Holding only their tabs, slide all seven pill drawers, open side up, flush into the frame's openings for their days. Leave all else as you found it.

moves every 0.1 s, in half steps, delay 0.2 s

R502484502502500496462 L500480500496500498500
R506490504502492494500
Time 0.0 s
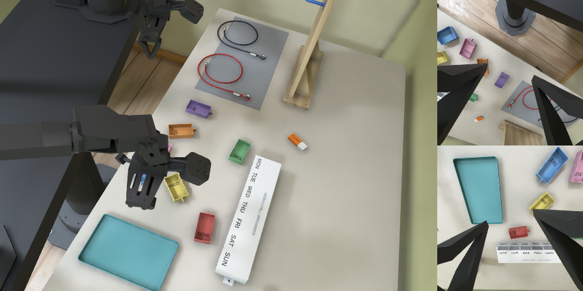C556 R481658327499600500513501599066 L475645422499600501514499599066

R508496506500480492500
R517506509499458488500
R525518513499436484500
R531530514503414480500
R535540516505396476500
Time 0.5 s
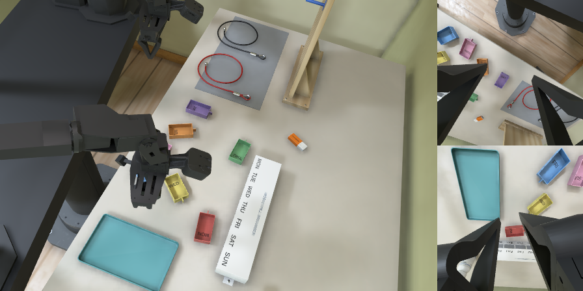C556 R483659328502600500500500600028 L475645422499600501514499599066

R537542518509386474500
R541542518513380475500
R543540518517378477500
R547536520521378481500
R547536520523378485500
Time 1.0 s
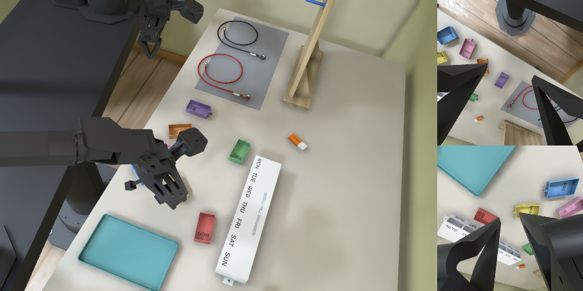C556 R489666331514598511431502572028 L475645422499600501514499599066

R549534521525378489500
R545534520526386493500
R539534518524396499500
R531532516520414501500
R525532519516430503500
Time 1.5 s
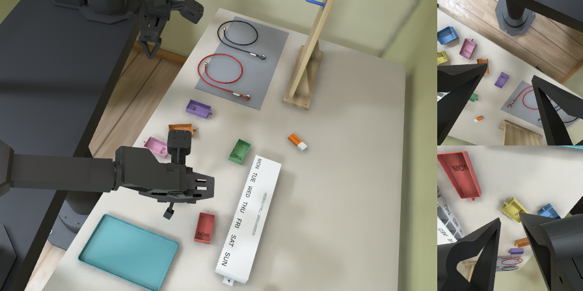C556 R497676335501594533400503494028 L475645422499600501514499599066

R517532519510450503500
R507534518
R501530516504486500500
R501520514
R503510512
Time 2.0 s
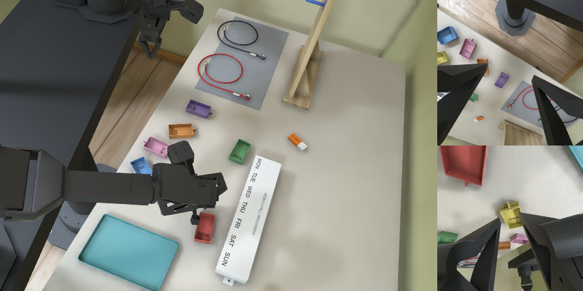C556 R499685337483591537410501456028 L475645422499600501514499599066

hold
hold
hold
R500496504
R500504506
R500512506
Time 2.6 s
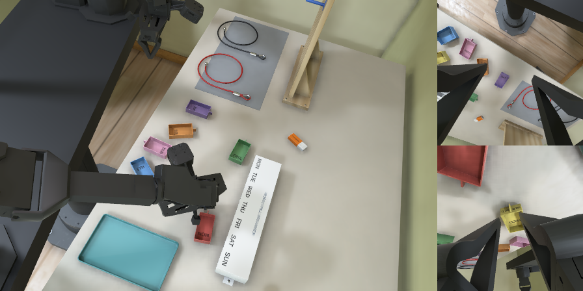C556 R499687339483591538411502454028 L475645422499600501514499599066

R498520508500500500500
R497524510
R497524510
R497522510
R500516508
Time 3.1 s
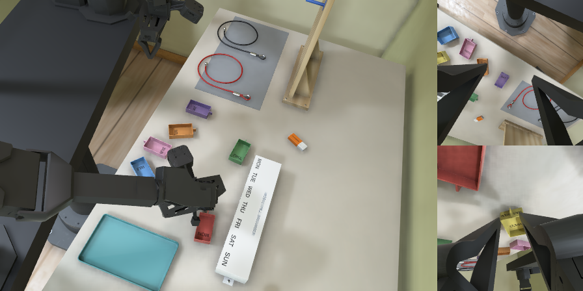C556 R499691339483591537411502454028 L475645422499600501514499599066

R500510508
R500504506
R500500506
hold
R500496506502500498472
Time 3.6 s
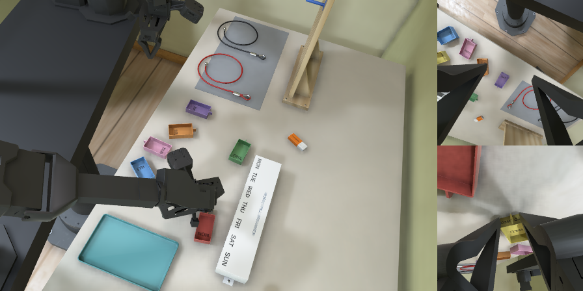C556 R499694340482591537411502454028 L475645422499600501514499599066

hold
hold
R502494504
hold
hold
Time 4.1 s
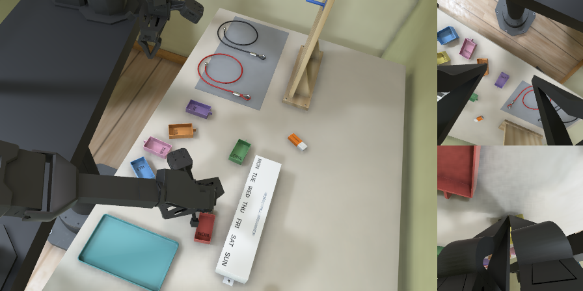C556 R499695340483591538411502454001 L475645422499600501514499599066

R510454505502500492500
R517416509503502488500
R515386509503514490500
R517364513507530490500
R521376521509562489500
R523404527513590489500
R526434529516612491500
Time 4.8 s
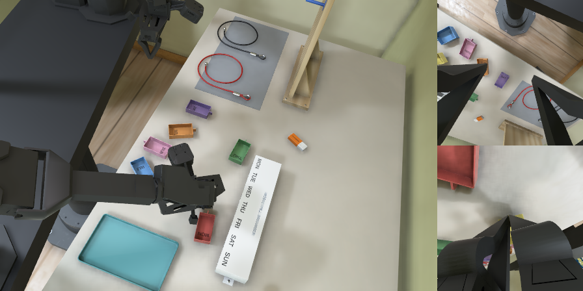C556 R499688340484591538408501460001 L475645422499600501514499599066

R526452529517622489500
R526458529517624489500
R525460527517624487500
R525458527517620485500
R523460525515616483500
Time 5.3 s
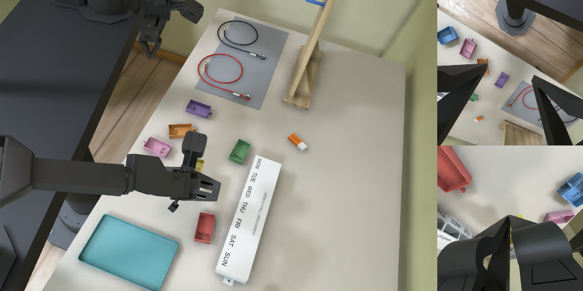C556 R502682344516588544405501532001 L475645422499600501513499599066

R521468527511610485500
R520480531509602487500
R520486533505600488500
R522490533503602488500
R526498529499602488500
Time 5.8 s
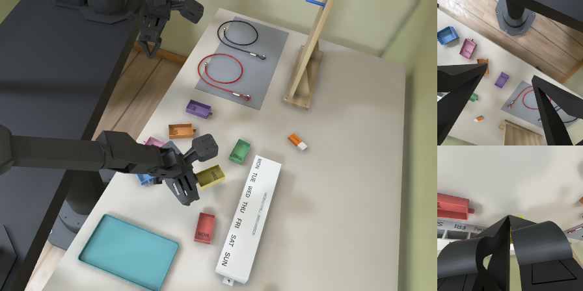C556 R506683348547586522462497593001 L475645422499600501514499599066

R531498526497596488500
R539502522495580488500
R549510517498558492500
R553514513498536494500
R551512509
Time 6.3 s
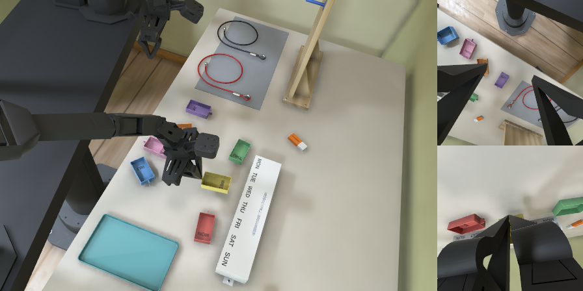C556 R509685352554583486531496595001 L475645422499600501514499599066

R540506508
R532500506
R524494505
R518490503
hold
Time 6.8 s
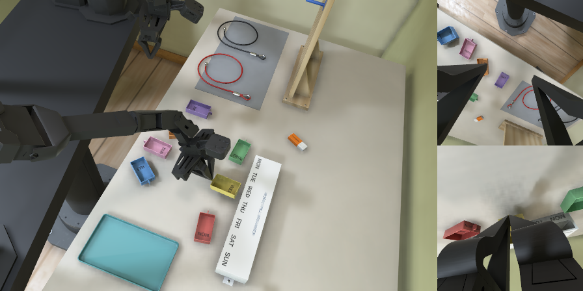C556 R516689354552582477545497589001 L475645422499600501514499599066

hold
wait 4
R512486501502498496500
R512488503
R516490503
R520490503
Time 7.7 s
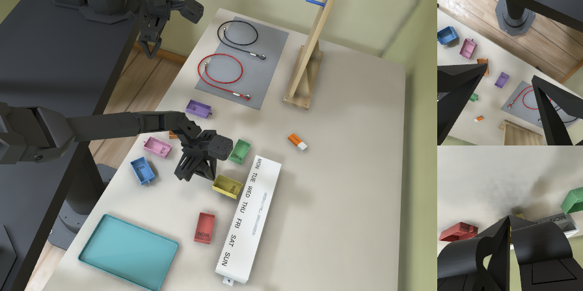C556 R518690354552582477545497589001 L475645422499600501513499599066

R524488505
R526480503
R528452503508494496500
R530424498512490499500
R528414495516486503500
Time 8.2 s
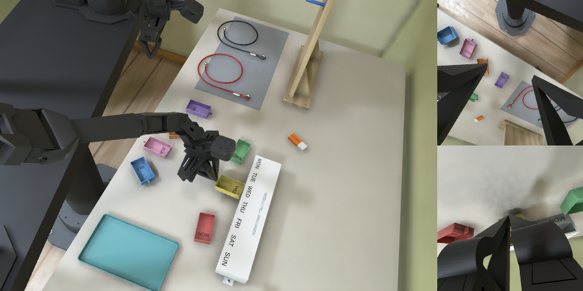C556 R520691354552582477544497590001 L475645422499600501514499599066

R528406493516484505500
R526408495516488501500
R522416499512492495500
hold
hold
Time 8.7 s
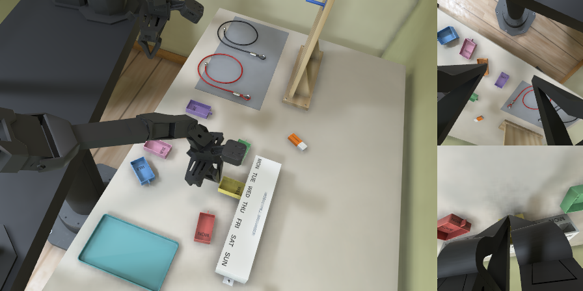C556 R521689352545588485536497593001 L475645422499600501513499599066

R526446495506498494500
R535464484504496500500
R549470477
R557480475
R567484474
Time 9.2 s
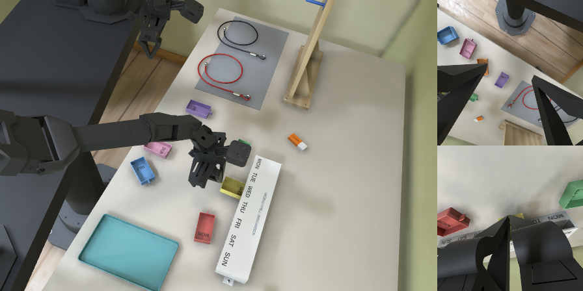C556 R523687351543589488534497594001 L475645422499600501513499599066

R569482476
R563480481
R553480485
R542480490500502494500
R534482494499502490500
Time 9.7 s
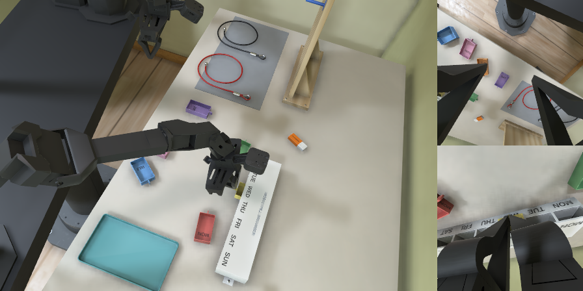C556 R532688347542590488533497594001 L475645422499600501513499599066

R524482497
hold
hold
R514478499502500494500
R512478499502500494513
hold
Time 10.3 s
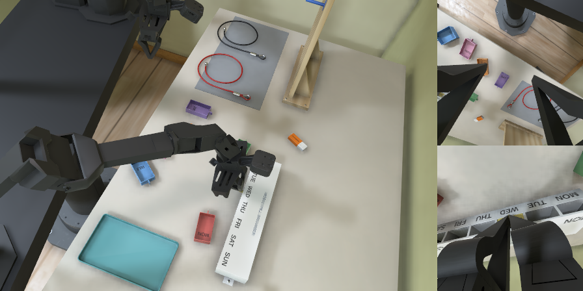C556 R535688346543589487534497594001 L475645422499600501513499599066

hold
hold
R508472502502500494514 L502482498496502496462
R498444508504498492500 L512488493500510494500
R483412517505498490500 L527498485503524490500
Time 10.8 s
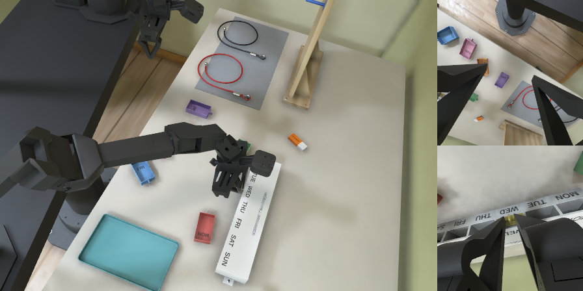C556 R536688346543589487534497594026 L475645422499600501513499599065

R461384522 L551514475509542483500
R443356525507502488500 L572530466515560477500
R411360519507506490500 L598546459518580467500
R378380508508510494500 L620558452520596459500
R354400498510512497500 L635568445516608453500
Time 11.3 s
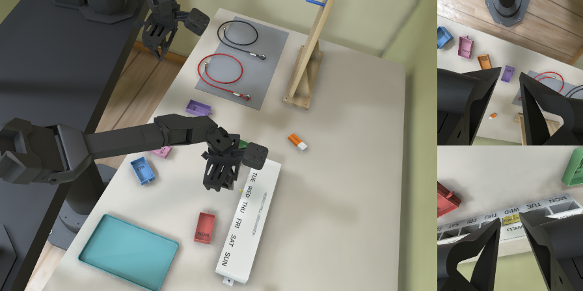C556 R529681348543589487534497594028 L483649419508599507537491592028

R341412492510512499500 L643574440511614449500
R335422487510512501500 L647574440503618450500
R333430485510514501500 L643578442495620452500
R343436486510514501500 L635582443488624455500
R361442487508512502500 L625580441480624461500
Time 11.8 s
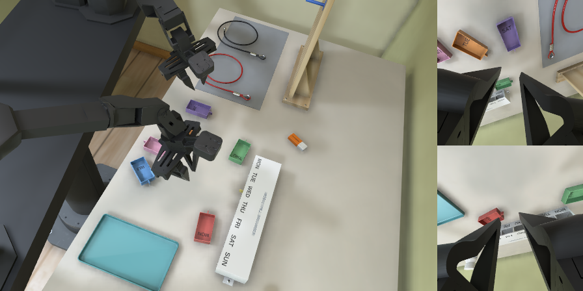C556 R499671346537592486544497590028 L508665408540591497584464540028

R391450490508508500500 L615566444474614465500
R422456494506506498500 L603550449470598472500
R452462497 L586538455471574479500
L570524458473552485500
L552514461480528493500
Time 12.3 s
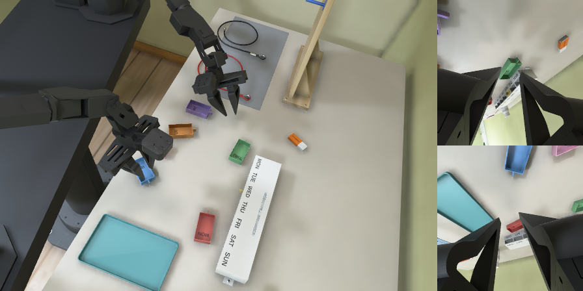C556 R477667344533593486550496586028 L529682397538579452579445472028

L538508468
L527500473492504498500
L517492479
L511484485
L509480489
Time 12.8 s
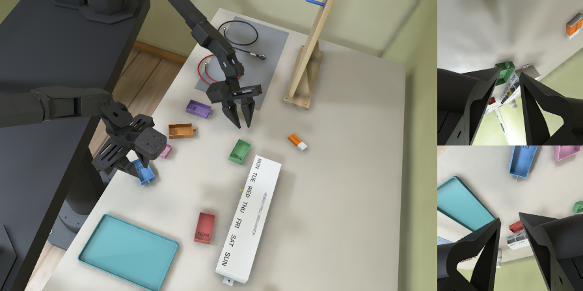C556 R475666344532594485551496586028 L537689392531573440572440464028

hold
hold
hold
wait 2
L507486478498500496486
L506498464
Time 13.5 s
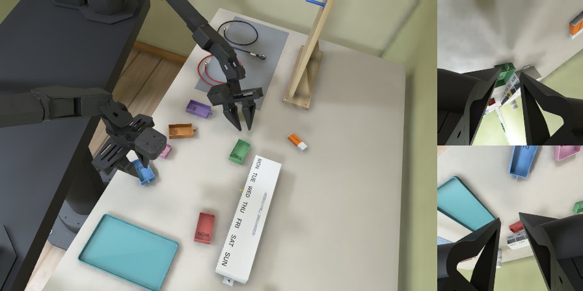C556 R475666344532594485551496586028 L537690391531573439571440464028

L508504458
L506504464
L509496474
L509484483496498496496
L507448488494488502500
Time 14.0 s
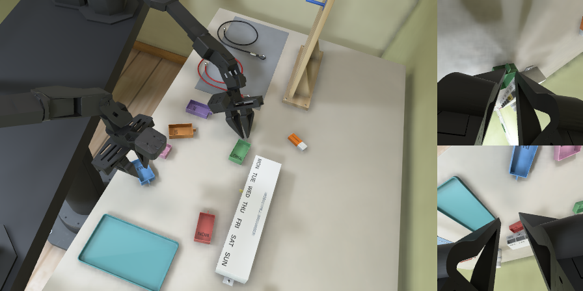C556 R475666344532594485551496586028 L538694386531574440571440463014

L503412488490478509500
L499406490489470515500
L495408490489466517500
L493406490487464519500
L493404488485464519500
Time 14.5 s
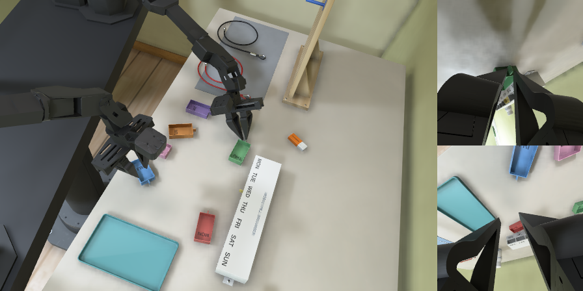C556 R474666344532594485551496586028 L538695386531577444581448473010

L489410487485464519500
L489416487485464521500
L487418485481464521500
L487416483479464519500
L487418483477464519500
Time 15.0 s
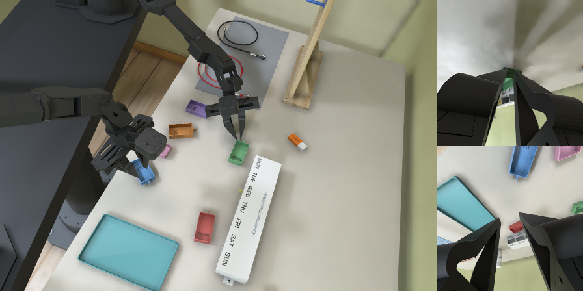C556 R474666344532594485550496586028 L534695387529582450594465497010

L485422481475466519500
L487418479473466519500
R504486502502500496500 L506458492494500494500
L510458493497506490500
hold
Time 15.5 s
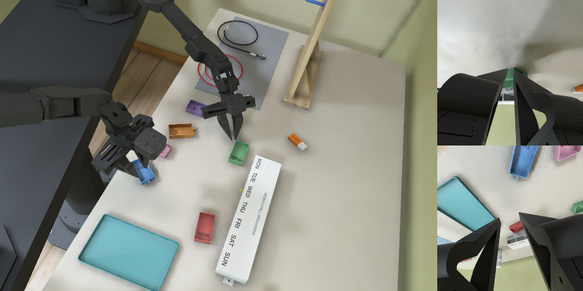C556 R474666344532594485550496586028 L530695386526582450596484523010

hold
hold
L512456493494502496500
L514444501488510499500
L519442511484522503510
L523468521484532501500
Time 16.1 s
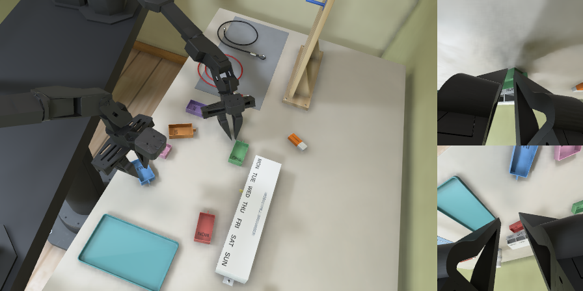C556 R474666343532593485551496586028 L531694386527583450596480518010

L525494525488538497500
L527500519489538487500
L527504513493536478500
L524494503495528474500
L522484495497522474500
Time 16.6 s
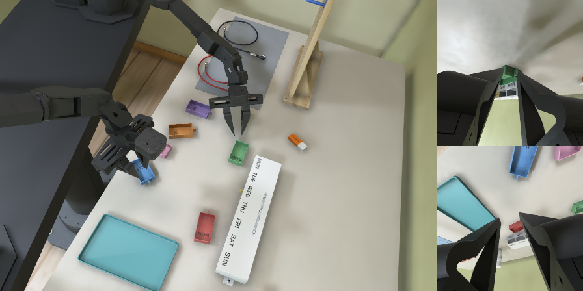C556 R474666343532593485551496586028 L534694390516579441598479499020

L516482491497518474500
L513482489499516474500
L513480485500520468500
L511482483502522464500
L509484482502524464500
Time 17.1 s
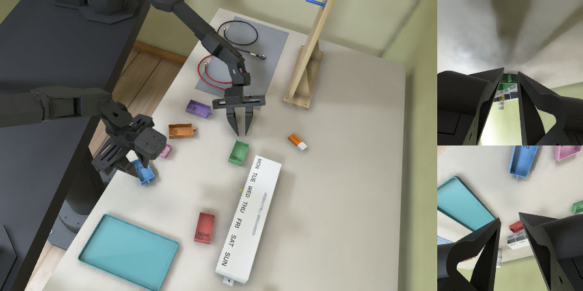C556 R474666344532593485551496586028 L537696391517577438592464482020

L507486482502520470500
L505484486501512480500
hold
hold
hold
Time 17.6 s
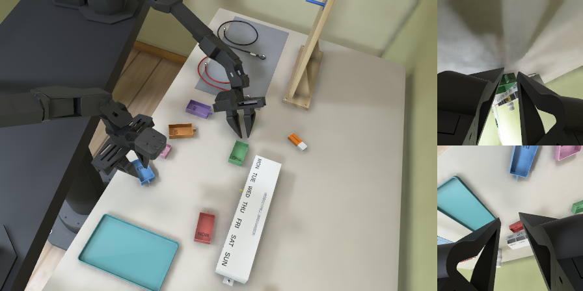C556 R474666344532593485551496586028 L538696389523575438580449468020

hold
hold
L499468484497498490493
L497454476495498486500
L492450470497496484500
L492446468497496484500
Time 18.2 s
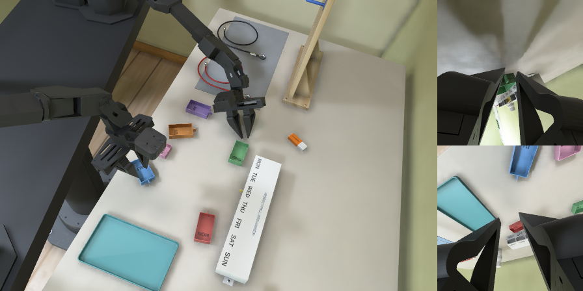C556 R475666343532593485551496586028 L538697388525575439579447468013

L490446468497496486500
L488446469
L491446472495500490500
hold
hold
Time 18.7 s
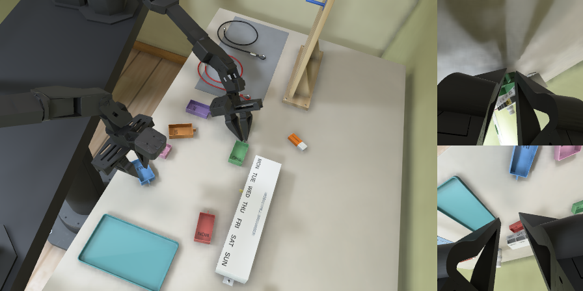C556 R474666343532593485550496586028 L538697386531575441577444469013

L489448473
L484446469492504494500
L484448467
hold
L495448478
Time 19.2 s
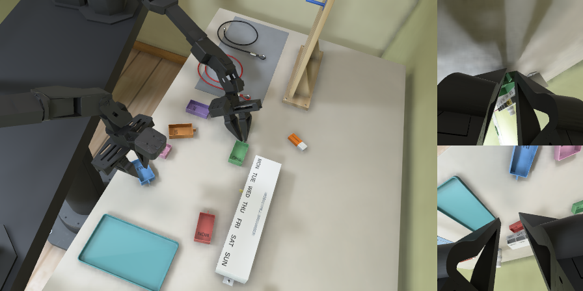C556 R474666344532593485550496586028 L537697386532575442576443469013

hold
hold
L507448488494500494497
hold
hold
hold
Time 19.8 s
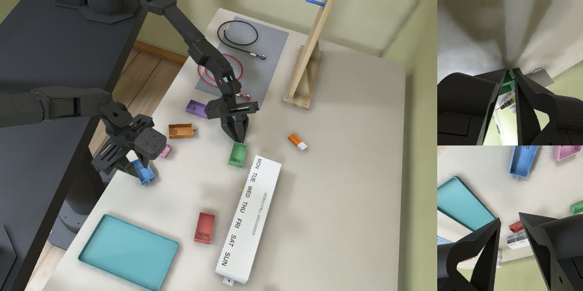C556 R474666344532593485550496586028 L535696384531575441576443468011

hold
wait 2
L497448490490492505500
L492444492487484515500
L486442493485478523500
L483438491483478525500
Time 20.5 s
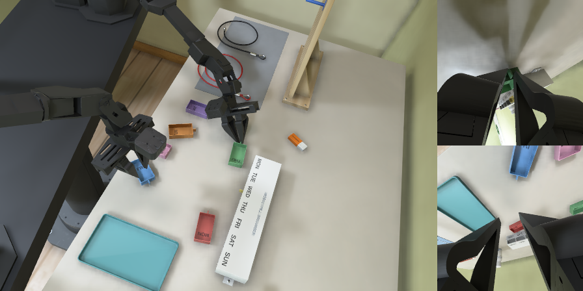C556 R474666344532593485550496586028 L535696384531575441578444470010

L487436489485484517500
hold
L497436488490496501500
hold
hold
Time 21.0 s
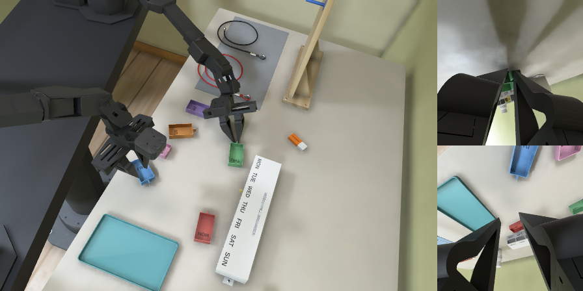C556 R474666344532593485550496586028 L532697384527576441588456482010

hold
L495436486488492505500
L489434485485482515500
L487434483479474523500
L485434481477470527500
L485434479476468529500
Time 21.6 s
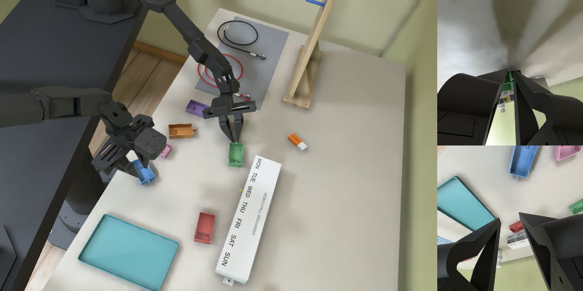C556 R474666344532593485550496586028 L531697384526576441591460487010

L485434479476468529500
L487434479475470527500
L489434481477472523500
L491434480481478517500
L493432482483484511500
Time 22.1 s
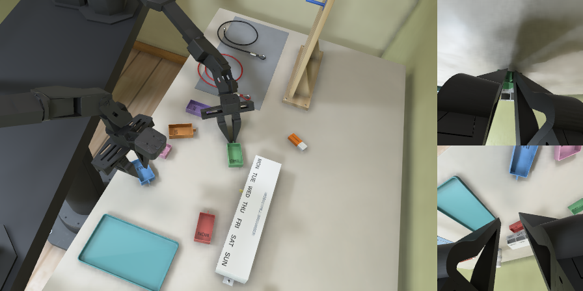C556 R474666344532593485550496586028 L529697384522576439598481512010

hold
hold
hold
hold
L503432484492500494490
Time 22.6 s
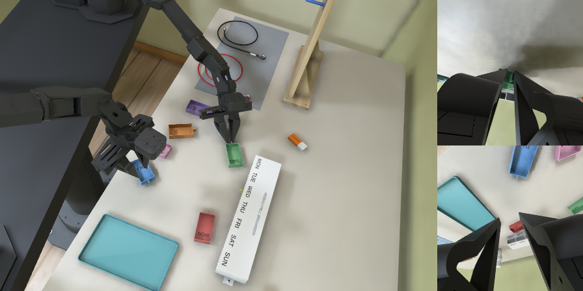C556 R474666344532593485550496586028 L527697383520575437597493523010

hold
hold
hold
L505432486492500492500
hold
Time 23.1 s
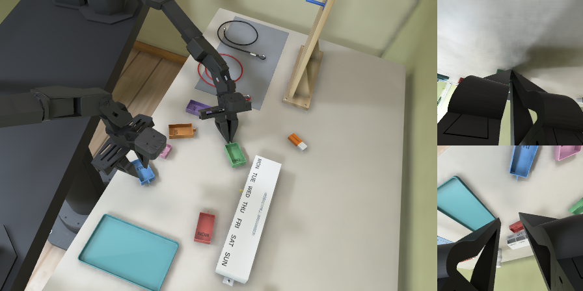C556 R474666344532593485550496586028 L527697383520575437597494524001

hold
L505408482
L501384480
L487364479491496490500
L472350471491490490500
L439362453493476488500
L411390437495466490500
L394436427499462490500
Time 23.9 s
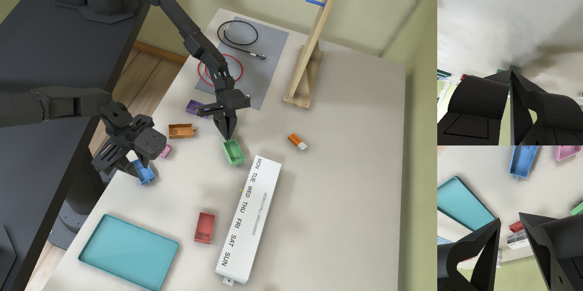C556 R474666344532593485550496586028 L525691383521576439596494526001

L396470431504466492500
L417484442503474490500
L442494457502480492500
L465510474
L481518487500494496500
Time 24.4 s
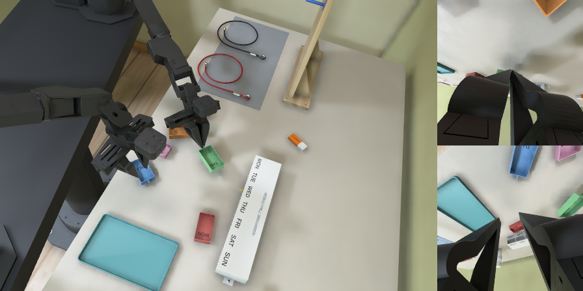C556 R474666344532593485550496586028 L507688373536578449587492549001

L494512494
L498508496
hold
L500494496498502498500
hold
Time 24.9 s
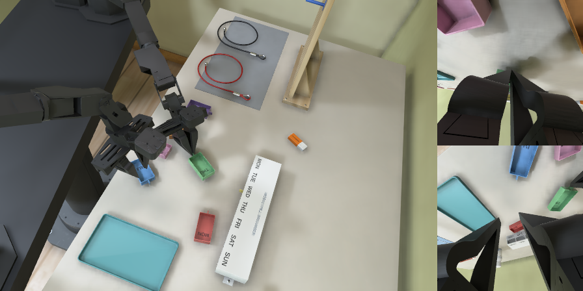C556 R474666344532593485550496586028 L502693370540578452584490554001

hold
L498496496
L496504498500500500500
L494506498
L494502496
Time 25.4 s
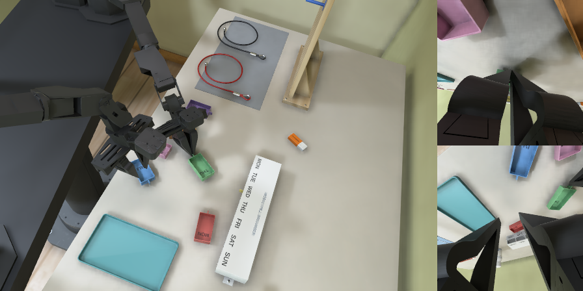C556 R474666344532593485550496586028 L502694370540578452584490553001

hold
L496496496
hold
hold
L496496496498502498513
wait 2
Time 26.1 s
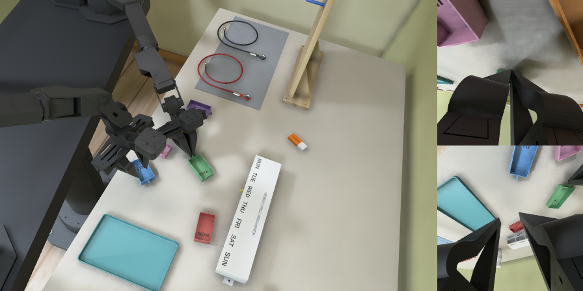C556 R474666344532593485550496586028 L502695370540579453584490554001

hold
L498466496496500498514
L500422494492500496500
L492382494
L488348499490500497500
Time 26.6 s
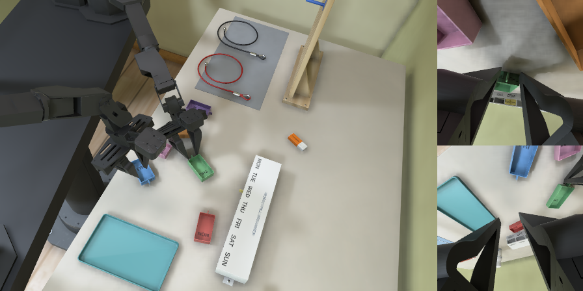C556 R474666344532593485550496586028 L502696371540579453584489553027

R508492508 L489324521490496497500
R519506517500504496500 L487330559490488497500
R532518532498508496500 L483356599494480500500
R547526552498516496500 L479384629498474502500
R562528569498522494500 L475404643500472502500
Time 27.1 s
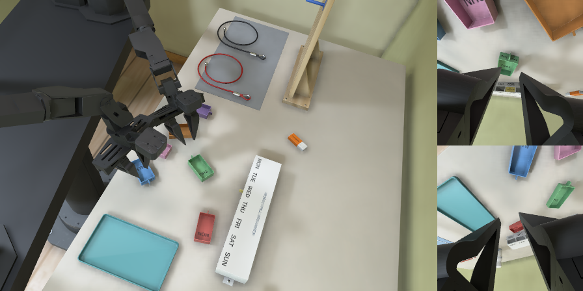C556 R475667344532593484552497586028 L500682377541580455582490556028

R577530586498528492500 L476418647502472504500
R585536600498532492500 L474426650502472504500
R588542608496534492500 L474430652504470506500
R582546606496532494500 L476434649502470506500
R573544594496528494500 L481438635502474506500
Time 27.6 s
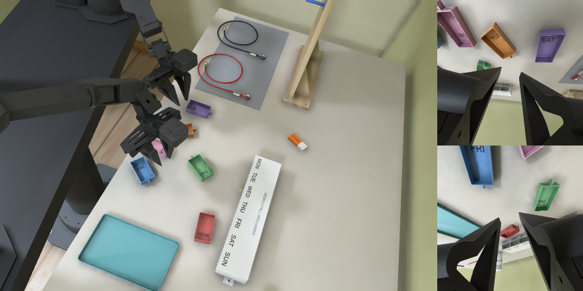C556 R488675358531592477566497575028 L494674405543585469571490570028

R560540577498524494500 L486444613500478504500
R549534560500518494500 L491452587498482504500
R536534538500514496500 L493458558
R525534517 L496464534
R516530501 L499466516
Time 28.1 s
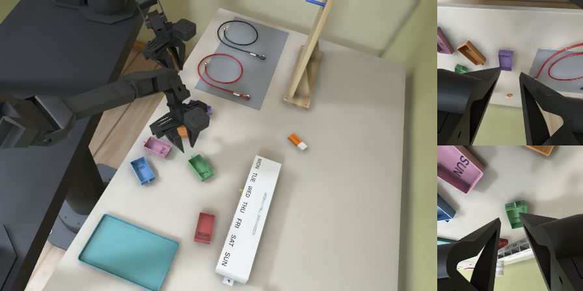C556 R500685373528591469578497563028 L490669428542588480559490580028

R512518495
L502468502494498496500
R508500496
hold
hold
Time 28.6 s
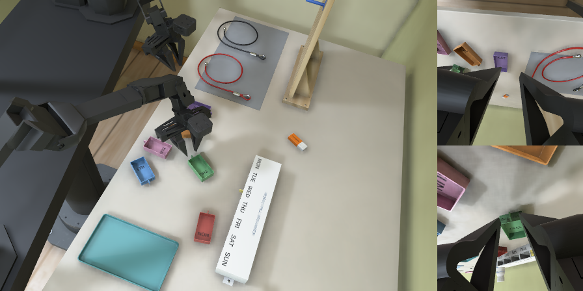C556 R502692374528591468579497561028 L489669431542589481558491581028

hold
R506500494500502498500
R508506492
R509510489
R510508491
R508506494
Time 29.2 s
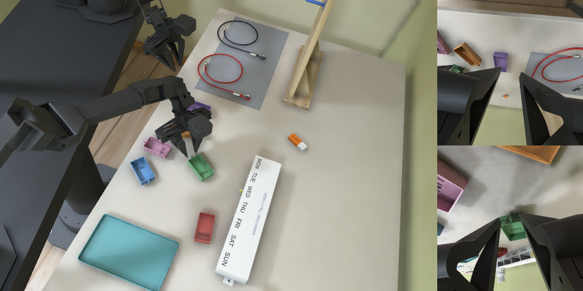C556 R502693373527591468580498560028 L489669431542589481558491581028

R506502496
hold
hold
hold
R506494498502502498472
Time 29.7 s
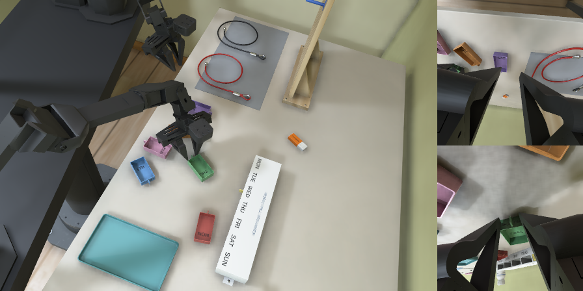C556 R502695373527591468580498560028 L489669431542589481558491581028

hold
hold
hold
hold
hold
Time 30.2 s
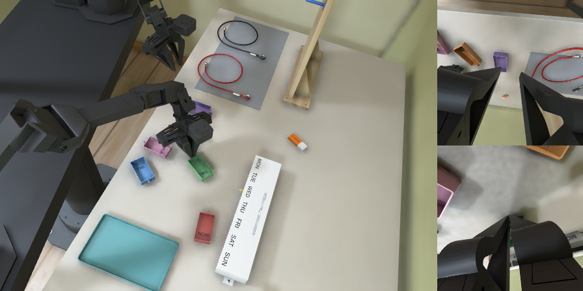C556 R502695372527591468580497560001 L489669431542589481558491581028

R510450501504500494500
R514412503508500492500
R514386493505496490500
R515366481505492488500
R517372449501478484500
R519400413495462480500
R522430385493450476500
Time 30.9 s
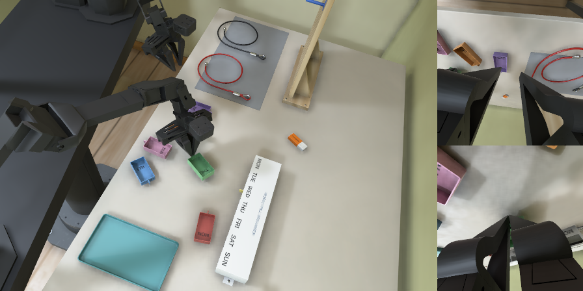C556 R502690371528590467579498562001 L489669431542589481558491581028

R521452373493446474500
R526466380495448476500
R531474400497456478500
R543494434497468484500
R548510463499480490500
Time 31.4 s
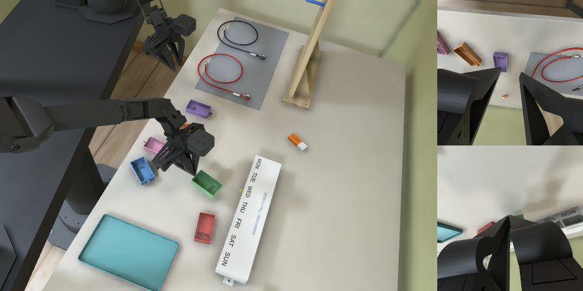C556 R505685351545585472557497582001 L489669431542589481558491581028

R547510488
R538516498
R532510504
R526500507
hold
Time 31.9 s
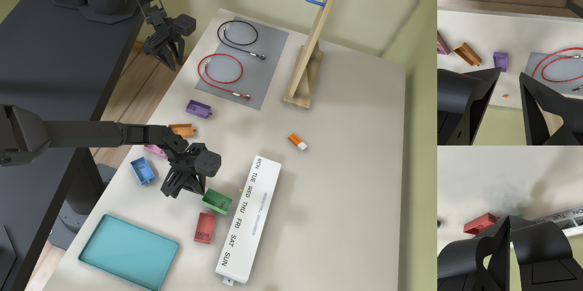C556 R511689342552582477544497590001 L489669431542589481558491581028

R518488505
R514486503502500496500
hold
R510480503
R504460504502500492500
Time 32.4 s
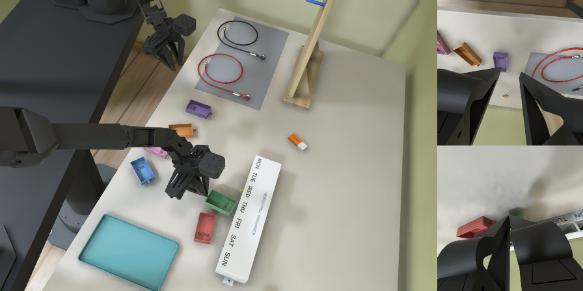C556 R513691343552582477544497590001 L489669431542589481558490581028

R496438502501500488500
R490428505501500486500
R488422507501500484500
R496444508499500488500
R502474508
R514488507500500494500
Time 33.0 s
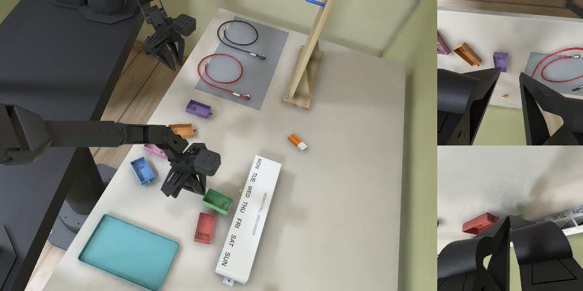C556 R511688342554581476545497589001 L489669431542589481558490581028

R524496505
R528502505
R528502505500498496500
R528498505
R526496507
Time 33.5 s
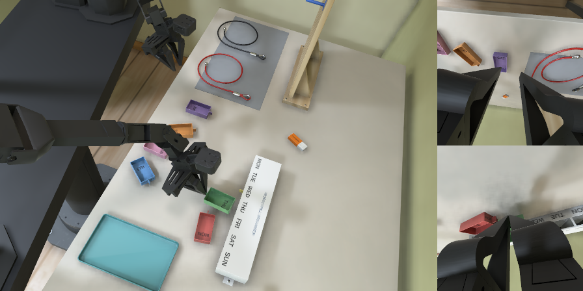C556 R513689343555580475545498589001 L489669431542589481558490581028

R526494507502500496500
R526494505
R524492503
R522488501
R524464499506496498500
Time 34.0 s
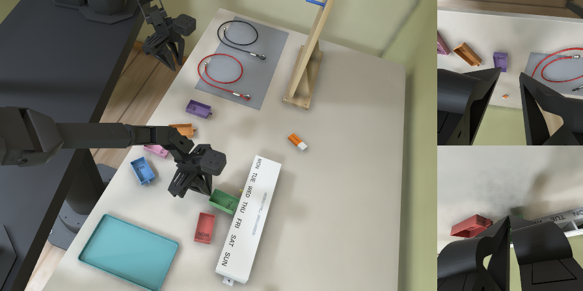C556 R516691344555580475544498590001 L489669431542589481558490581028

R528438499510490499500
R528428495514484503500
R530420492516482505500
R528420497514486501500
hold
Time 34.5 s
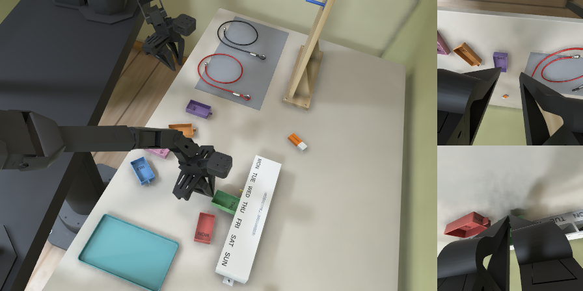C556 R517691342551583479539499592001 L489669431542589481558490581028

hold
hold
R516430501508496492500
R510430495506494496500
R510430493
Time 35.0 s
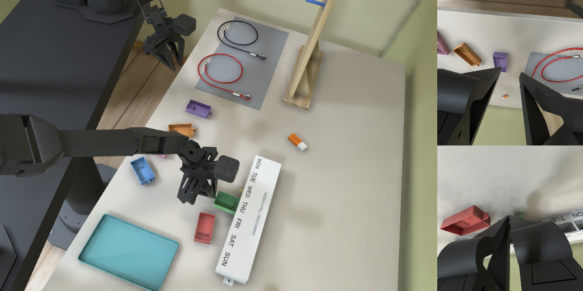C556 R518690341548586484536498593001 L489669431542589481558490581028

hold
hold
R514434501
R516438501
R524456499504502492500
R534472496502502494500
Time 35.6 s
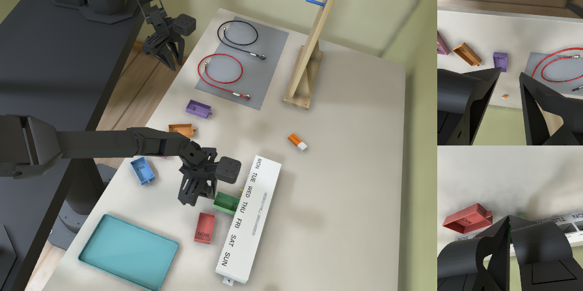C556 R517689340545588485533499594001 L489669431542589481558490581028

R552476489
R563484483
R569484476
R569480476
R561478481
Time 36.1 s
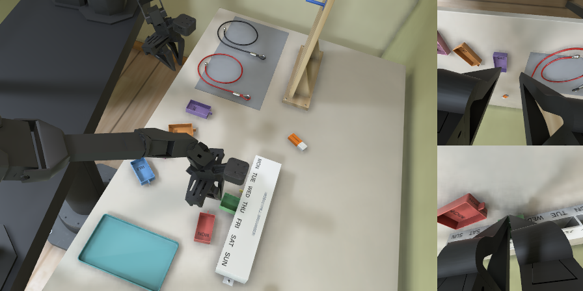C556 R523688339546588485534498594001 L489669431542589481558490581028

R553476485
R543478488500500492500
R534480492499500490500
R526480495
hold
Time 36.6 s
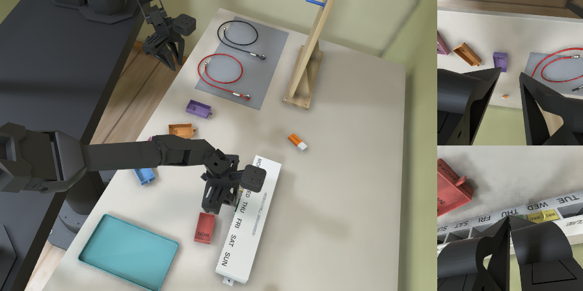C556 R531689336546588485534499594001 L489669431542589481558490581028

hold
hold
R516474499
R516468499502500492513
hold
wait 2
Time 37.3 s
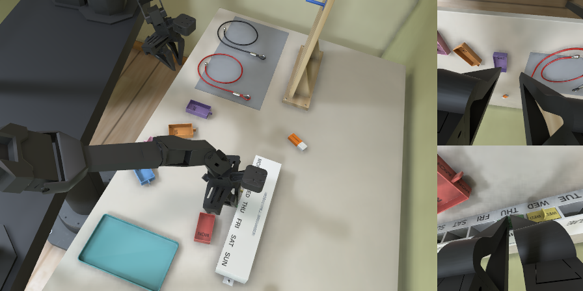C556 R532689335547587484534499594013 L489669431542589481558490581028

R512464501502500492514
R498446508504500492500
R485426515503504490500
R469408524507524488500
R461394528509548485500
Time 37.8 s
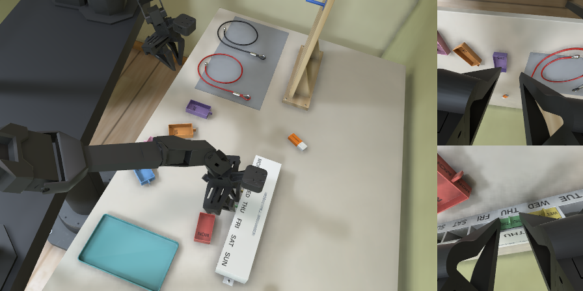C556 R531689335546587484534499594028 L489669431542589481558490581028

R457426520507582488500
R458464508506606492500
R466480502504624492500
R466500498502628496500
R470496494500622496500
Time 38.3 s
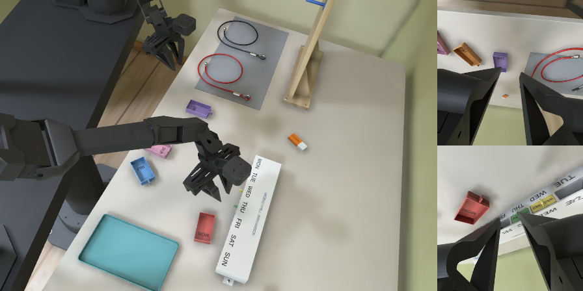C556 R523682338538587468573494568028 L489669431542589481558490581028

R474492493500608494500
R478496491500590496500
R483504491500572498500
R489516487498548500500
R493524484498526502500
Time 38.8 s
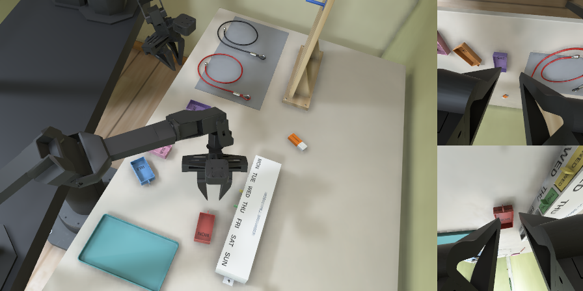C556 R516684336506586450600492498028 L489669431542589481558490581028

R499520488498510502500
R504508492
R504504494
R506494496502502498500
hold
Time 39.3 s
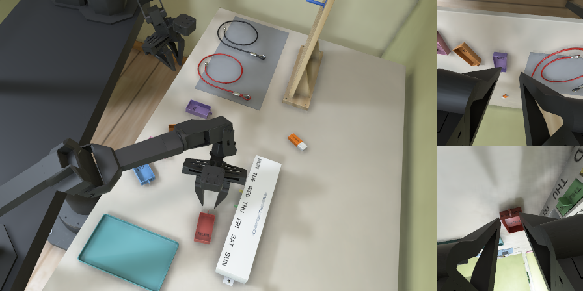C556 R514690334496585448598495484028 L489669431542589481558490581028

hold
R504498494
R504504492502502498500
R503512488502502500500
R503508488
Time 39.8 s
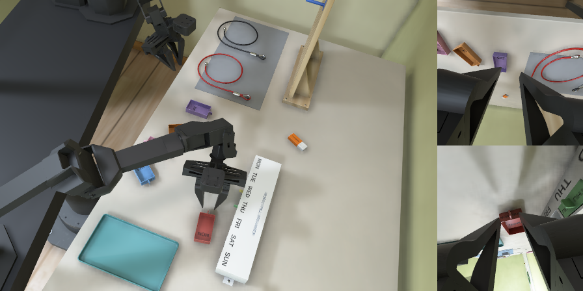C556 R514692333495585448598496483028 L489669431542589481558490581028

R503504490
R504502494500500498472
hold
hold
hold
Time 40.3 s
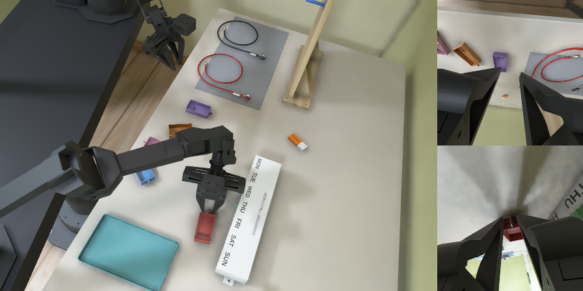C556 R514696332494585448598497483004 L489669431542589481558490581028

R504488498
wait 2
R508448502504502492500
R512410503505500488500
R513378513505492488500
R514354531503478486500
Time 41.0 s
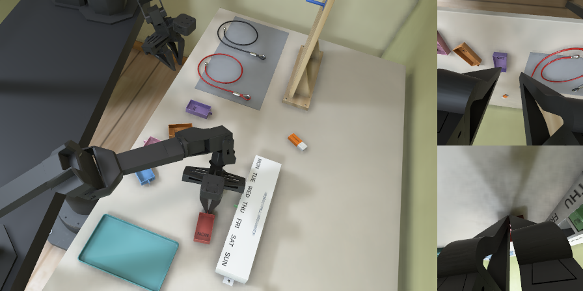C556 R514696332494585447599497483001 L489669431542589481558490581028

R515368565497448486500
R517396603493418486500
R513424628489396485500
R509442638487386485500
R509446642489384481500
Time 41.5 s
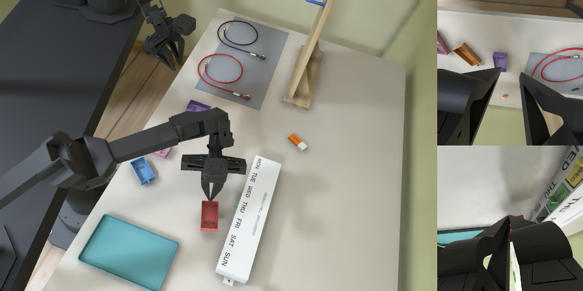C556 R515684338506584445600496504001 L489669431542589481558490581028

R513452639491386480500
R517478629491394484500
R522504613491408488500
R534504584497434488500
R545494558501460488500
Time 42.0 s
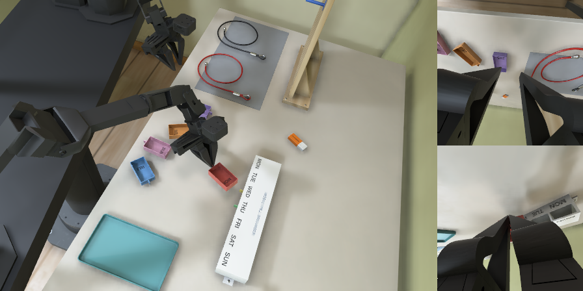C556 R516686363548577458569497573001 L489669431542589481558490581028

R546498532
R543500518
R537494510
R528490507
R520486505
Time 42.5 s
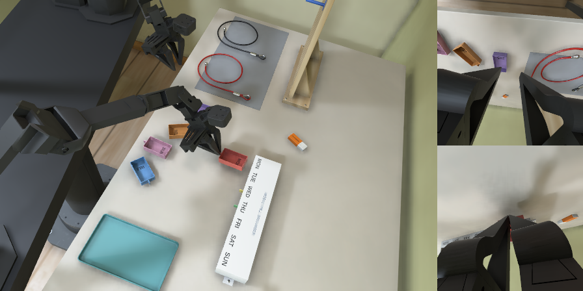C556 R522690374561574473544497590001 L489669431542589481558490581028

hold
hold
hold
R512480503502502498500
R516480505
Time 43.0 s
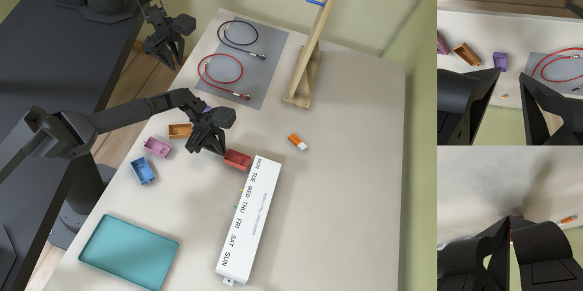C556 R525691375561574473544497590001 L489669431542589481558490581028

R518482505
R520486503
R520486503
R520480501
R520450501508496500500
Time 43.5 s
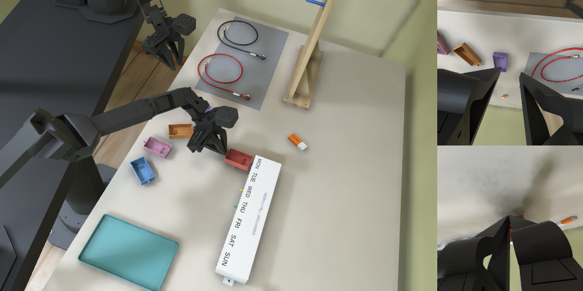C556 R526692375561575473544497590001 L489669431542589481558490581028

R520422499512490501500
R518414495516486505500
R520404491518484507500
R520400493518486507500
R522398497516488505500
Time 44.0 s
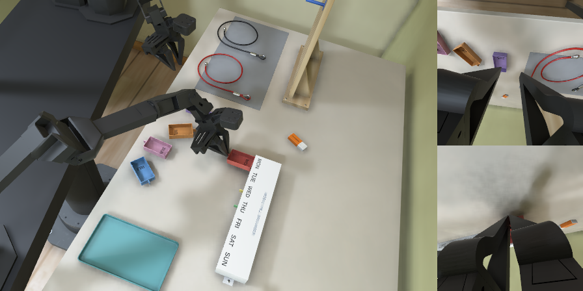C556 R527692375558578476541498591001 L489669431542589481558490581028

R520400499514494501500
R520404503
hold
R518418505509500487500
hold
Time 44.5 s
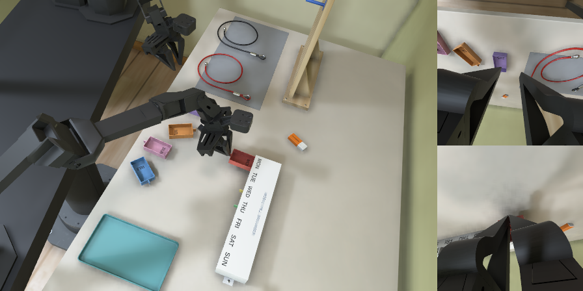C556 R528688373550585484534497594001 L489669431542589481558490581028

R518424505
R518424503
R522428497505500484500
R528436491503500480500
R535458484499500478500
R539478482497500478500
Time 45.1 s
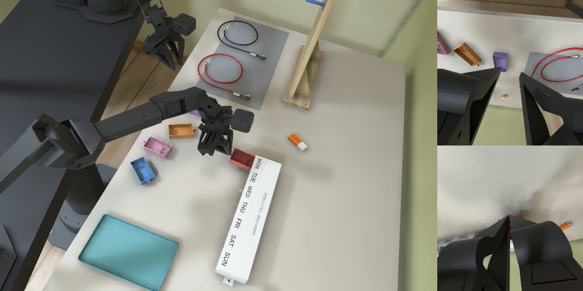C556 R528688373551585484534497594001 L489669431542589481558490581028

R547478484497500476500
R553480483495500474500
R561478481493500472500
R559476485494500470500
R553474487495500472500
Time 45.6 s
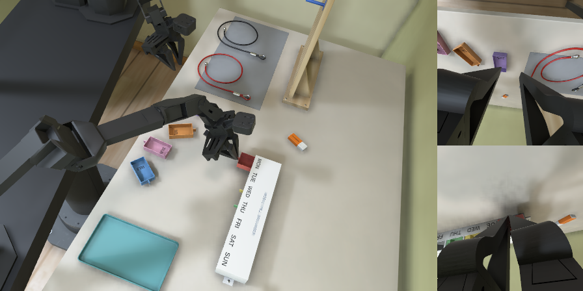C556 R534689370560578481534497594001 L489669431542589481558490581028

R547472488497500474500
R539476488497500478500
R533478488497500482500
hold
hold
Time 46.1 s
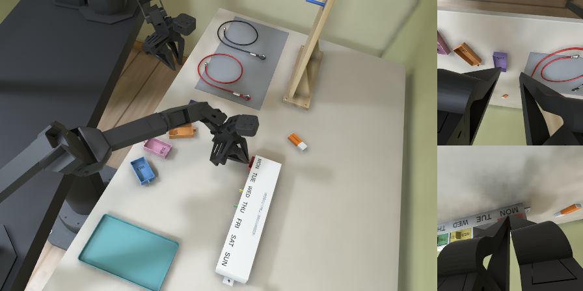C556 R541689368570568478533497594001 L489669431542589481558490581028

hold
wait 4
R518478493502502492500
R520478493501502490500
hold
hold
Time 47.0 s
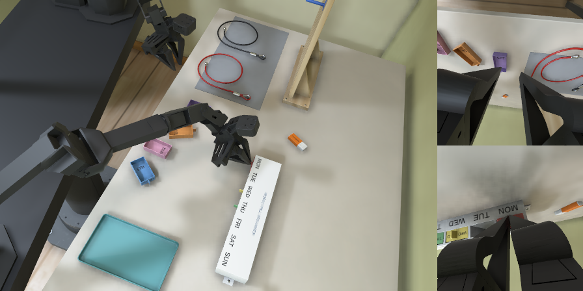C556 R542689368571566477533497594001 L489669431542589481558490581028

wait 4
R512474497
R510474501502500494513
R510472501
hold
hold
R506468502502500494514
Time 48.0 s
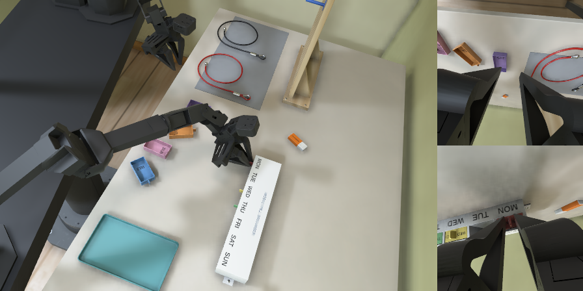C556 R543689368572565477533497594014 L489669431542589481558490581028

R495438510506500492500
R481406517508496492500
R459384520508476492500
R441366517510450493500
R420382504508418500500
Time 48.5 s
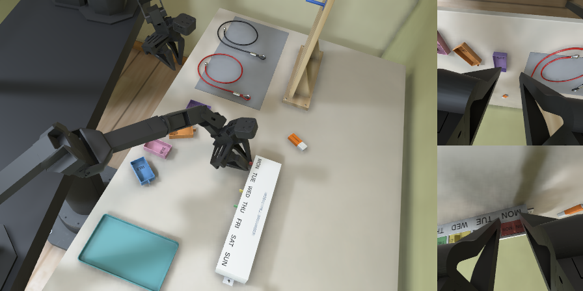C556 R541691367571566476534498594028 L489669431542589481558490581028

R405410487504396506500
R413430475502402506500
R430436472504420502500
R447440475504438498500
R457442478504448498500
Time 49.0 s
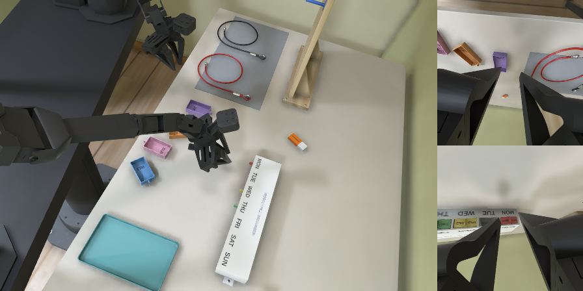C556 R525682368568572513482500598028 L489669431542589481558490581028

R457446478504448498500
R453448478502444500500
R447450477500438502500
R443452477496430504500
R433450475492412502500
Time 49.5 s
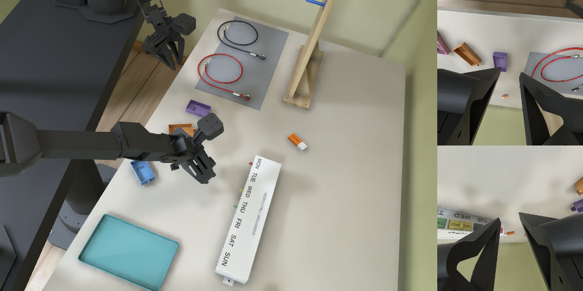C556 R514682363553576537440503580028 L489669431542589481558490581028

R421448474486394501500
R404450469482380497500
R394452467480376495500
R400454467482382491500
R408464469482392491500
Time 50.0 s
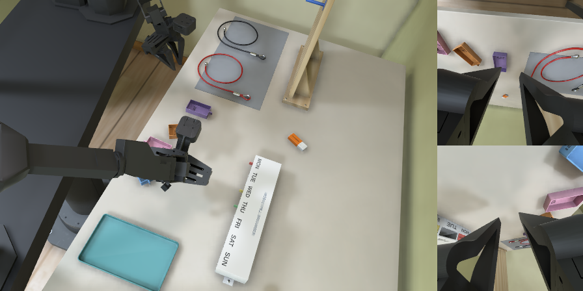C556 R498683357518584551404503527028 L489669431542589481558490581028

R424484472486412493500
R437506477488430497500
R455518488492454498500
R472526497496474498500
R484528503
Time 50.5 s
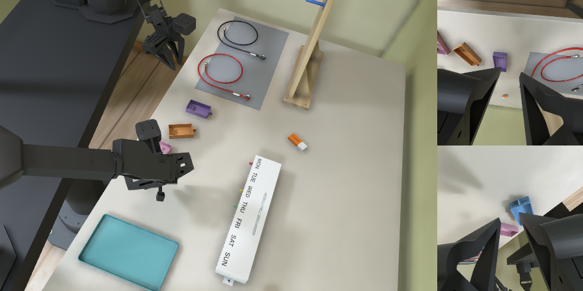C556 R480684351484590540409503458028 L489668431542589481558490581028

R490526507
R494516506
hold
hold
hold
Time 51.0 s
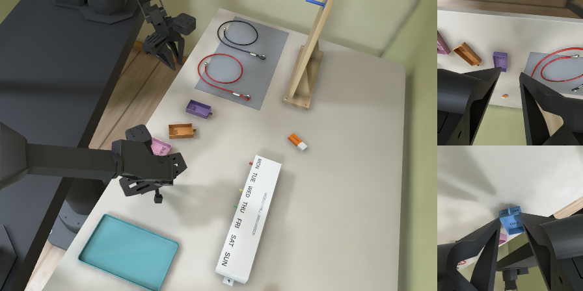C556 R476689350480591536415502448028 L489668431542589481558490581028

R498508504
R496518506
R496524508
R496524508
R496520508
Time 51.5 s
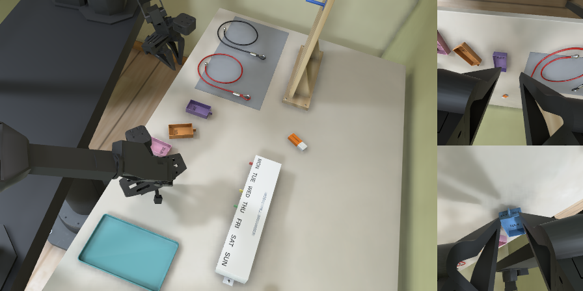C556 R476690350480591536415502448028 L489668431542589481558490581028

R498514506
hold
R498502504
hold
R498498504500500500472
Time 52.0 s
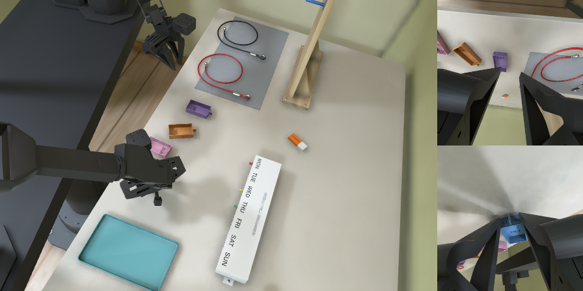C556 R475694351480591536415502448028 L489668431542589481558490581028

hold
hold
hold
hold
hold
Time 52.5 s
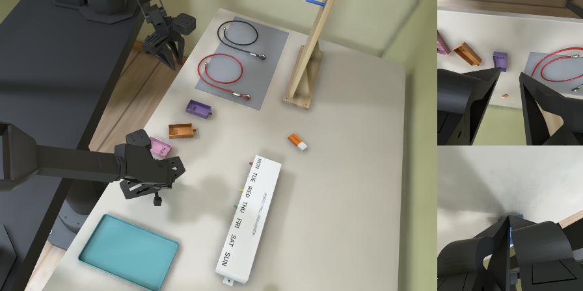C556 R475695351480591536414502448001 L489668431542589481558490581028

R508462508504500496500
R515426511506502492500
R516398507506514492500
R524378499508534492500
R537390488512566491500
R547416476514596493500
R554444467516618493500
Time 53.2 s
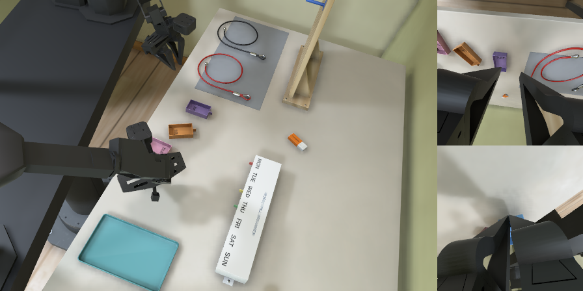C556 R476686351483591539410501457001 L489668431542589481558490581028

R556460465516628491500
R554466465515630489500
R552468465515628489500
R550468467515622487500
R547470472513614487500
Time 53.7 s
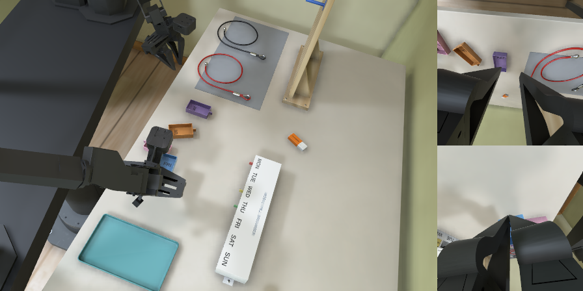C556 R485682345518588544407501536001 L489668431542589481558490581028

R543476478511602487500
R541482484509590487500
R539488488507582488500
R537494486503582490500
R539498482502586492500
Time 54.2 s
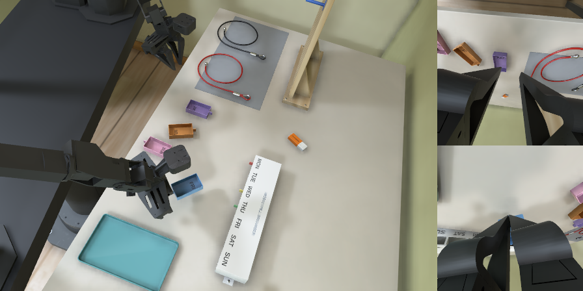C556 R493682339547585523461497592001 L489668431542589481558490581028

R545498478498588492500
R551500477495588490500
R555506481495580490500
R559512487496562492500
R560514493498540494500
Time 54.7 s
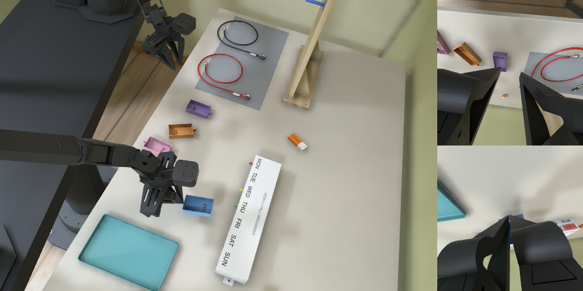C556 R499685334554584491523495597001 L489668431542589481558490581028

R556514501
R550508505
R540504504
R530498502
hold
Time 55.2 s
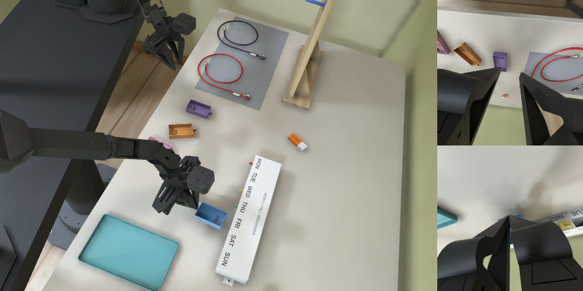C556 R508689333552583478544496590001 L489668431542589481558490581028

hold
R512488501
hold
R512488501
R516490501
R520492501500502496500
R522492501
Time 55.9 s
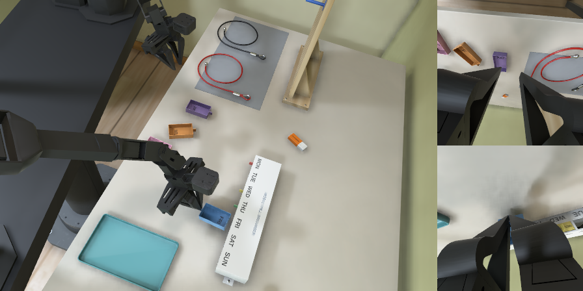C556 R510690333552583478544497590001 L489668431542589481558490581028

R522494503
R522492503
R524482501502498496500
R528452501508494498500
R528432495510488501500
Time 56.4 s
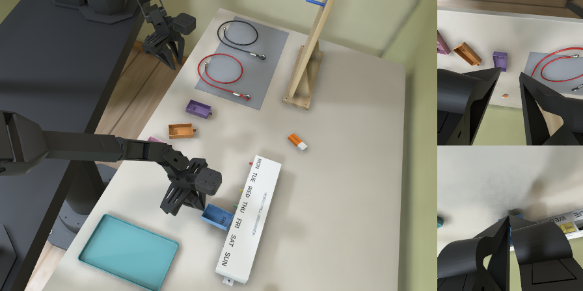C556 R512692333552583477545497589001 L489668431542589481558490581028

R528426491512484505500
R525422489514484505500
hold
hold
hold
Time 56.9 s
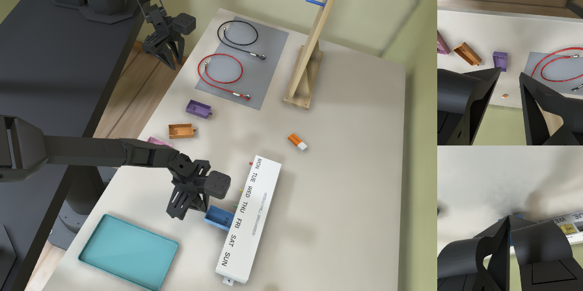C556 R513690331546587483538498593001 L489668431542589481558490581028

hold
R526456493504498494500
R533472482502496500500
R547476476502496500500
R559484475
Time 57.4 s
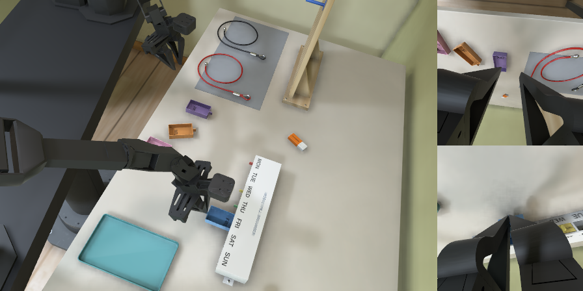C556 R513689331544589486536497593001 L489668431542589481558490581028

R565488477
R565488479
R561488481
R551486485
R541486488500502494500
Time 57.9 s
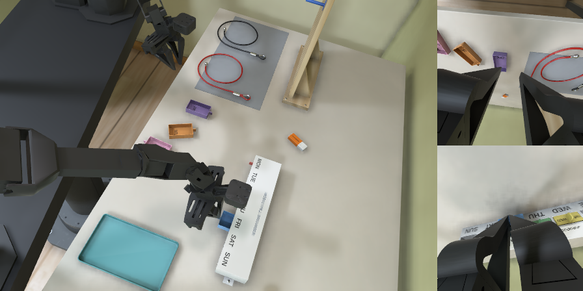C556 R522688327543590487534497594001 L489668431542589481558490581028

R532488492500502492500
hold
hold
hold
R514484499
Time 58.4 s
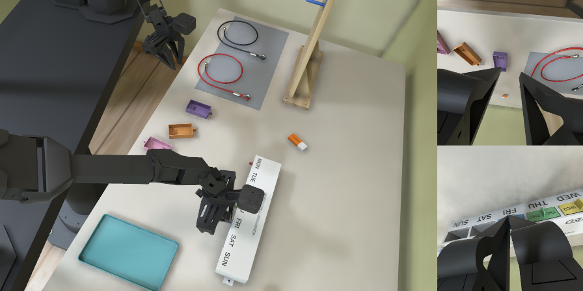C556 R528689324543589486534498594001 L489668431542589481558490581028

R514482499502500494513
hold
hold
hold
R510478501502500494514
R498454506502500492500
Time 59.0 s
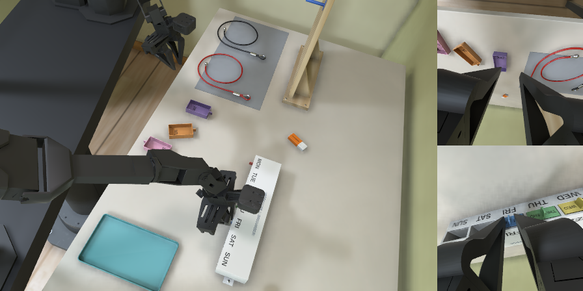C556 R528689324544589486534497594014 L489668431542589481558490581028

R481430513
R458416530503500490500
R439404551
R422414580505500490500
R409434601506500492500
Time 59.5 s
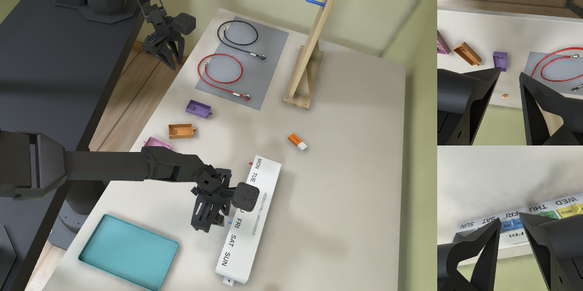C556 R524686326543589486535498594028 L489668431542589481558490581028

R400448615504500494500
R392456622504500494500
R390460622504500496500
R388464620
R390474620504500498500
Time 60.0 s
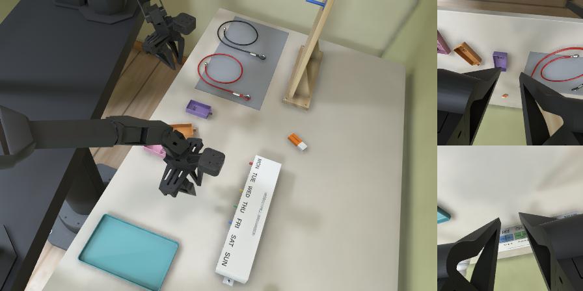C556 R505683345542589486537497593028 L489668431542589481558490581028

R390484622502500500500
R388482622502502500500
R388480620502502500500
R398482612
R411488599504500500500
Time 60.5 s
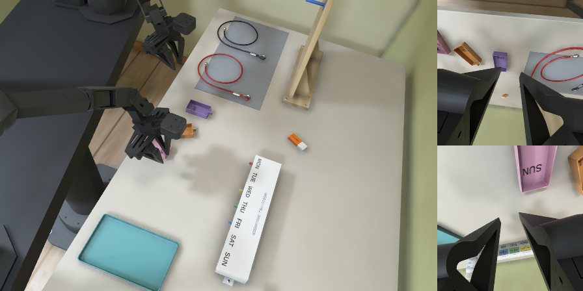C556 R483684367540590485539498592028 L489668431542589481558490581028

R430498582
R449508565
R472518542502502498500
R491526520
R502522508
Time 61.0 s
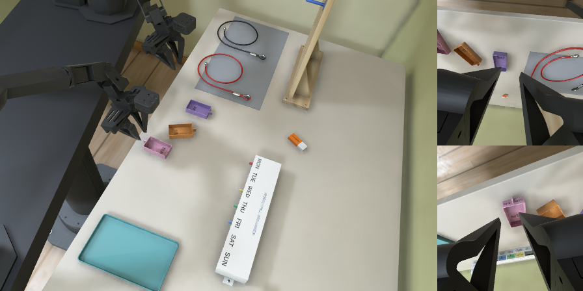C556 R467685382539591486539498592028 L489668431542589481558490581028

R508514506
R508506506
hold
hold
hold
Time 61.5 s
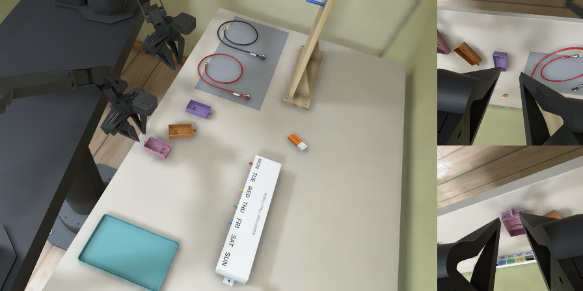C556 R466689384539591485540498592028 L489668431542589481558490581028

R510502501
R512510503
R512516503
R512518503
R510514503
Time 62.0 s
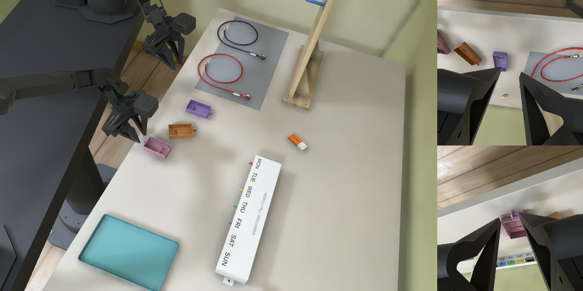C556 R467691384539591485540498592028 L489668431542589481558490581028

R510508503
hold
R508498504
hold
R506494504504500498472
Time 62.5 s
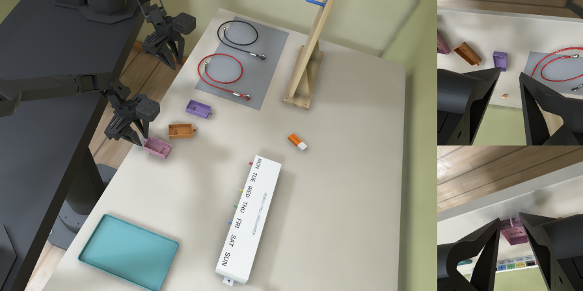C556 R467695384539591485540498592028 L489668431542589481558490581028

hold
hold
hold
hold
hold
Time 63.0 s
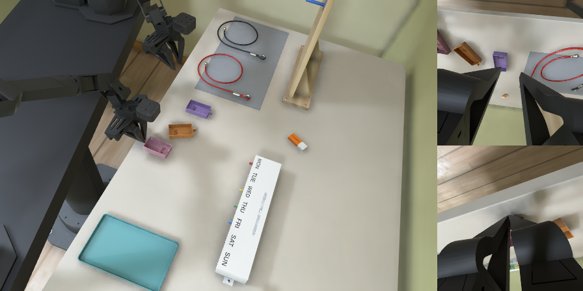C556 R468695384540591486540497592001 L489668431542589481558490581028

R510456507506500496500
R515422511510500493500
R518394497
R523374479510502491500
R535384438507502488500
R545414396505502486500
R555446365503502486500
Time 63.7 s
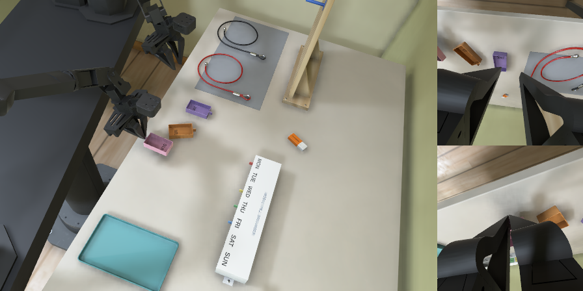C556 R469687382540591486540497592001 L489668431542589481558490581028

R562466353503504484500
R562474347501504484500
R560478345501504484500
R558476345501504484500
R560474347499502484500
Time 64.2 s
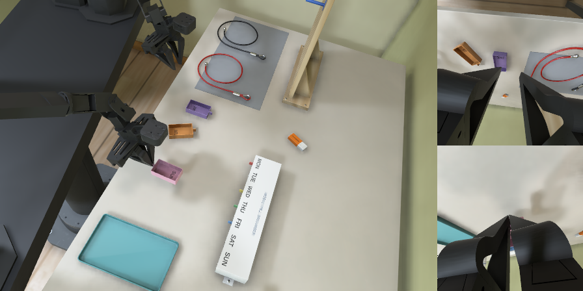C556 R478684356545588483542497591001 L489668431542589481558490581028

R562474345499502484500
R564478342499502484500
R564492354497502488500
R566504376497502490500
R566510414
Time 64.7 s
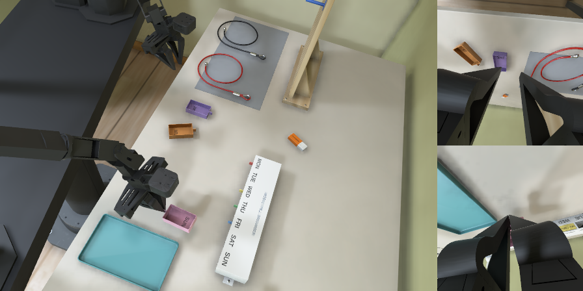C556 R489685325550584479543496590001 L489668431542589481558490581028

R561518449
R557520477500500496500
R550514495
R540508502
R532504502
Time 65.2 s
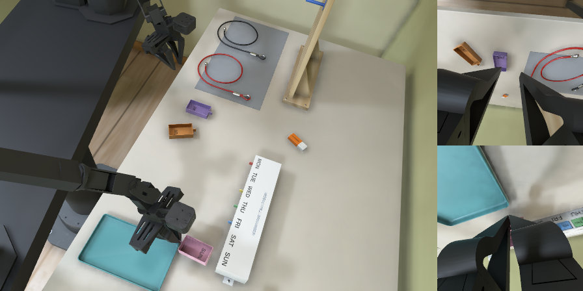C556 R499689311552583478544497590001 L489668431542589481558490581028

hold
hold
hold
hold
R514492503502502496500
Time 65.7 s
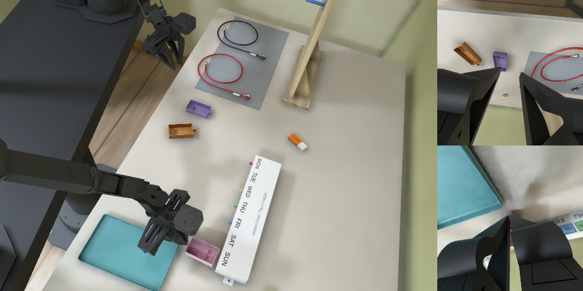C556 R502691311552583478544497590001 L489668431542589481558490581028

R516494505504504496500
R518496505
R520496505
R520496505
R520490503502500498500
R524468499504496498500
R528444493506490500500
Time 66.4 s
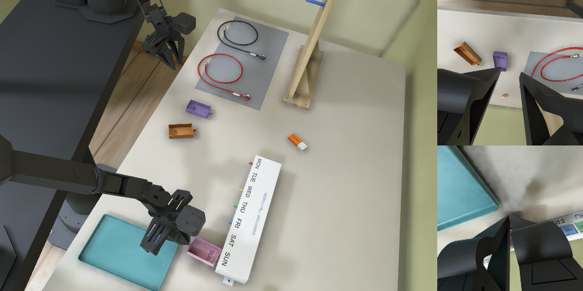C556 R504693312551583478545496589001 L489668431542589481558490581028

R527434487508486504500
R525428485510484505500
R523432489510490501500
hold
hold
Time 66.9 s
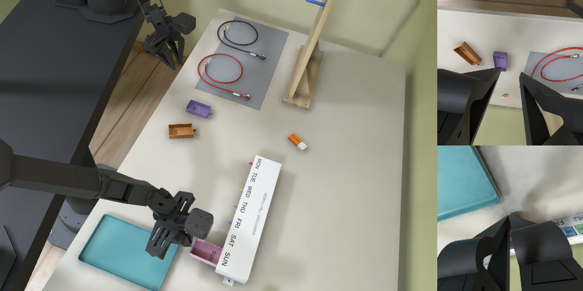C556 R505691310546587483538498593001 L489668431542589481558490581028

R522446501
R522448499503500490500
R526462493504498494500
R533474486502496500500
R545480480502496500500
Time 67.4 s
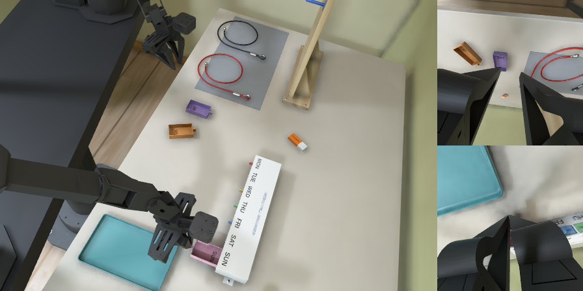C556 R505690309543589486536497593001 L489668431542589481558490581028

R555486475
R561490475
R565490477
R561488479
R555486483
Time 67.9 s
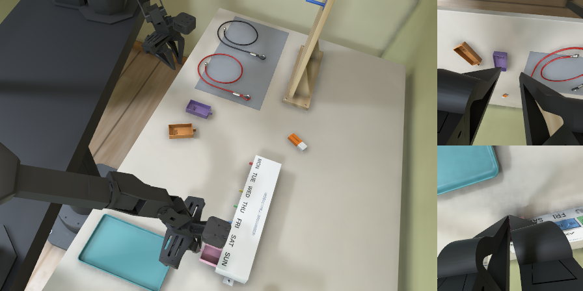C556 R511689307542590488534497594001 L489668431542589481558490581028

R543486486500502494500
R534486490500502492500
hold
R518486495
hold
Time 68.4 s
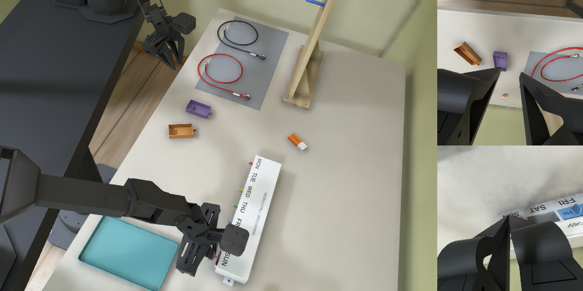C556 R519689304542590487534497594001 L489668431542589481558490581028

hold
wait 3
R516486495500500492500
R518486495
R516486495500502492500
hold
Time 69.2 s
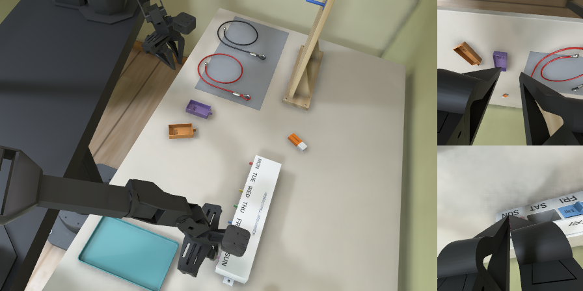C556 R520689303544589487534497594001 L489668431542589481558490581028

hold
R514484497
R512484497500500494513
hold
hold
hold
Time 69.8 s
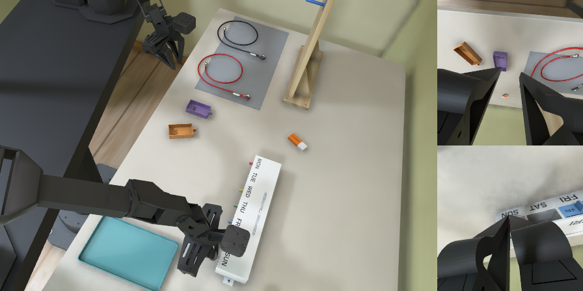C556 R520689303544589486535497594010 L489668431542589481558490581028

R508480500502500496514
R494458504502500494500
R479432515502500492500
R464418544504496492500
R462408580504490492500
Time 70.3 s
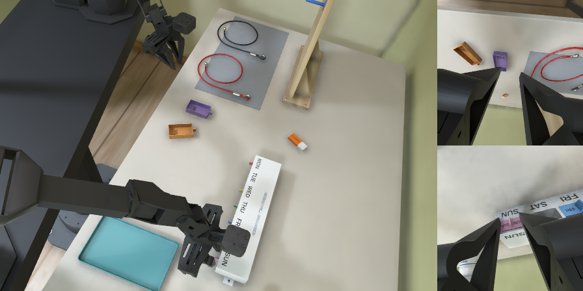C556 R520689303544589486535497594028 L489668431542589481558490581028

R470432622504482498500
R480460655504476504500
R489470679504474506500
R498474690504472504500
R494488691502470506500
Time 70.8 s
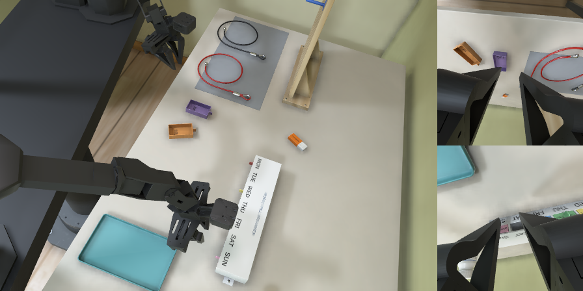C556 R513683317542590490529497596028 L489668431542589481558490581028

R492490689502470506500
R490486685502470508500
R488482683502470508500
R486480683502470508500
R483482681502472506500
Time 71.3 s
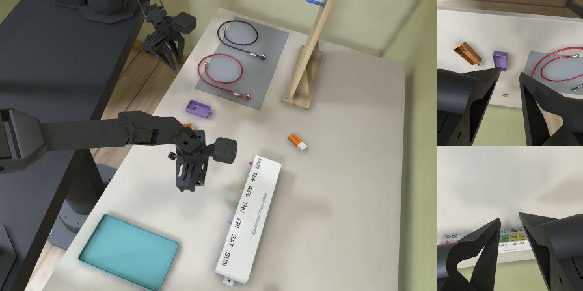C556 R511682352538592499511497599028 L489668431542589481558491581028

R483486669502474506500
R484488653502476504500
R487492625502480504500
R489496599502486504500
R489508565
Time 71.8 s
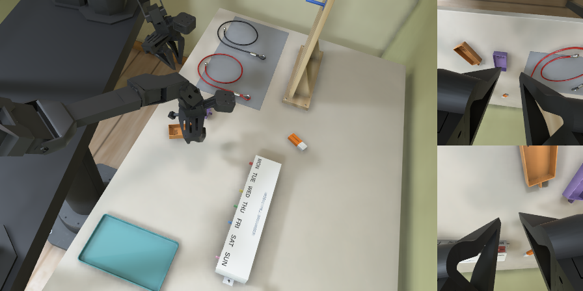C556 R507682385532595505493497600028 L489668431542589481558491581028

R490520539500496502500
R493518520
R497510512
hold
hold
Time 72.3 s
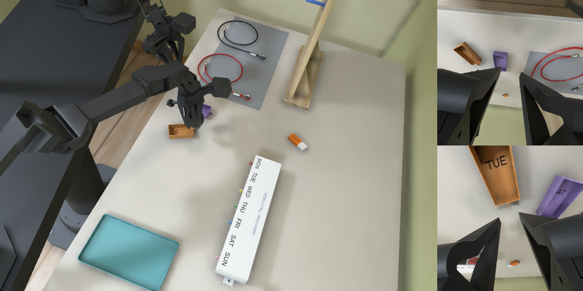C556 R505687396528596506487498599028 L489668431542589481558491581028

hold
hold
R500500504
R502510504500498498500
R500516506
R500516506500500500500
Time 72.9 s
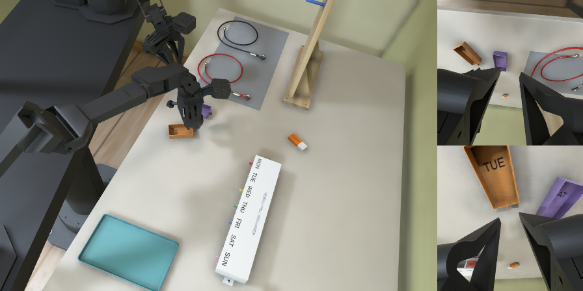C556 R505688397528596506487497599028 L489668431542589481558491581028

R500510506
R502504506
hold
hold
hold
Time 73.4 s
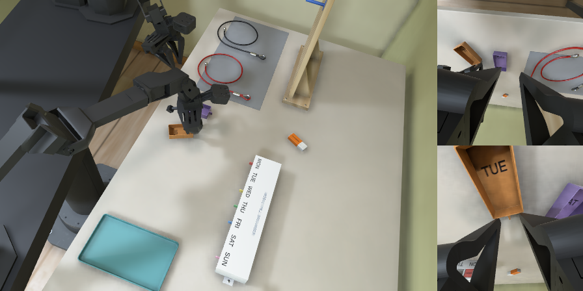C556 R504693397527596505487499599028 L489668431542589481558491581028

R504482508504500496500
R509458512508500494500
R513434513511498489500
R513430513
R513428511
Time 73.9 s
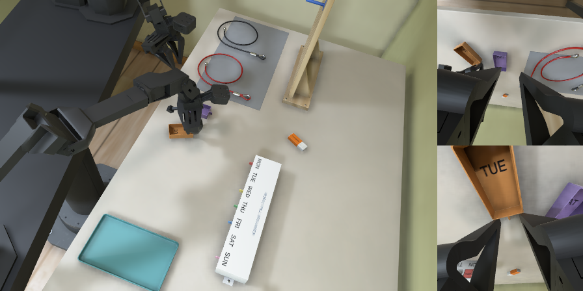C556 R504693397527596505487498599028 L489668431542589481558491581028

hold
hold
R513430509509500489472
R510434507
hold
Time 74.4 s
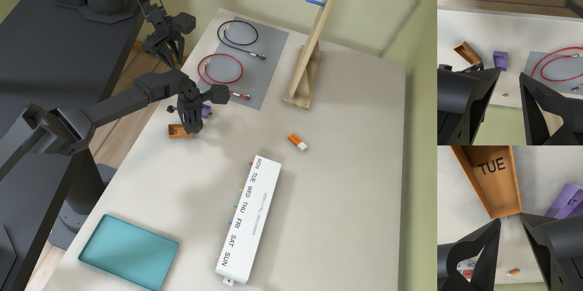C556 R505694397527596506486498599028 L489668431542589481558491581028

hold
hold
hold
hold
R513412511509500489500
R513390511511498489500
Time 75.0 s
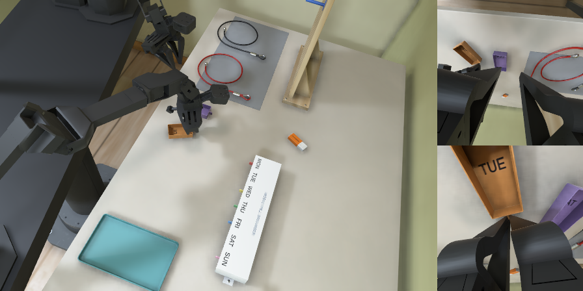C556 R504693397528596507486497599001 L489668431542589481558491581028

R514370497509486487500
R517356481509468487500
R524372453507438488500
R532400430503412486500
R536426414503394486500
R535440406501388486500
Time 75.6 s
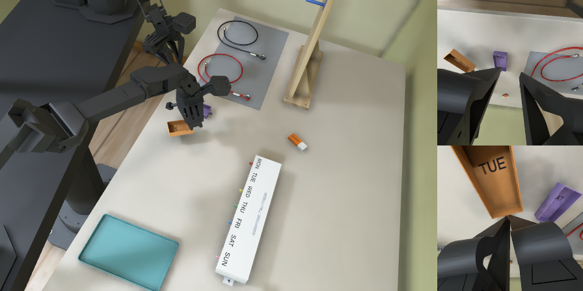C556 R505684395527596511470498595001 L489668431542589481558491581028

R529448404501388488500
R523454405501386490500
R521470407500386492500
R521484409500386494500
R520490417500396494500
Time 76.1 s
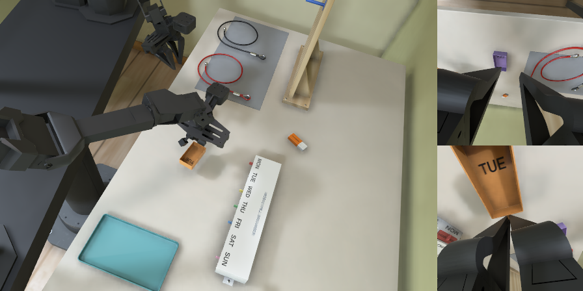C556 R509684377514596525411502545001 L489668431542589481558491581028

R520502427500408496500
R517518443500432498500
R516526459500452498500
R511532477
R507534488502488498500
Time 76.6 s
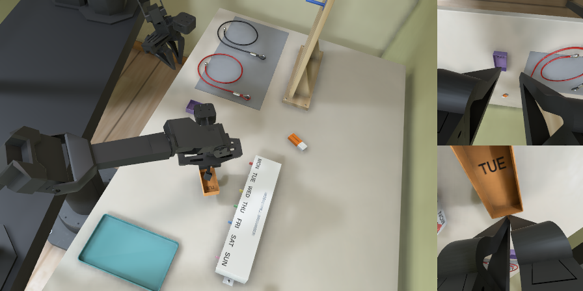C556 R511686361497596527403504475001 L489668431542589481558491581028

R506522496502496498500
R502516498
R502508498
R502502498
hold
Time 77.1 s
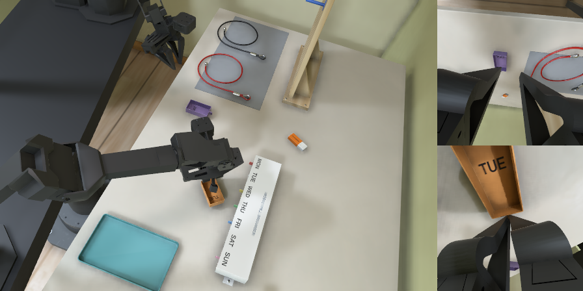C556 R512693358493596526407503464001 L489668431542589481558491581028

hold
hold
hold
R504492498502500500513
hold
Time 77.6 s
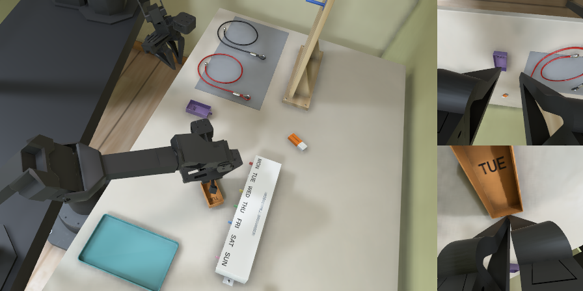C556 R512694358493596526407503464001 L489668431542589481558491581028

hold
hold
R509462510504500494514
R513420521505500488500
R512390531507510486500
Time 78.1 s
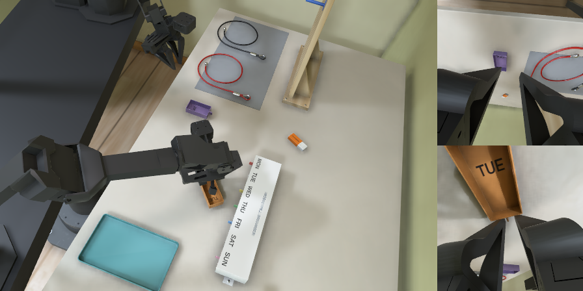C556 R512695357492596526407502464026 L489668431542589481558491581028

R506372538511530485500
R504370536513558487500
R505390524517588489500
R507416514520610491500
R510432507520622491500
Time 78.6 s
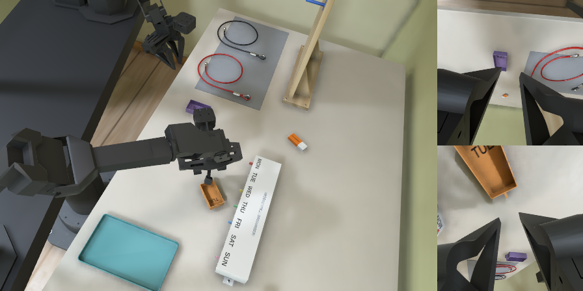C556 R511686361499596529401503484028 L489668431542589481558491581028

R510438505521626489500
R510442503519626489500
R510442505519626487500
R508442506519624485500
R508452506515622485500
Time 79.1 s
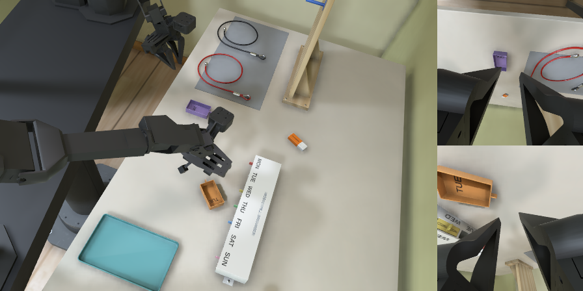C556 R512683361524593527424501565028 L489668431542589481558491581028

R508472506509622487500
R508482504505622490500
R506484504503624490500
R506490502501624490500
R504488498499626490500
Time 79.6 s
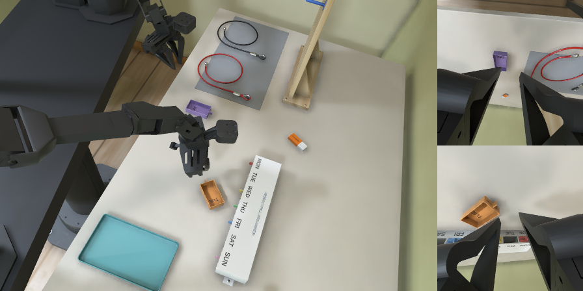C556 R512682360541591502504496600028 L489668431542589481558491581028

R504486498498620492500
R502486498498610494500
R502492494496594494500
R503498490498578496500
R505510486498556496500
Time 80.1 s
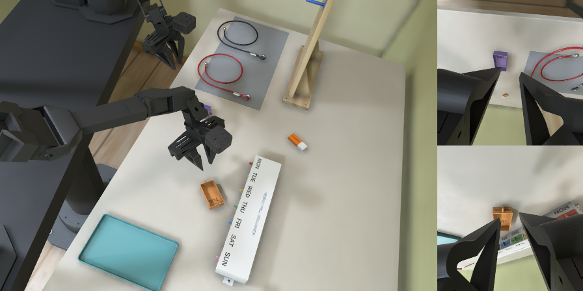C556 R512683359531590470577495564028 L489668431542589481558491581028

R507520486498534498500
R507524486
R507516490
R508504496
hold
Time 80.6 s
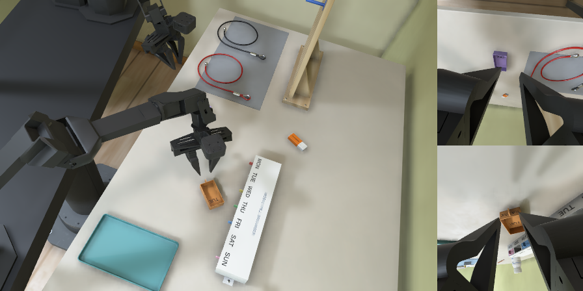C556 R512689356520589459593497537028 L489668431542589481558491581028

hold
hold
R504492498
hold
hold
R510472495504496494500
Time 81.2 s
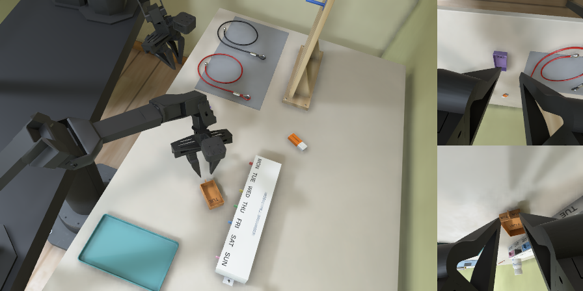C556 R512690356520589459593496537028 L489668431542589481558491581028

R512462493505490490500
R511480489504490492500
R509490487502494494500
R510492491
R512488495502498496472
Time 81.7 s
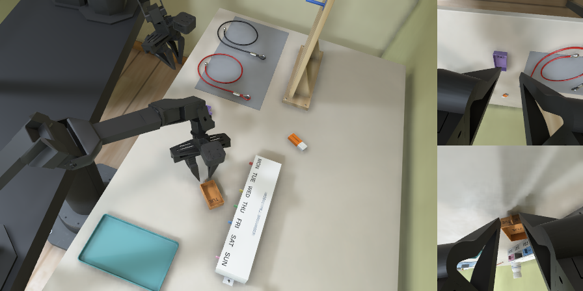C556 R512694355520589459592497540028 L489668431542589481558491581028

hold
hold
hold
hold
hold
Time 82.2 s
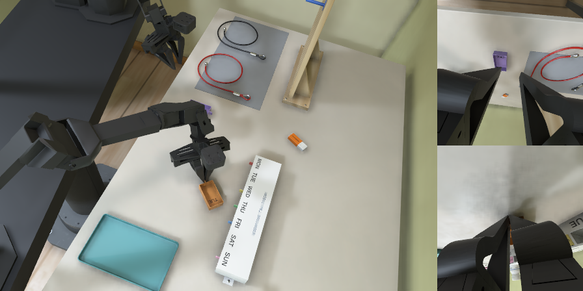C556 R512696354521589459591498541001 L489668431542589481558491581028

R510442503506500492500
R510404507507498488500
R509376510505488488500
R505358516501474486500
R506374532493444480500
R506406546489418477500
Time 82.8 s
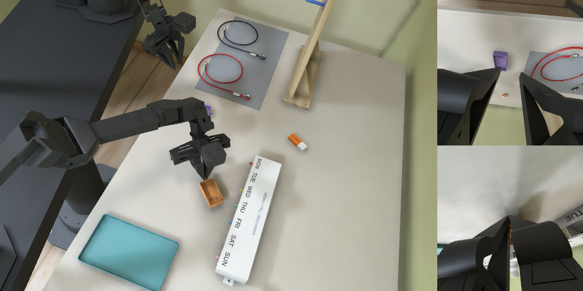C556 R512690354523589460590497544001 L489668431542589481558491581028

R513436557489408473500
R521458557491412472500
R534488544495434478500
R546510530497456486500
R549512519
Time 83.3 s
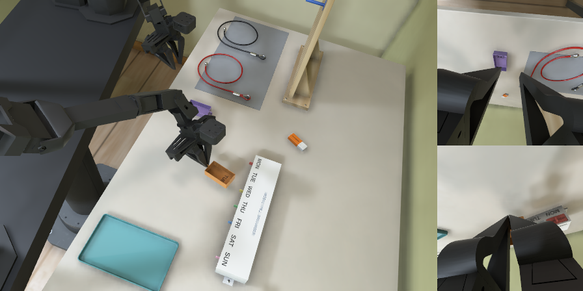C556 R513685361549582470556497583001 L489668431542589481558491581028

R544520508
R538512506500498496500
R530498504
R522490505
R516484503
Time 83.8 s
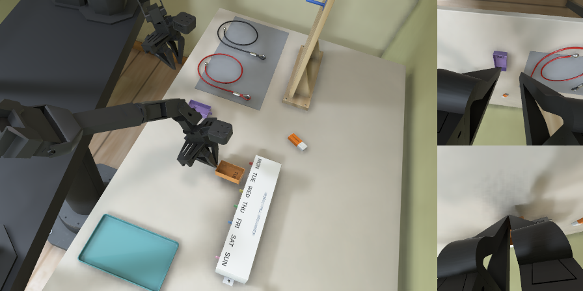C556 R519690364555580476544496590001 L489668431542589481558491581028

hold
hold
R514484503
R518488503502502498500
R522490503
R522490503
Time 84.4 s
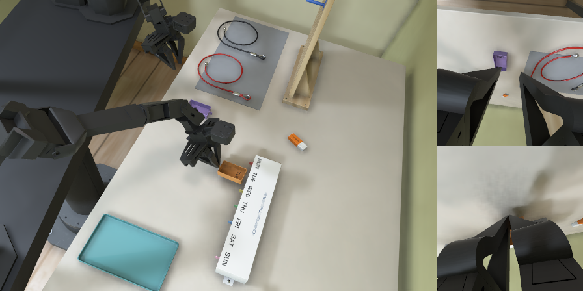C556 R521691365555580476544496590001 L489668431542589481558491581028

R522490503
R522484503
R522458501508494498500
R524430497512490501500
R526414493516484505500
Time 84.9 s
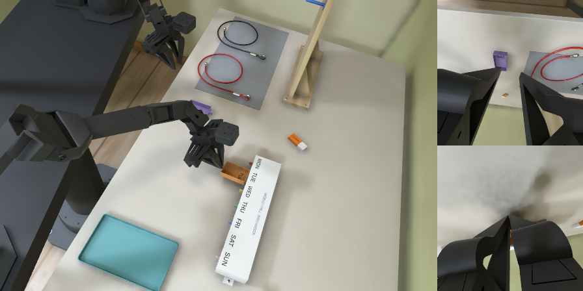C556 R523693365555580476545497589001 L489668431542589481558491581028

R532398490518482505500
R532398494
hold
hold
hold
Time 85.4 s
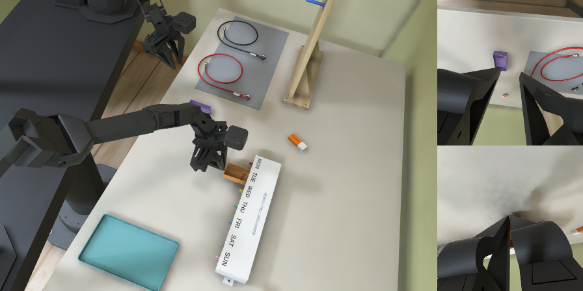C556 R524691363548586483536498593001 L489668431542589481558491581028

R518414501510498491500
R514414493508496494500
R514416493508496494500
R514418495508498492500
hold
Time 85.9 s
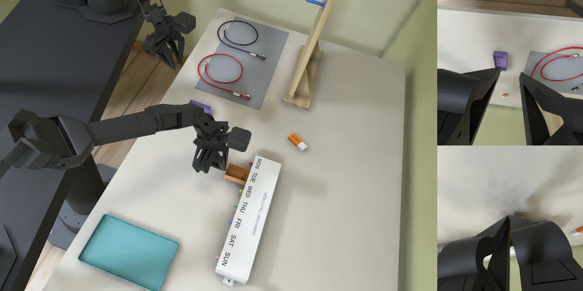C556 R525690362546588485535497594001 L489668431542589481558491581028

hold
R522450495506500492500
R530472492504502494500
R545478488502502494500
R557482483
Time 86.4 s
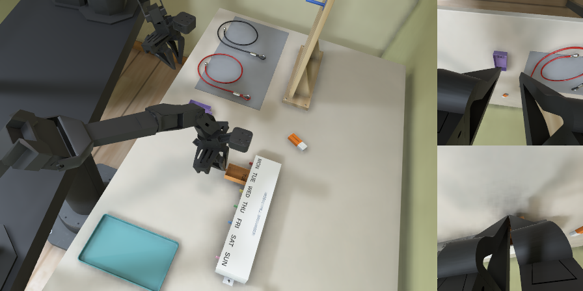C556 R525690361545588486533498594001 L489668431542589481558491581028

R563486481
R565484481
R559484483
R549480485
R538482490502502494500
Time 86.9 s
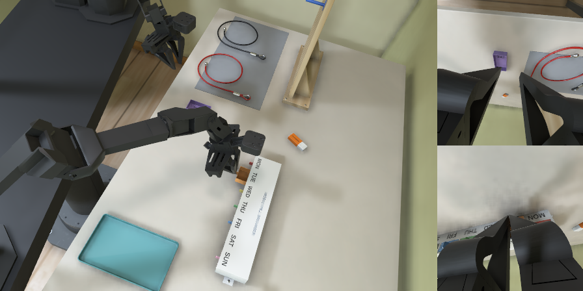C556 R533689359546588486534497594001 L489668431542589481558491581028

R530482492501502490500
hold
hold
hold
R512476497
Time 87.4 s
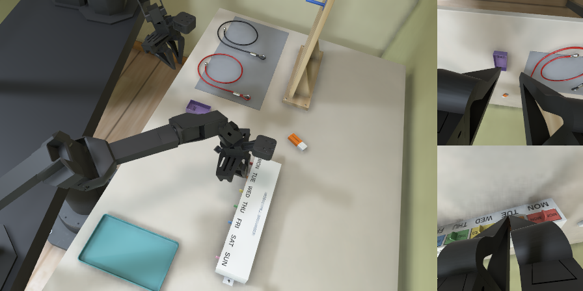C556 R539689357547587486534497594001 L489668431542589481558491581028

R510474499502500494513
R510472499
hold
hold
R508468502504500494514 L506478496496500498500
R500440508506500492500 L517488489498498500500
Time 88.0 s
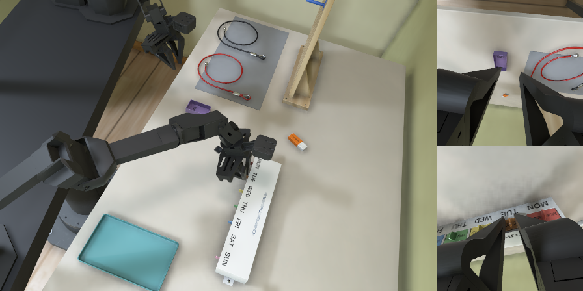C556 R539689357547587486534497594014 L489668431542589481558491581028

R487408515507498490500 L533500482502496504500
R469370522507496488500 L556514465505490510500
R454336532509486485500 L575524450507486516500
R418346534507462490500 L595528435509480520500
R381370530506434494500 L606530426509476524500
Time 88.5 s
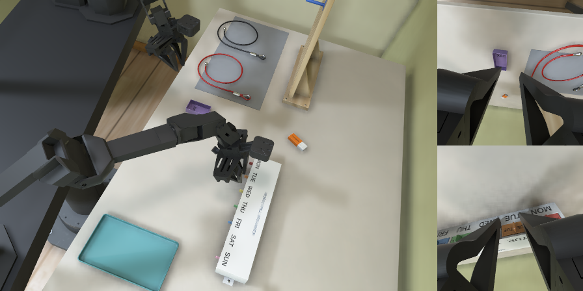C556 R536689357546588485534498594028 L492669430540590483557490582028

R353392524504414498500 L604530426509476524500
R339404520504404498500 L597528433507478522500
R333416517502400500500 L577528448505482518500
R333426515500402500500 L560526461503486514500
R343434514500410500500 L537528478503490510500
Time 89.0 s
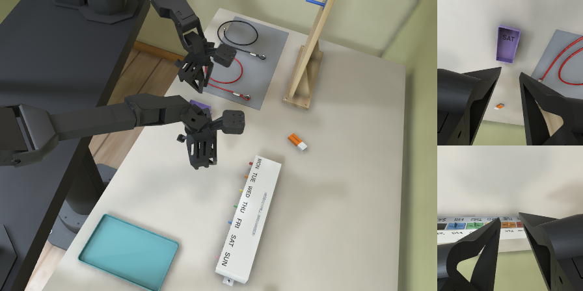C556 R514674361545589505492499600028 L510677417528596495546492588028

R359440513500422500500 L519528489502494506500
R388444512502440498500 L508520496
R418450510502456496500 L504510496
R450456509504474496500
hold
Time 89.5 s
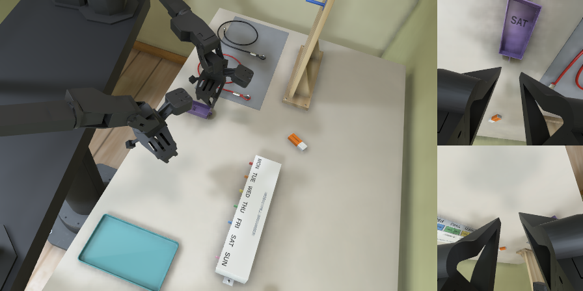C556 R485669363531592525437500577028 L517685413520598501541491591028

R488464505
hold
L504490494
L505494488496500498500
L505500482494502498500
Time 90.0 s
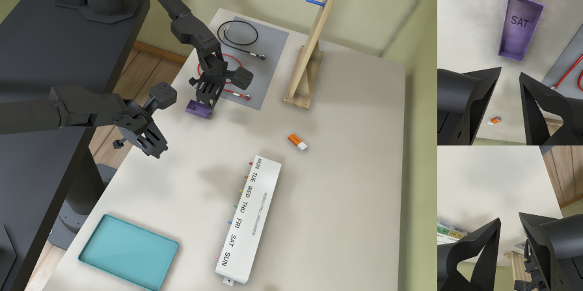C556 R479667364527592528429500570028 L517686413520598501541491591028

L503510482496502498500
L499518486
L497520490498502498500
L498516492
L498514494
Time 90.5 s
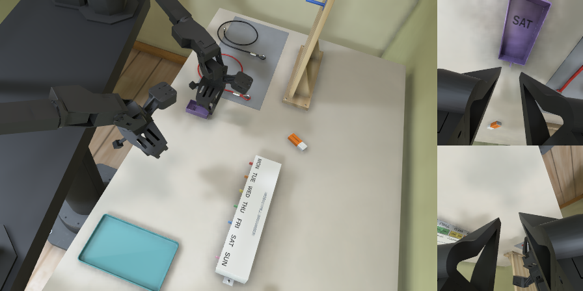C556 R479667364527592528429500570028 L517690412519598501541492591028

L500508496
hold
L500496496
hold
hold
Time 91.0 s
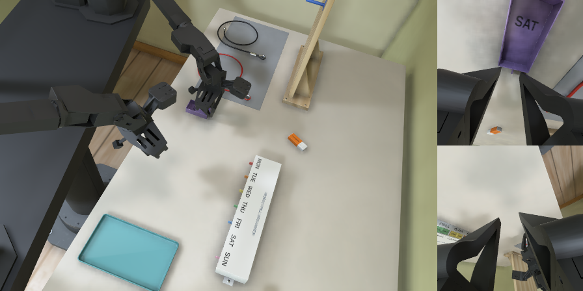C556 R479667364527592528429500570028 L517694411519598500541492591028

L500492496498500498472
hold
hold
hold
hold
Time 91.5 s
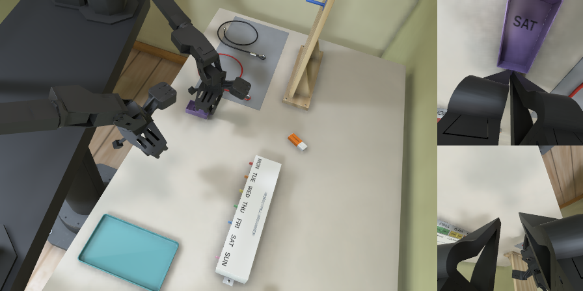C556 R479667364527592528429500570028 L517694411519598500541492591001

hold
L503446488494502494500
L505404482490504493500
L501374480490514493500
L493352474487530491500
L478364467490558493500
L462394462492584496500
L450428461496604498500
L448452459498612500500
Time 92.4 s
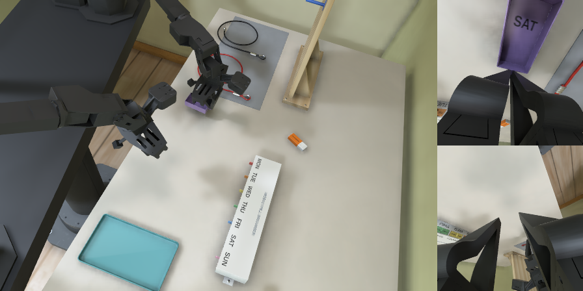C556 R479667364527592528429500570028 L515685410519598498553492584001

L448474457498614502500
L446490457500612504500
L448500461500602504500
L452508464500588504500
L463524476500566504500
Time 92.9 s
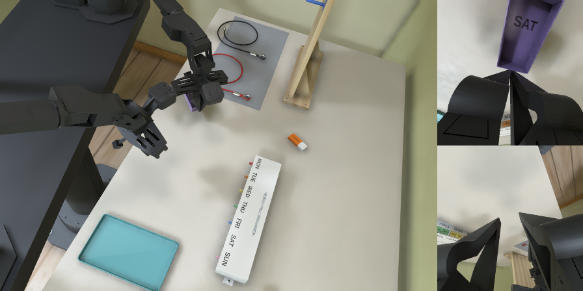C556 R479667364527592528429500570028 L505684404509599490597493524001

L473536485500546504500
L483536491500526502500
L490534495
L494524494
L496512494
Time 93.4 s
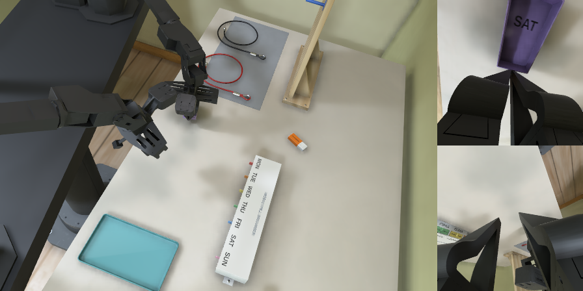C556 R479667364527592528429500570028 L498691400501600490598497479001

L498504494
L500500494
hold
hold
L500496494498502500513
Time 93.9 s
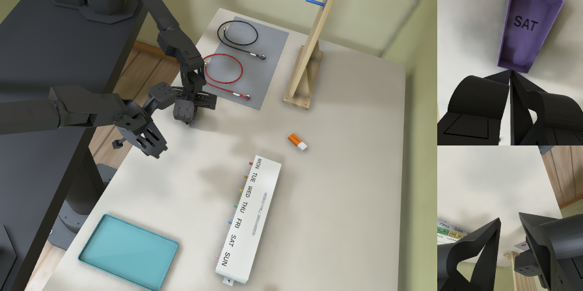C556 R479667364527592528429500570028 L498695400501600490597497477001

hold
hold
hold
L501474490496500498514
L503456482496500496500
L503430474496498496500
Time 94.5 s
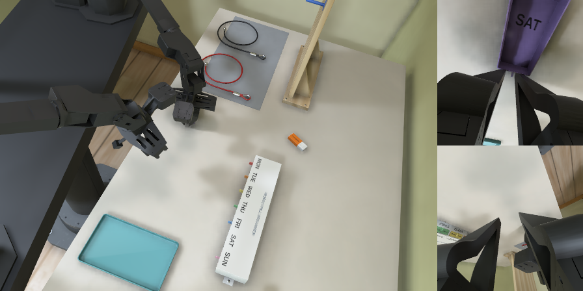C556 R479667364527592528429500570028 L497696400500600491597498477014

L500402464
R504472508506498494500 L495386482494490494500
R509482518504494494500 L491380517490480493500
R515492527504490494500 L489376553485468491500
R526502545504484496500 L486366581481458489500
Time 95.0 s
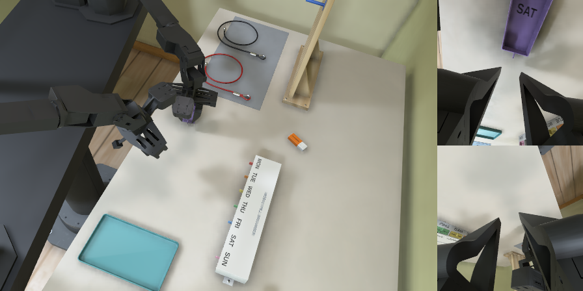C556 R479667364527592528429500570028 L497688397500600491598498478028

R539516564504474496500 L486382607481446489500
R551522585504464496500 L479408629483438489500
R558526605506454494500 L473426642483432491500
R560530619506448494500 L471432640483434491500
R561534625508446496500 L471436632485440491500
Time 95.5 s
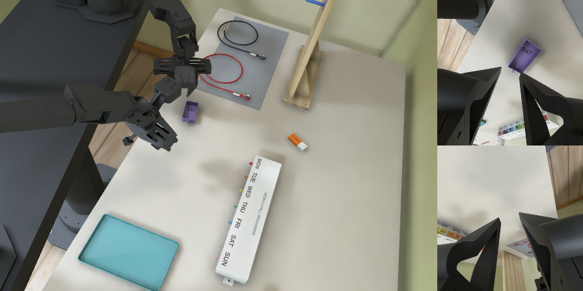C556 R483670371525592532420501560028 L493676414505599489600495508028

R556534619508448496500 L476442611487450491500
R550534610508454496500 L482450585489460491500
R541530592506462496500 L491456557492474492500
R530526573506470498500
R521522553504480498500 L501468514
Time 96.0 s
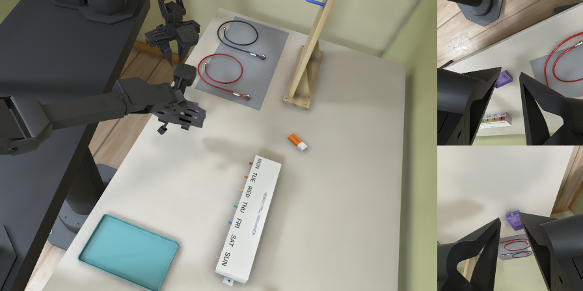C556 R494679392514590541404502529028 L487671438513598488588494546028

R516518537
R511512527504496496500
R507504522
R505496518
hold
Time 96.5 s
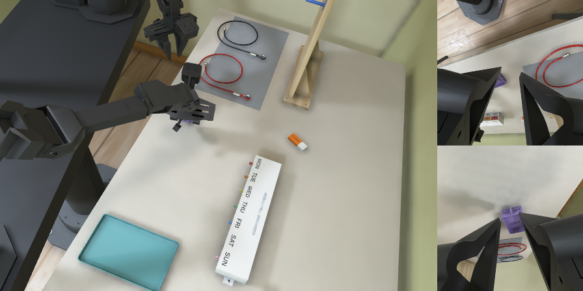C556 R498687401508590543401501516028 L486670442514598489586494551028

hold
hold
hold
R503490514506500498500
R503500516
R503506518
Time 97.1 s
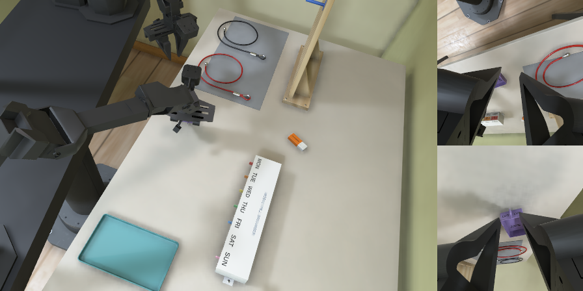C556 R498689402508590543401502516028 L486670442514598489586494551028

R505504518504500496500
R505498518
R507492516504500494472
hold
R509484510504500496500
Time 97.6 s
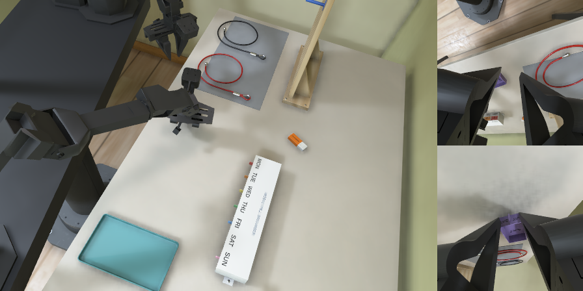C556 R497693404508590544401501516028 L486670442514598489586494551028

R507482510
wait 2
R509432512508500494500
R509388510509502489500
R512360491511510489500
R516344467513524487500
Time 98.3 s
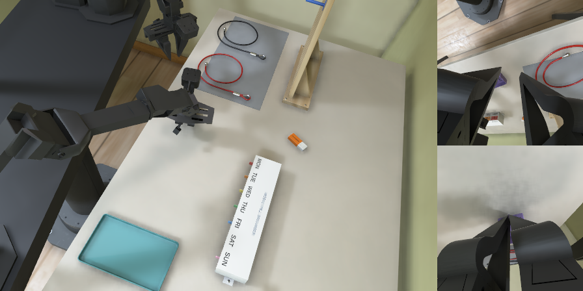C556 R497693404508590543401501516001 L486670442514598489586494551028

R516362419515552489500
R519398375516580491500
R516430345518598491500
R511450331517606489500
R505458328517606487500
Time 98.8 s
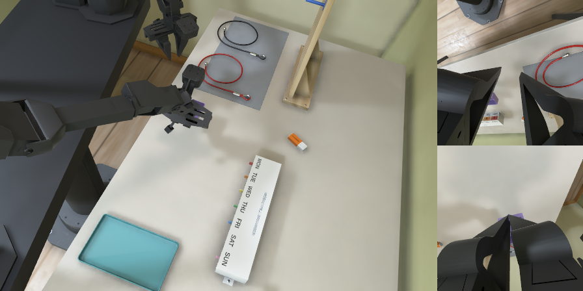C556 R498681392521588542410500544001 L486670442514598489586494551028

R499462330515606485500
R495468330513604485500
R495472330509604485500
R495474326507602486500
R501474326503600484500
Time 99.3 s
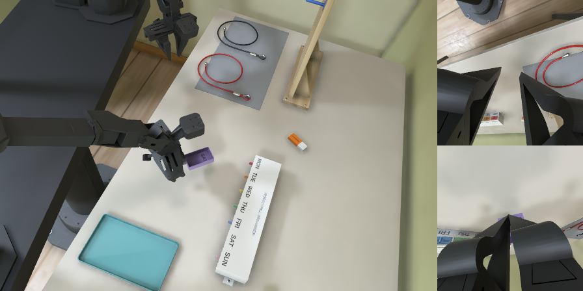C556 R498682358548585520467496594001 L486670442514598489586494551028

R509486337499592486500
R521502359495582490500
R533510398496562492500
R543520434496540496500
R548520469498522496500
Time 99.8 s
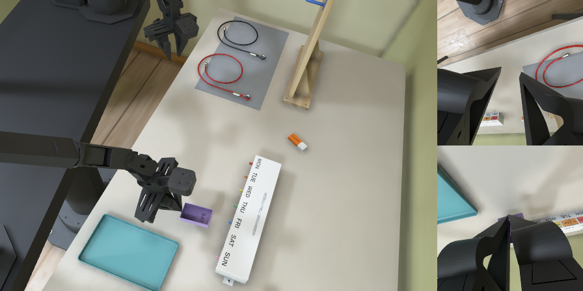C556 R498684327554583486532495595001 L486670442514598489586494551028

R550514491500508496500
R542506502
R534500504
hold
R518492503
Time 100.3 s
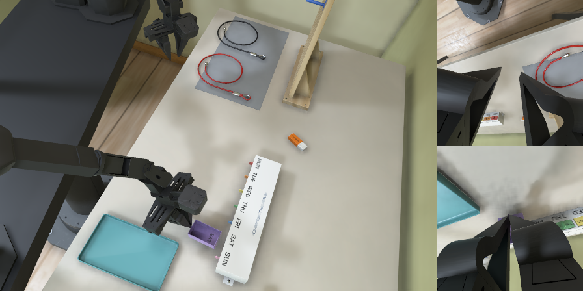C556 R504689321552582477544497590001 L486670442514598489586494551028

hold
hold
R516492505
R520496507502502498500
R524498507
R526498507
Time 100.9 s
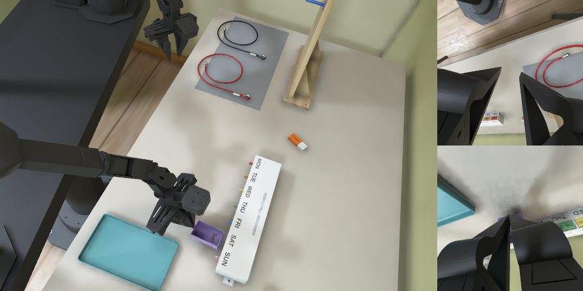C556 R506690321552582477544497590001 L486670442514598489586494551028

R524494505
R524488503
R528464501504496496500
R530444496508490498500
R530436490510484503500
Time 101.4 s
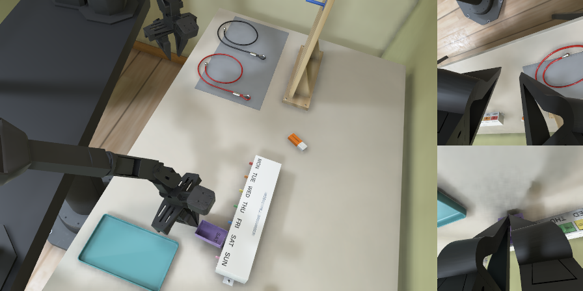C556 R508691323551583477545496589001 L486670442514598489586494551028

R529430486512484505500
R530430490512488501500
hold
hold
hold
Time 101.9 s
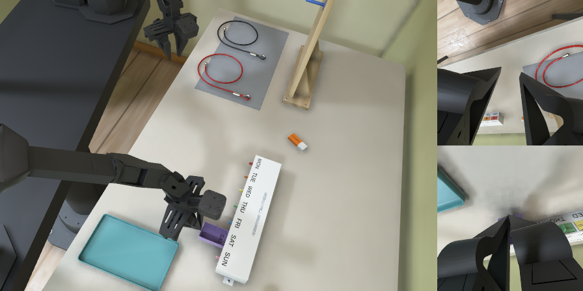C556 R510689320545588484536498593001 L486670442514598489586494551028

R524458495504498494500
R531470486502496500500
R547474480502496500500
R559480477
R565484477
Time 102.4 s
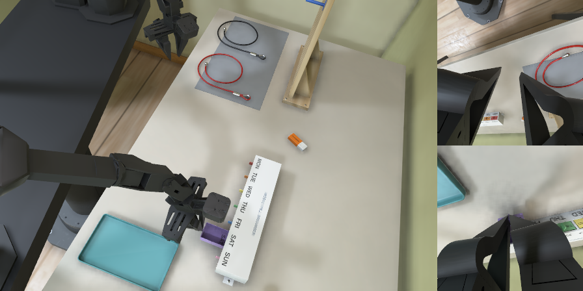C556 R511688319544589487535497594001 L486670442514598489586494551028

R565486479
R559484481
R551484483
R540484490500502494500
R532486494500502492500
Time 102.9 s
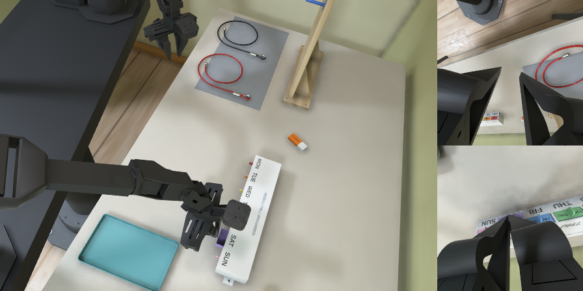C556 R521688315543590487534497594001 L486670442514598489586494551028

hold
R518486497500500492500
hold
hold
R512482499
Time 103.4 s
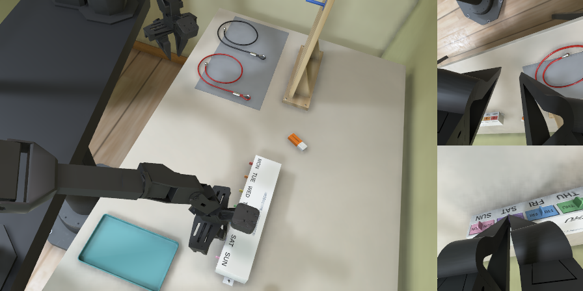C556 R525688314543589486535498594001 L486670442514598489586494551028

R510480501502500494513
hold
hold
hold
R508476502502500494514
R502458508502500492500
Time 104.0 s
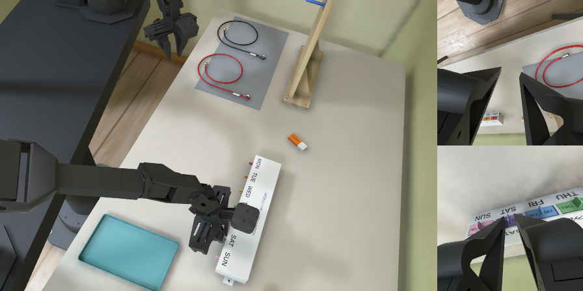C556 R525688314544589487535497594014 L486670442514598489586494551028

R493436514501500490500
R475416525
R464394536503498488538
R455378550501498484500
R453372561501498482500
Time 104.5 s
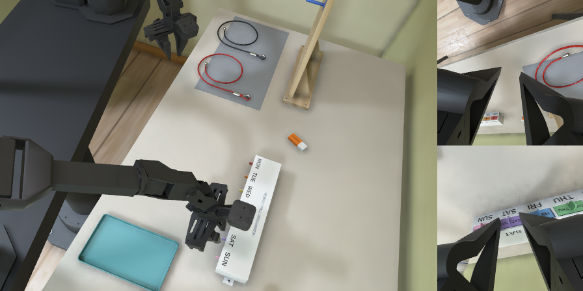C556 R522686316543589486535498594043 L486670442514598489586494551028

R457378562501498482500
R465388556501498484500
R474406543501498486500
R482422531499498486500
hold
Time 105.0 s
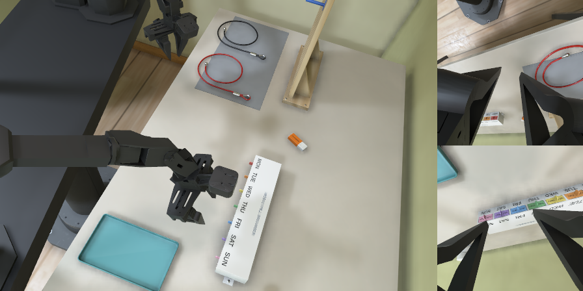C556 R514671326548587486534496594066 L486670442514598489586494551028

R495448510
hold
R500456502504500492500
hold
hold
hold
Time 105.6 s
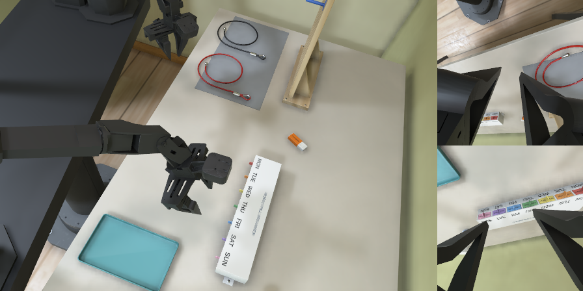C556 R512668329550586485534497594066 L486670442514598489586493551028

hold
hold
hold
L504470496494498494500
hold
hold
L504470496
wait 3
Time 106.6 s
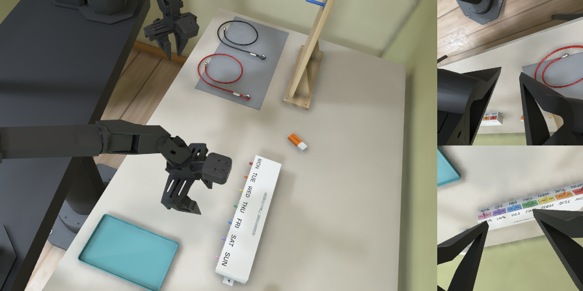C556 R512668329550586485534497594066 L486670442514598489585493552028

hold
hold
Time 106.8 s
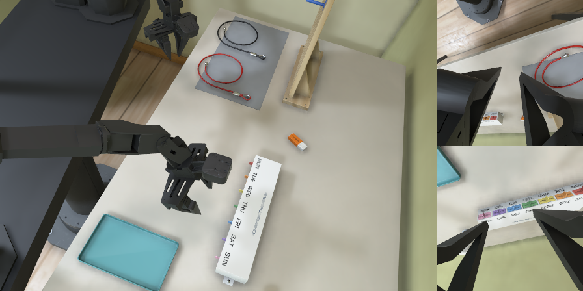C556 R512668329550586485534497594066 L486670442514598489585493552028

hold
hold
hold
hold
hold
hold
hold
hold
hold
hold
hold
hold
hold
hold
hold
hold
hold
hold
hold
hold
hold
hold
hold
hold
hold
hold
hold
hold
hold
L504472496
hold
hold
hold
hold
hold
hold
hold
hold
hold
hold
hold
hold
hold
hold
hold
hold
hold
hold
hold
hold
hold
hold
hold
hold
hold
hold
hold
hold
hold
hold
hold
hold
hold
hold
hold
hold
hold
hold
hold
hold
hold
hold
L504472496494500494500
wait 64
done
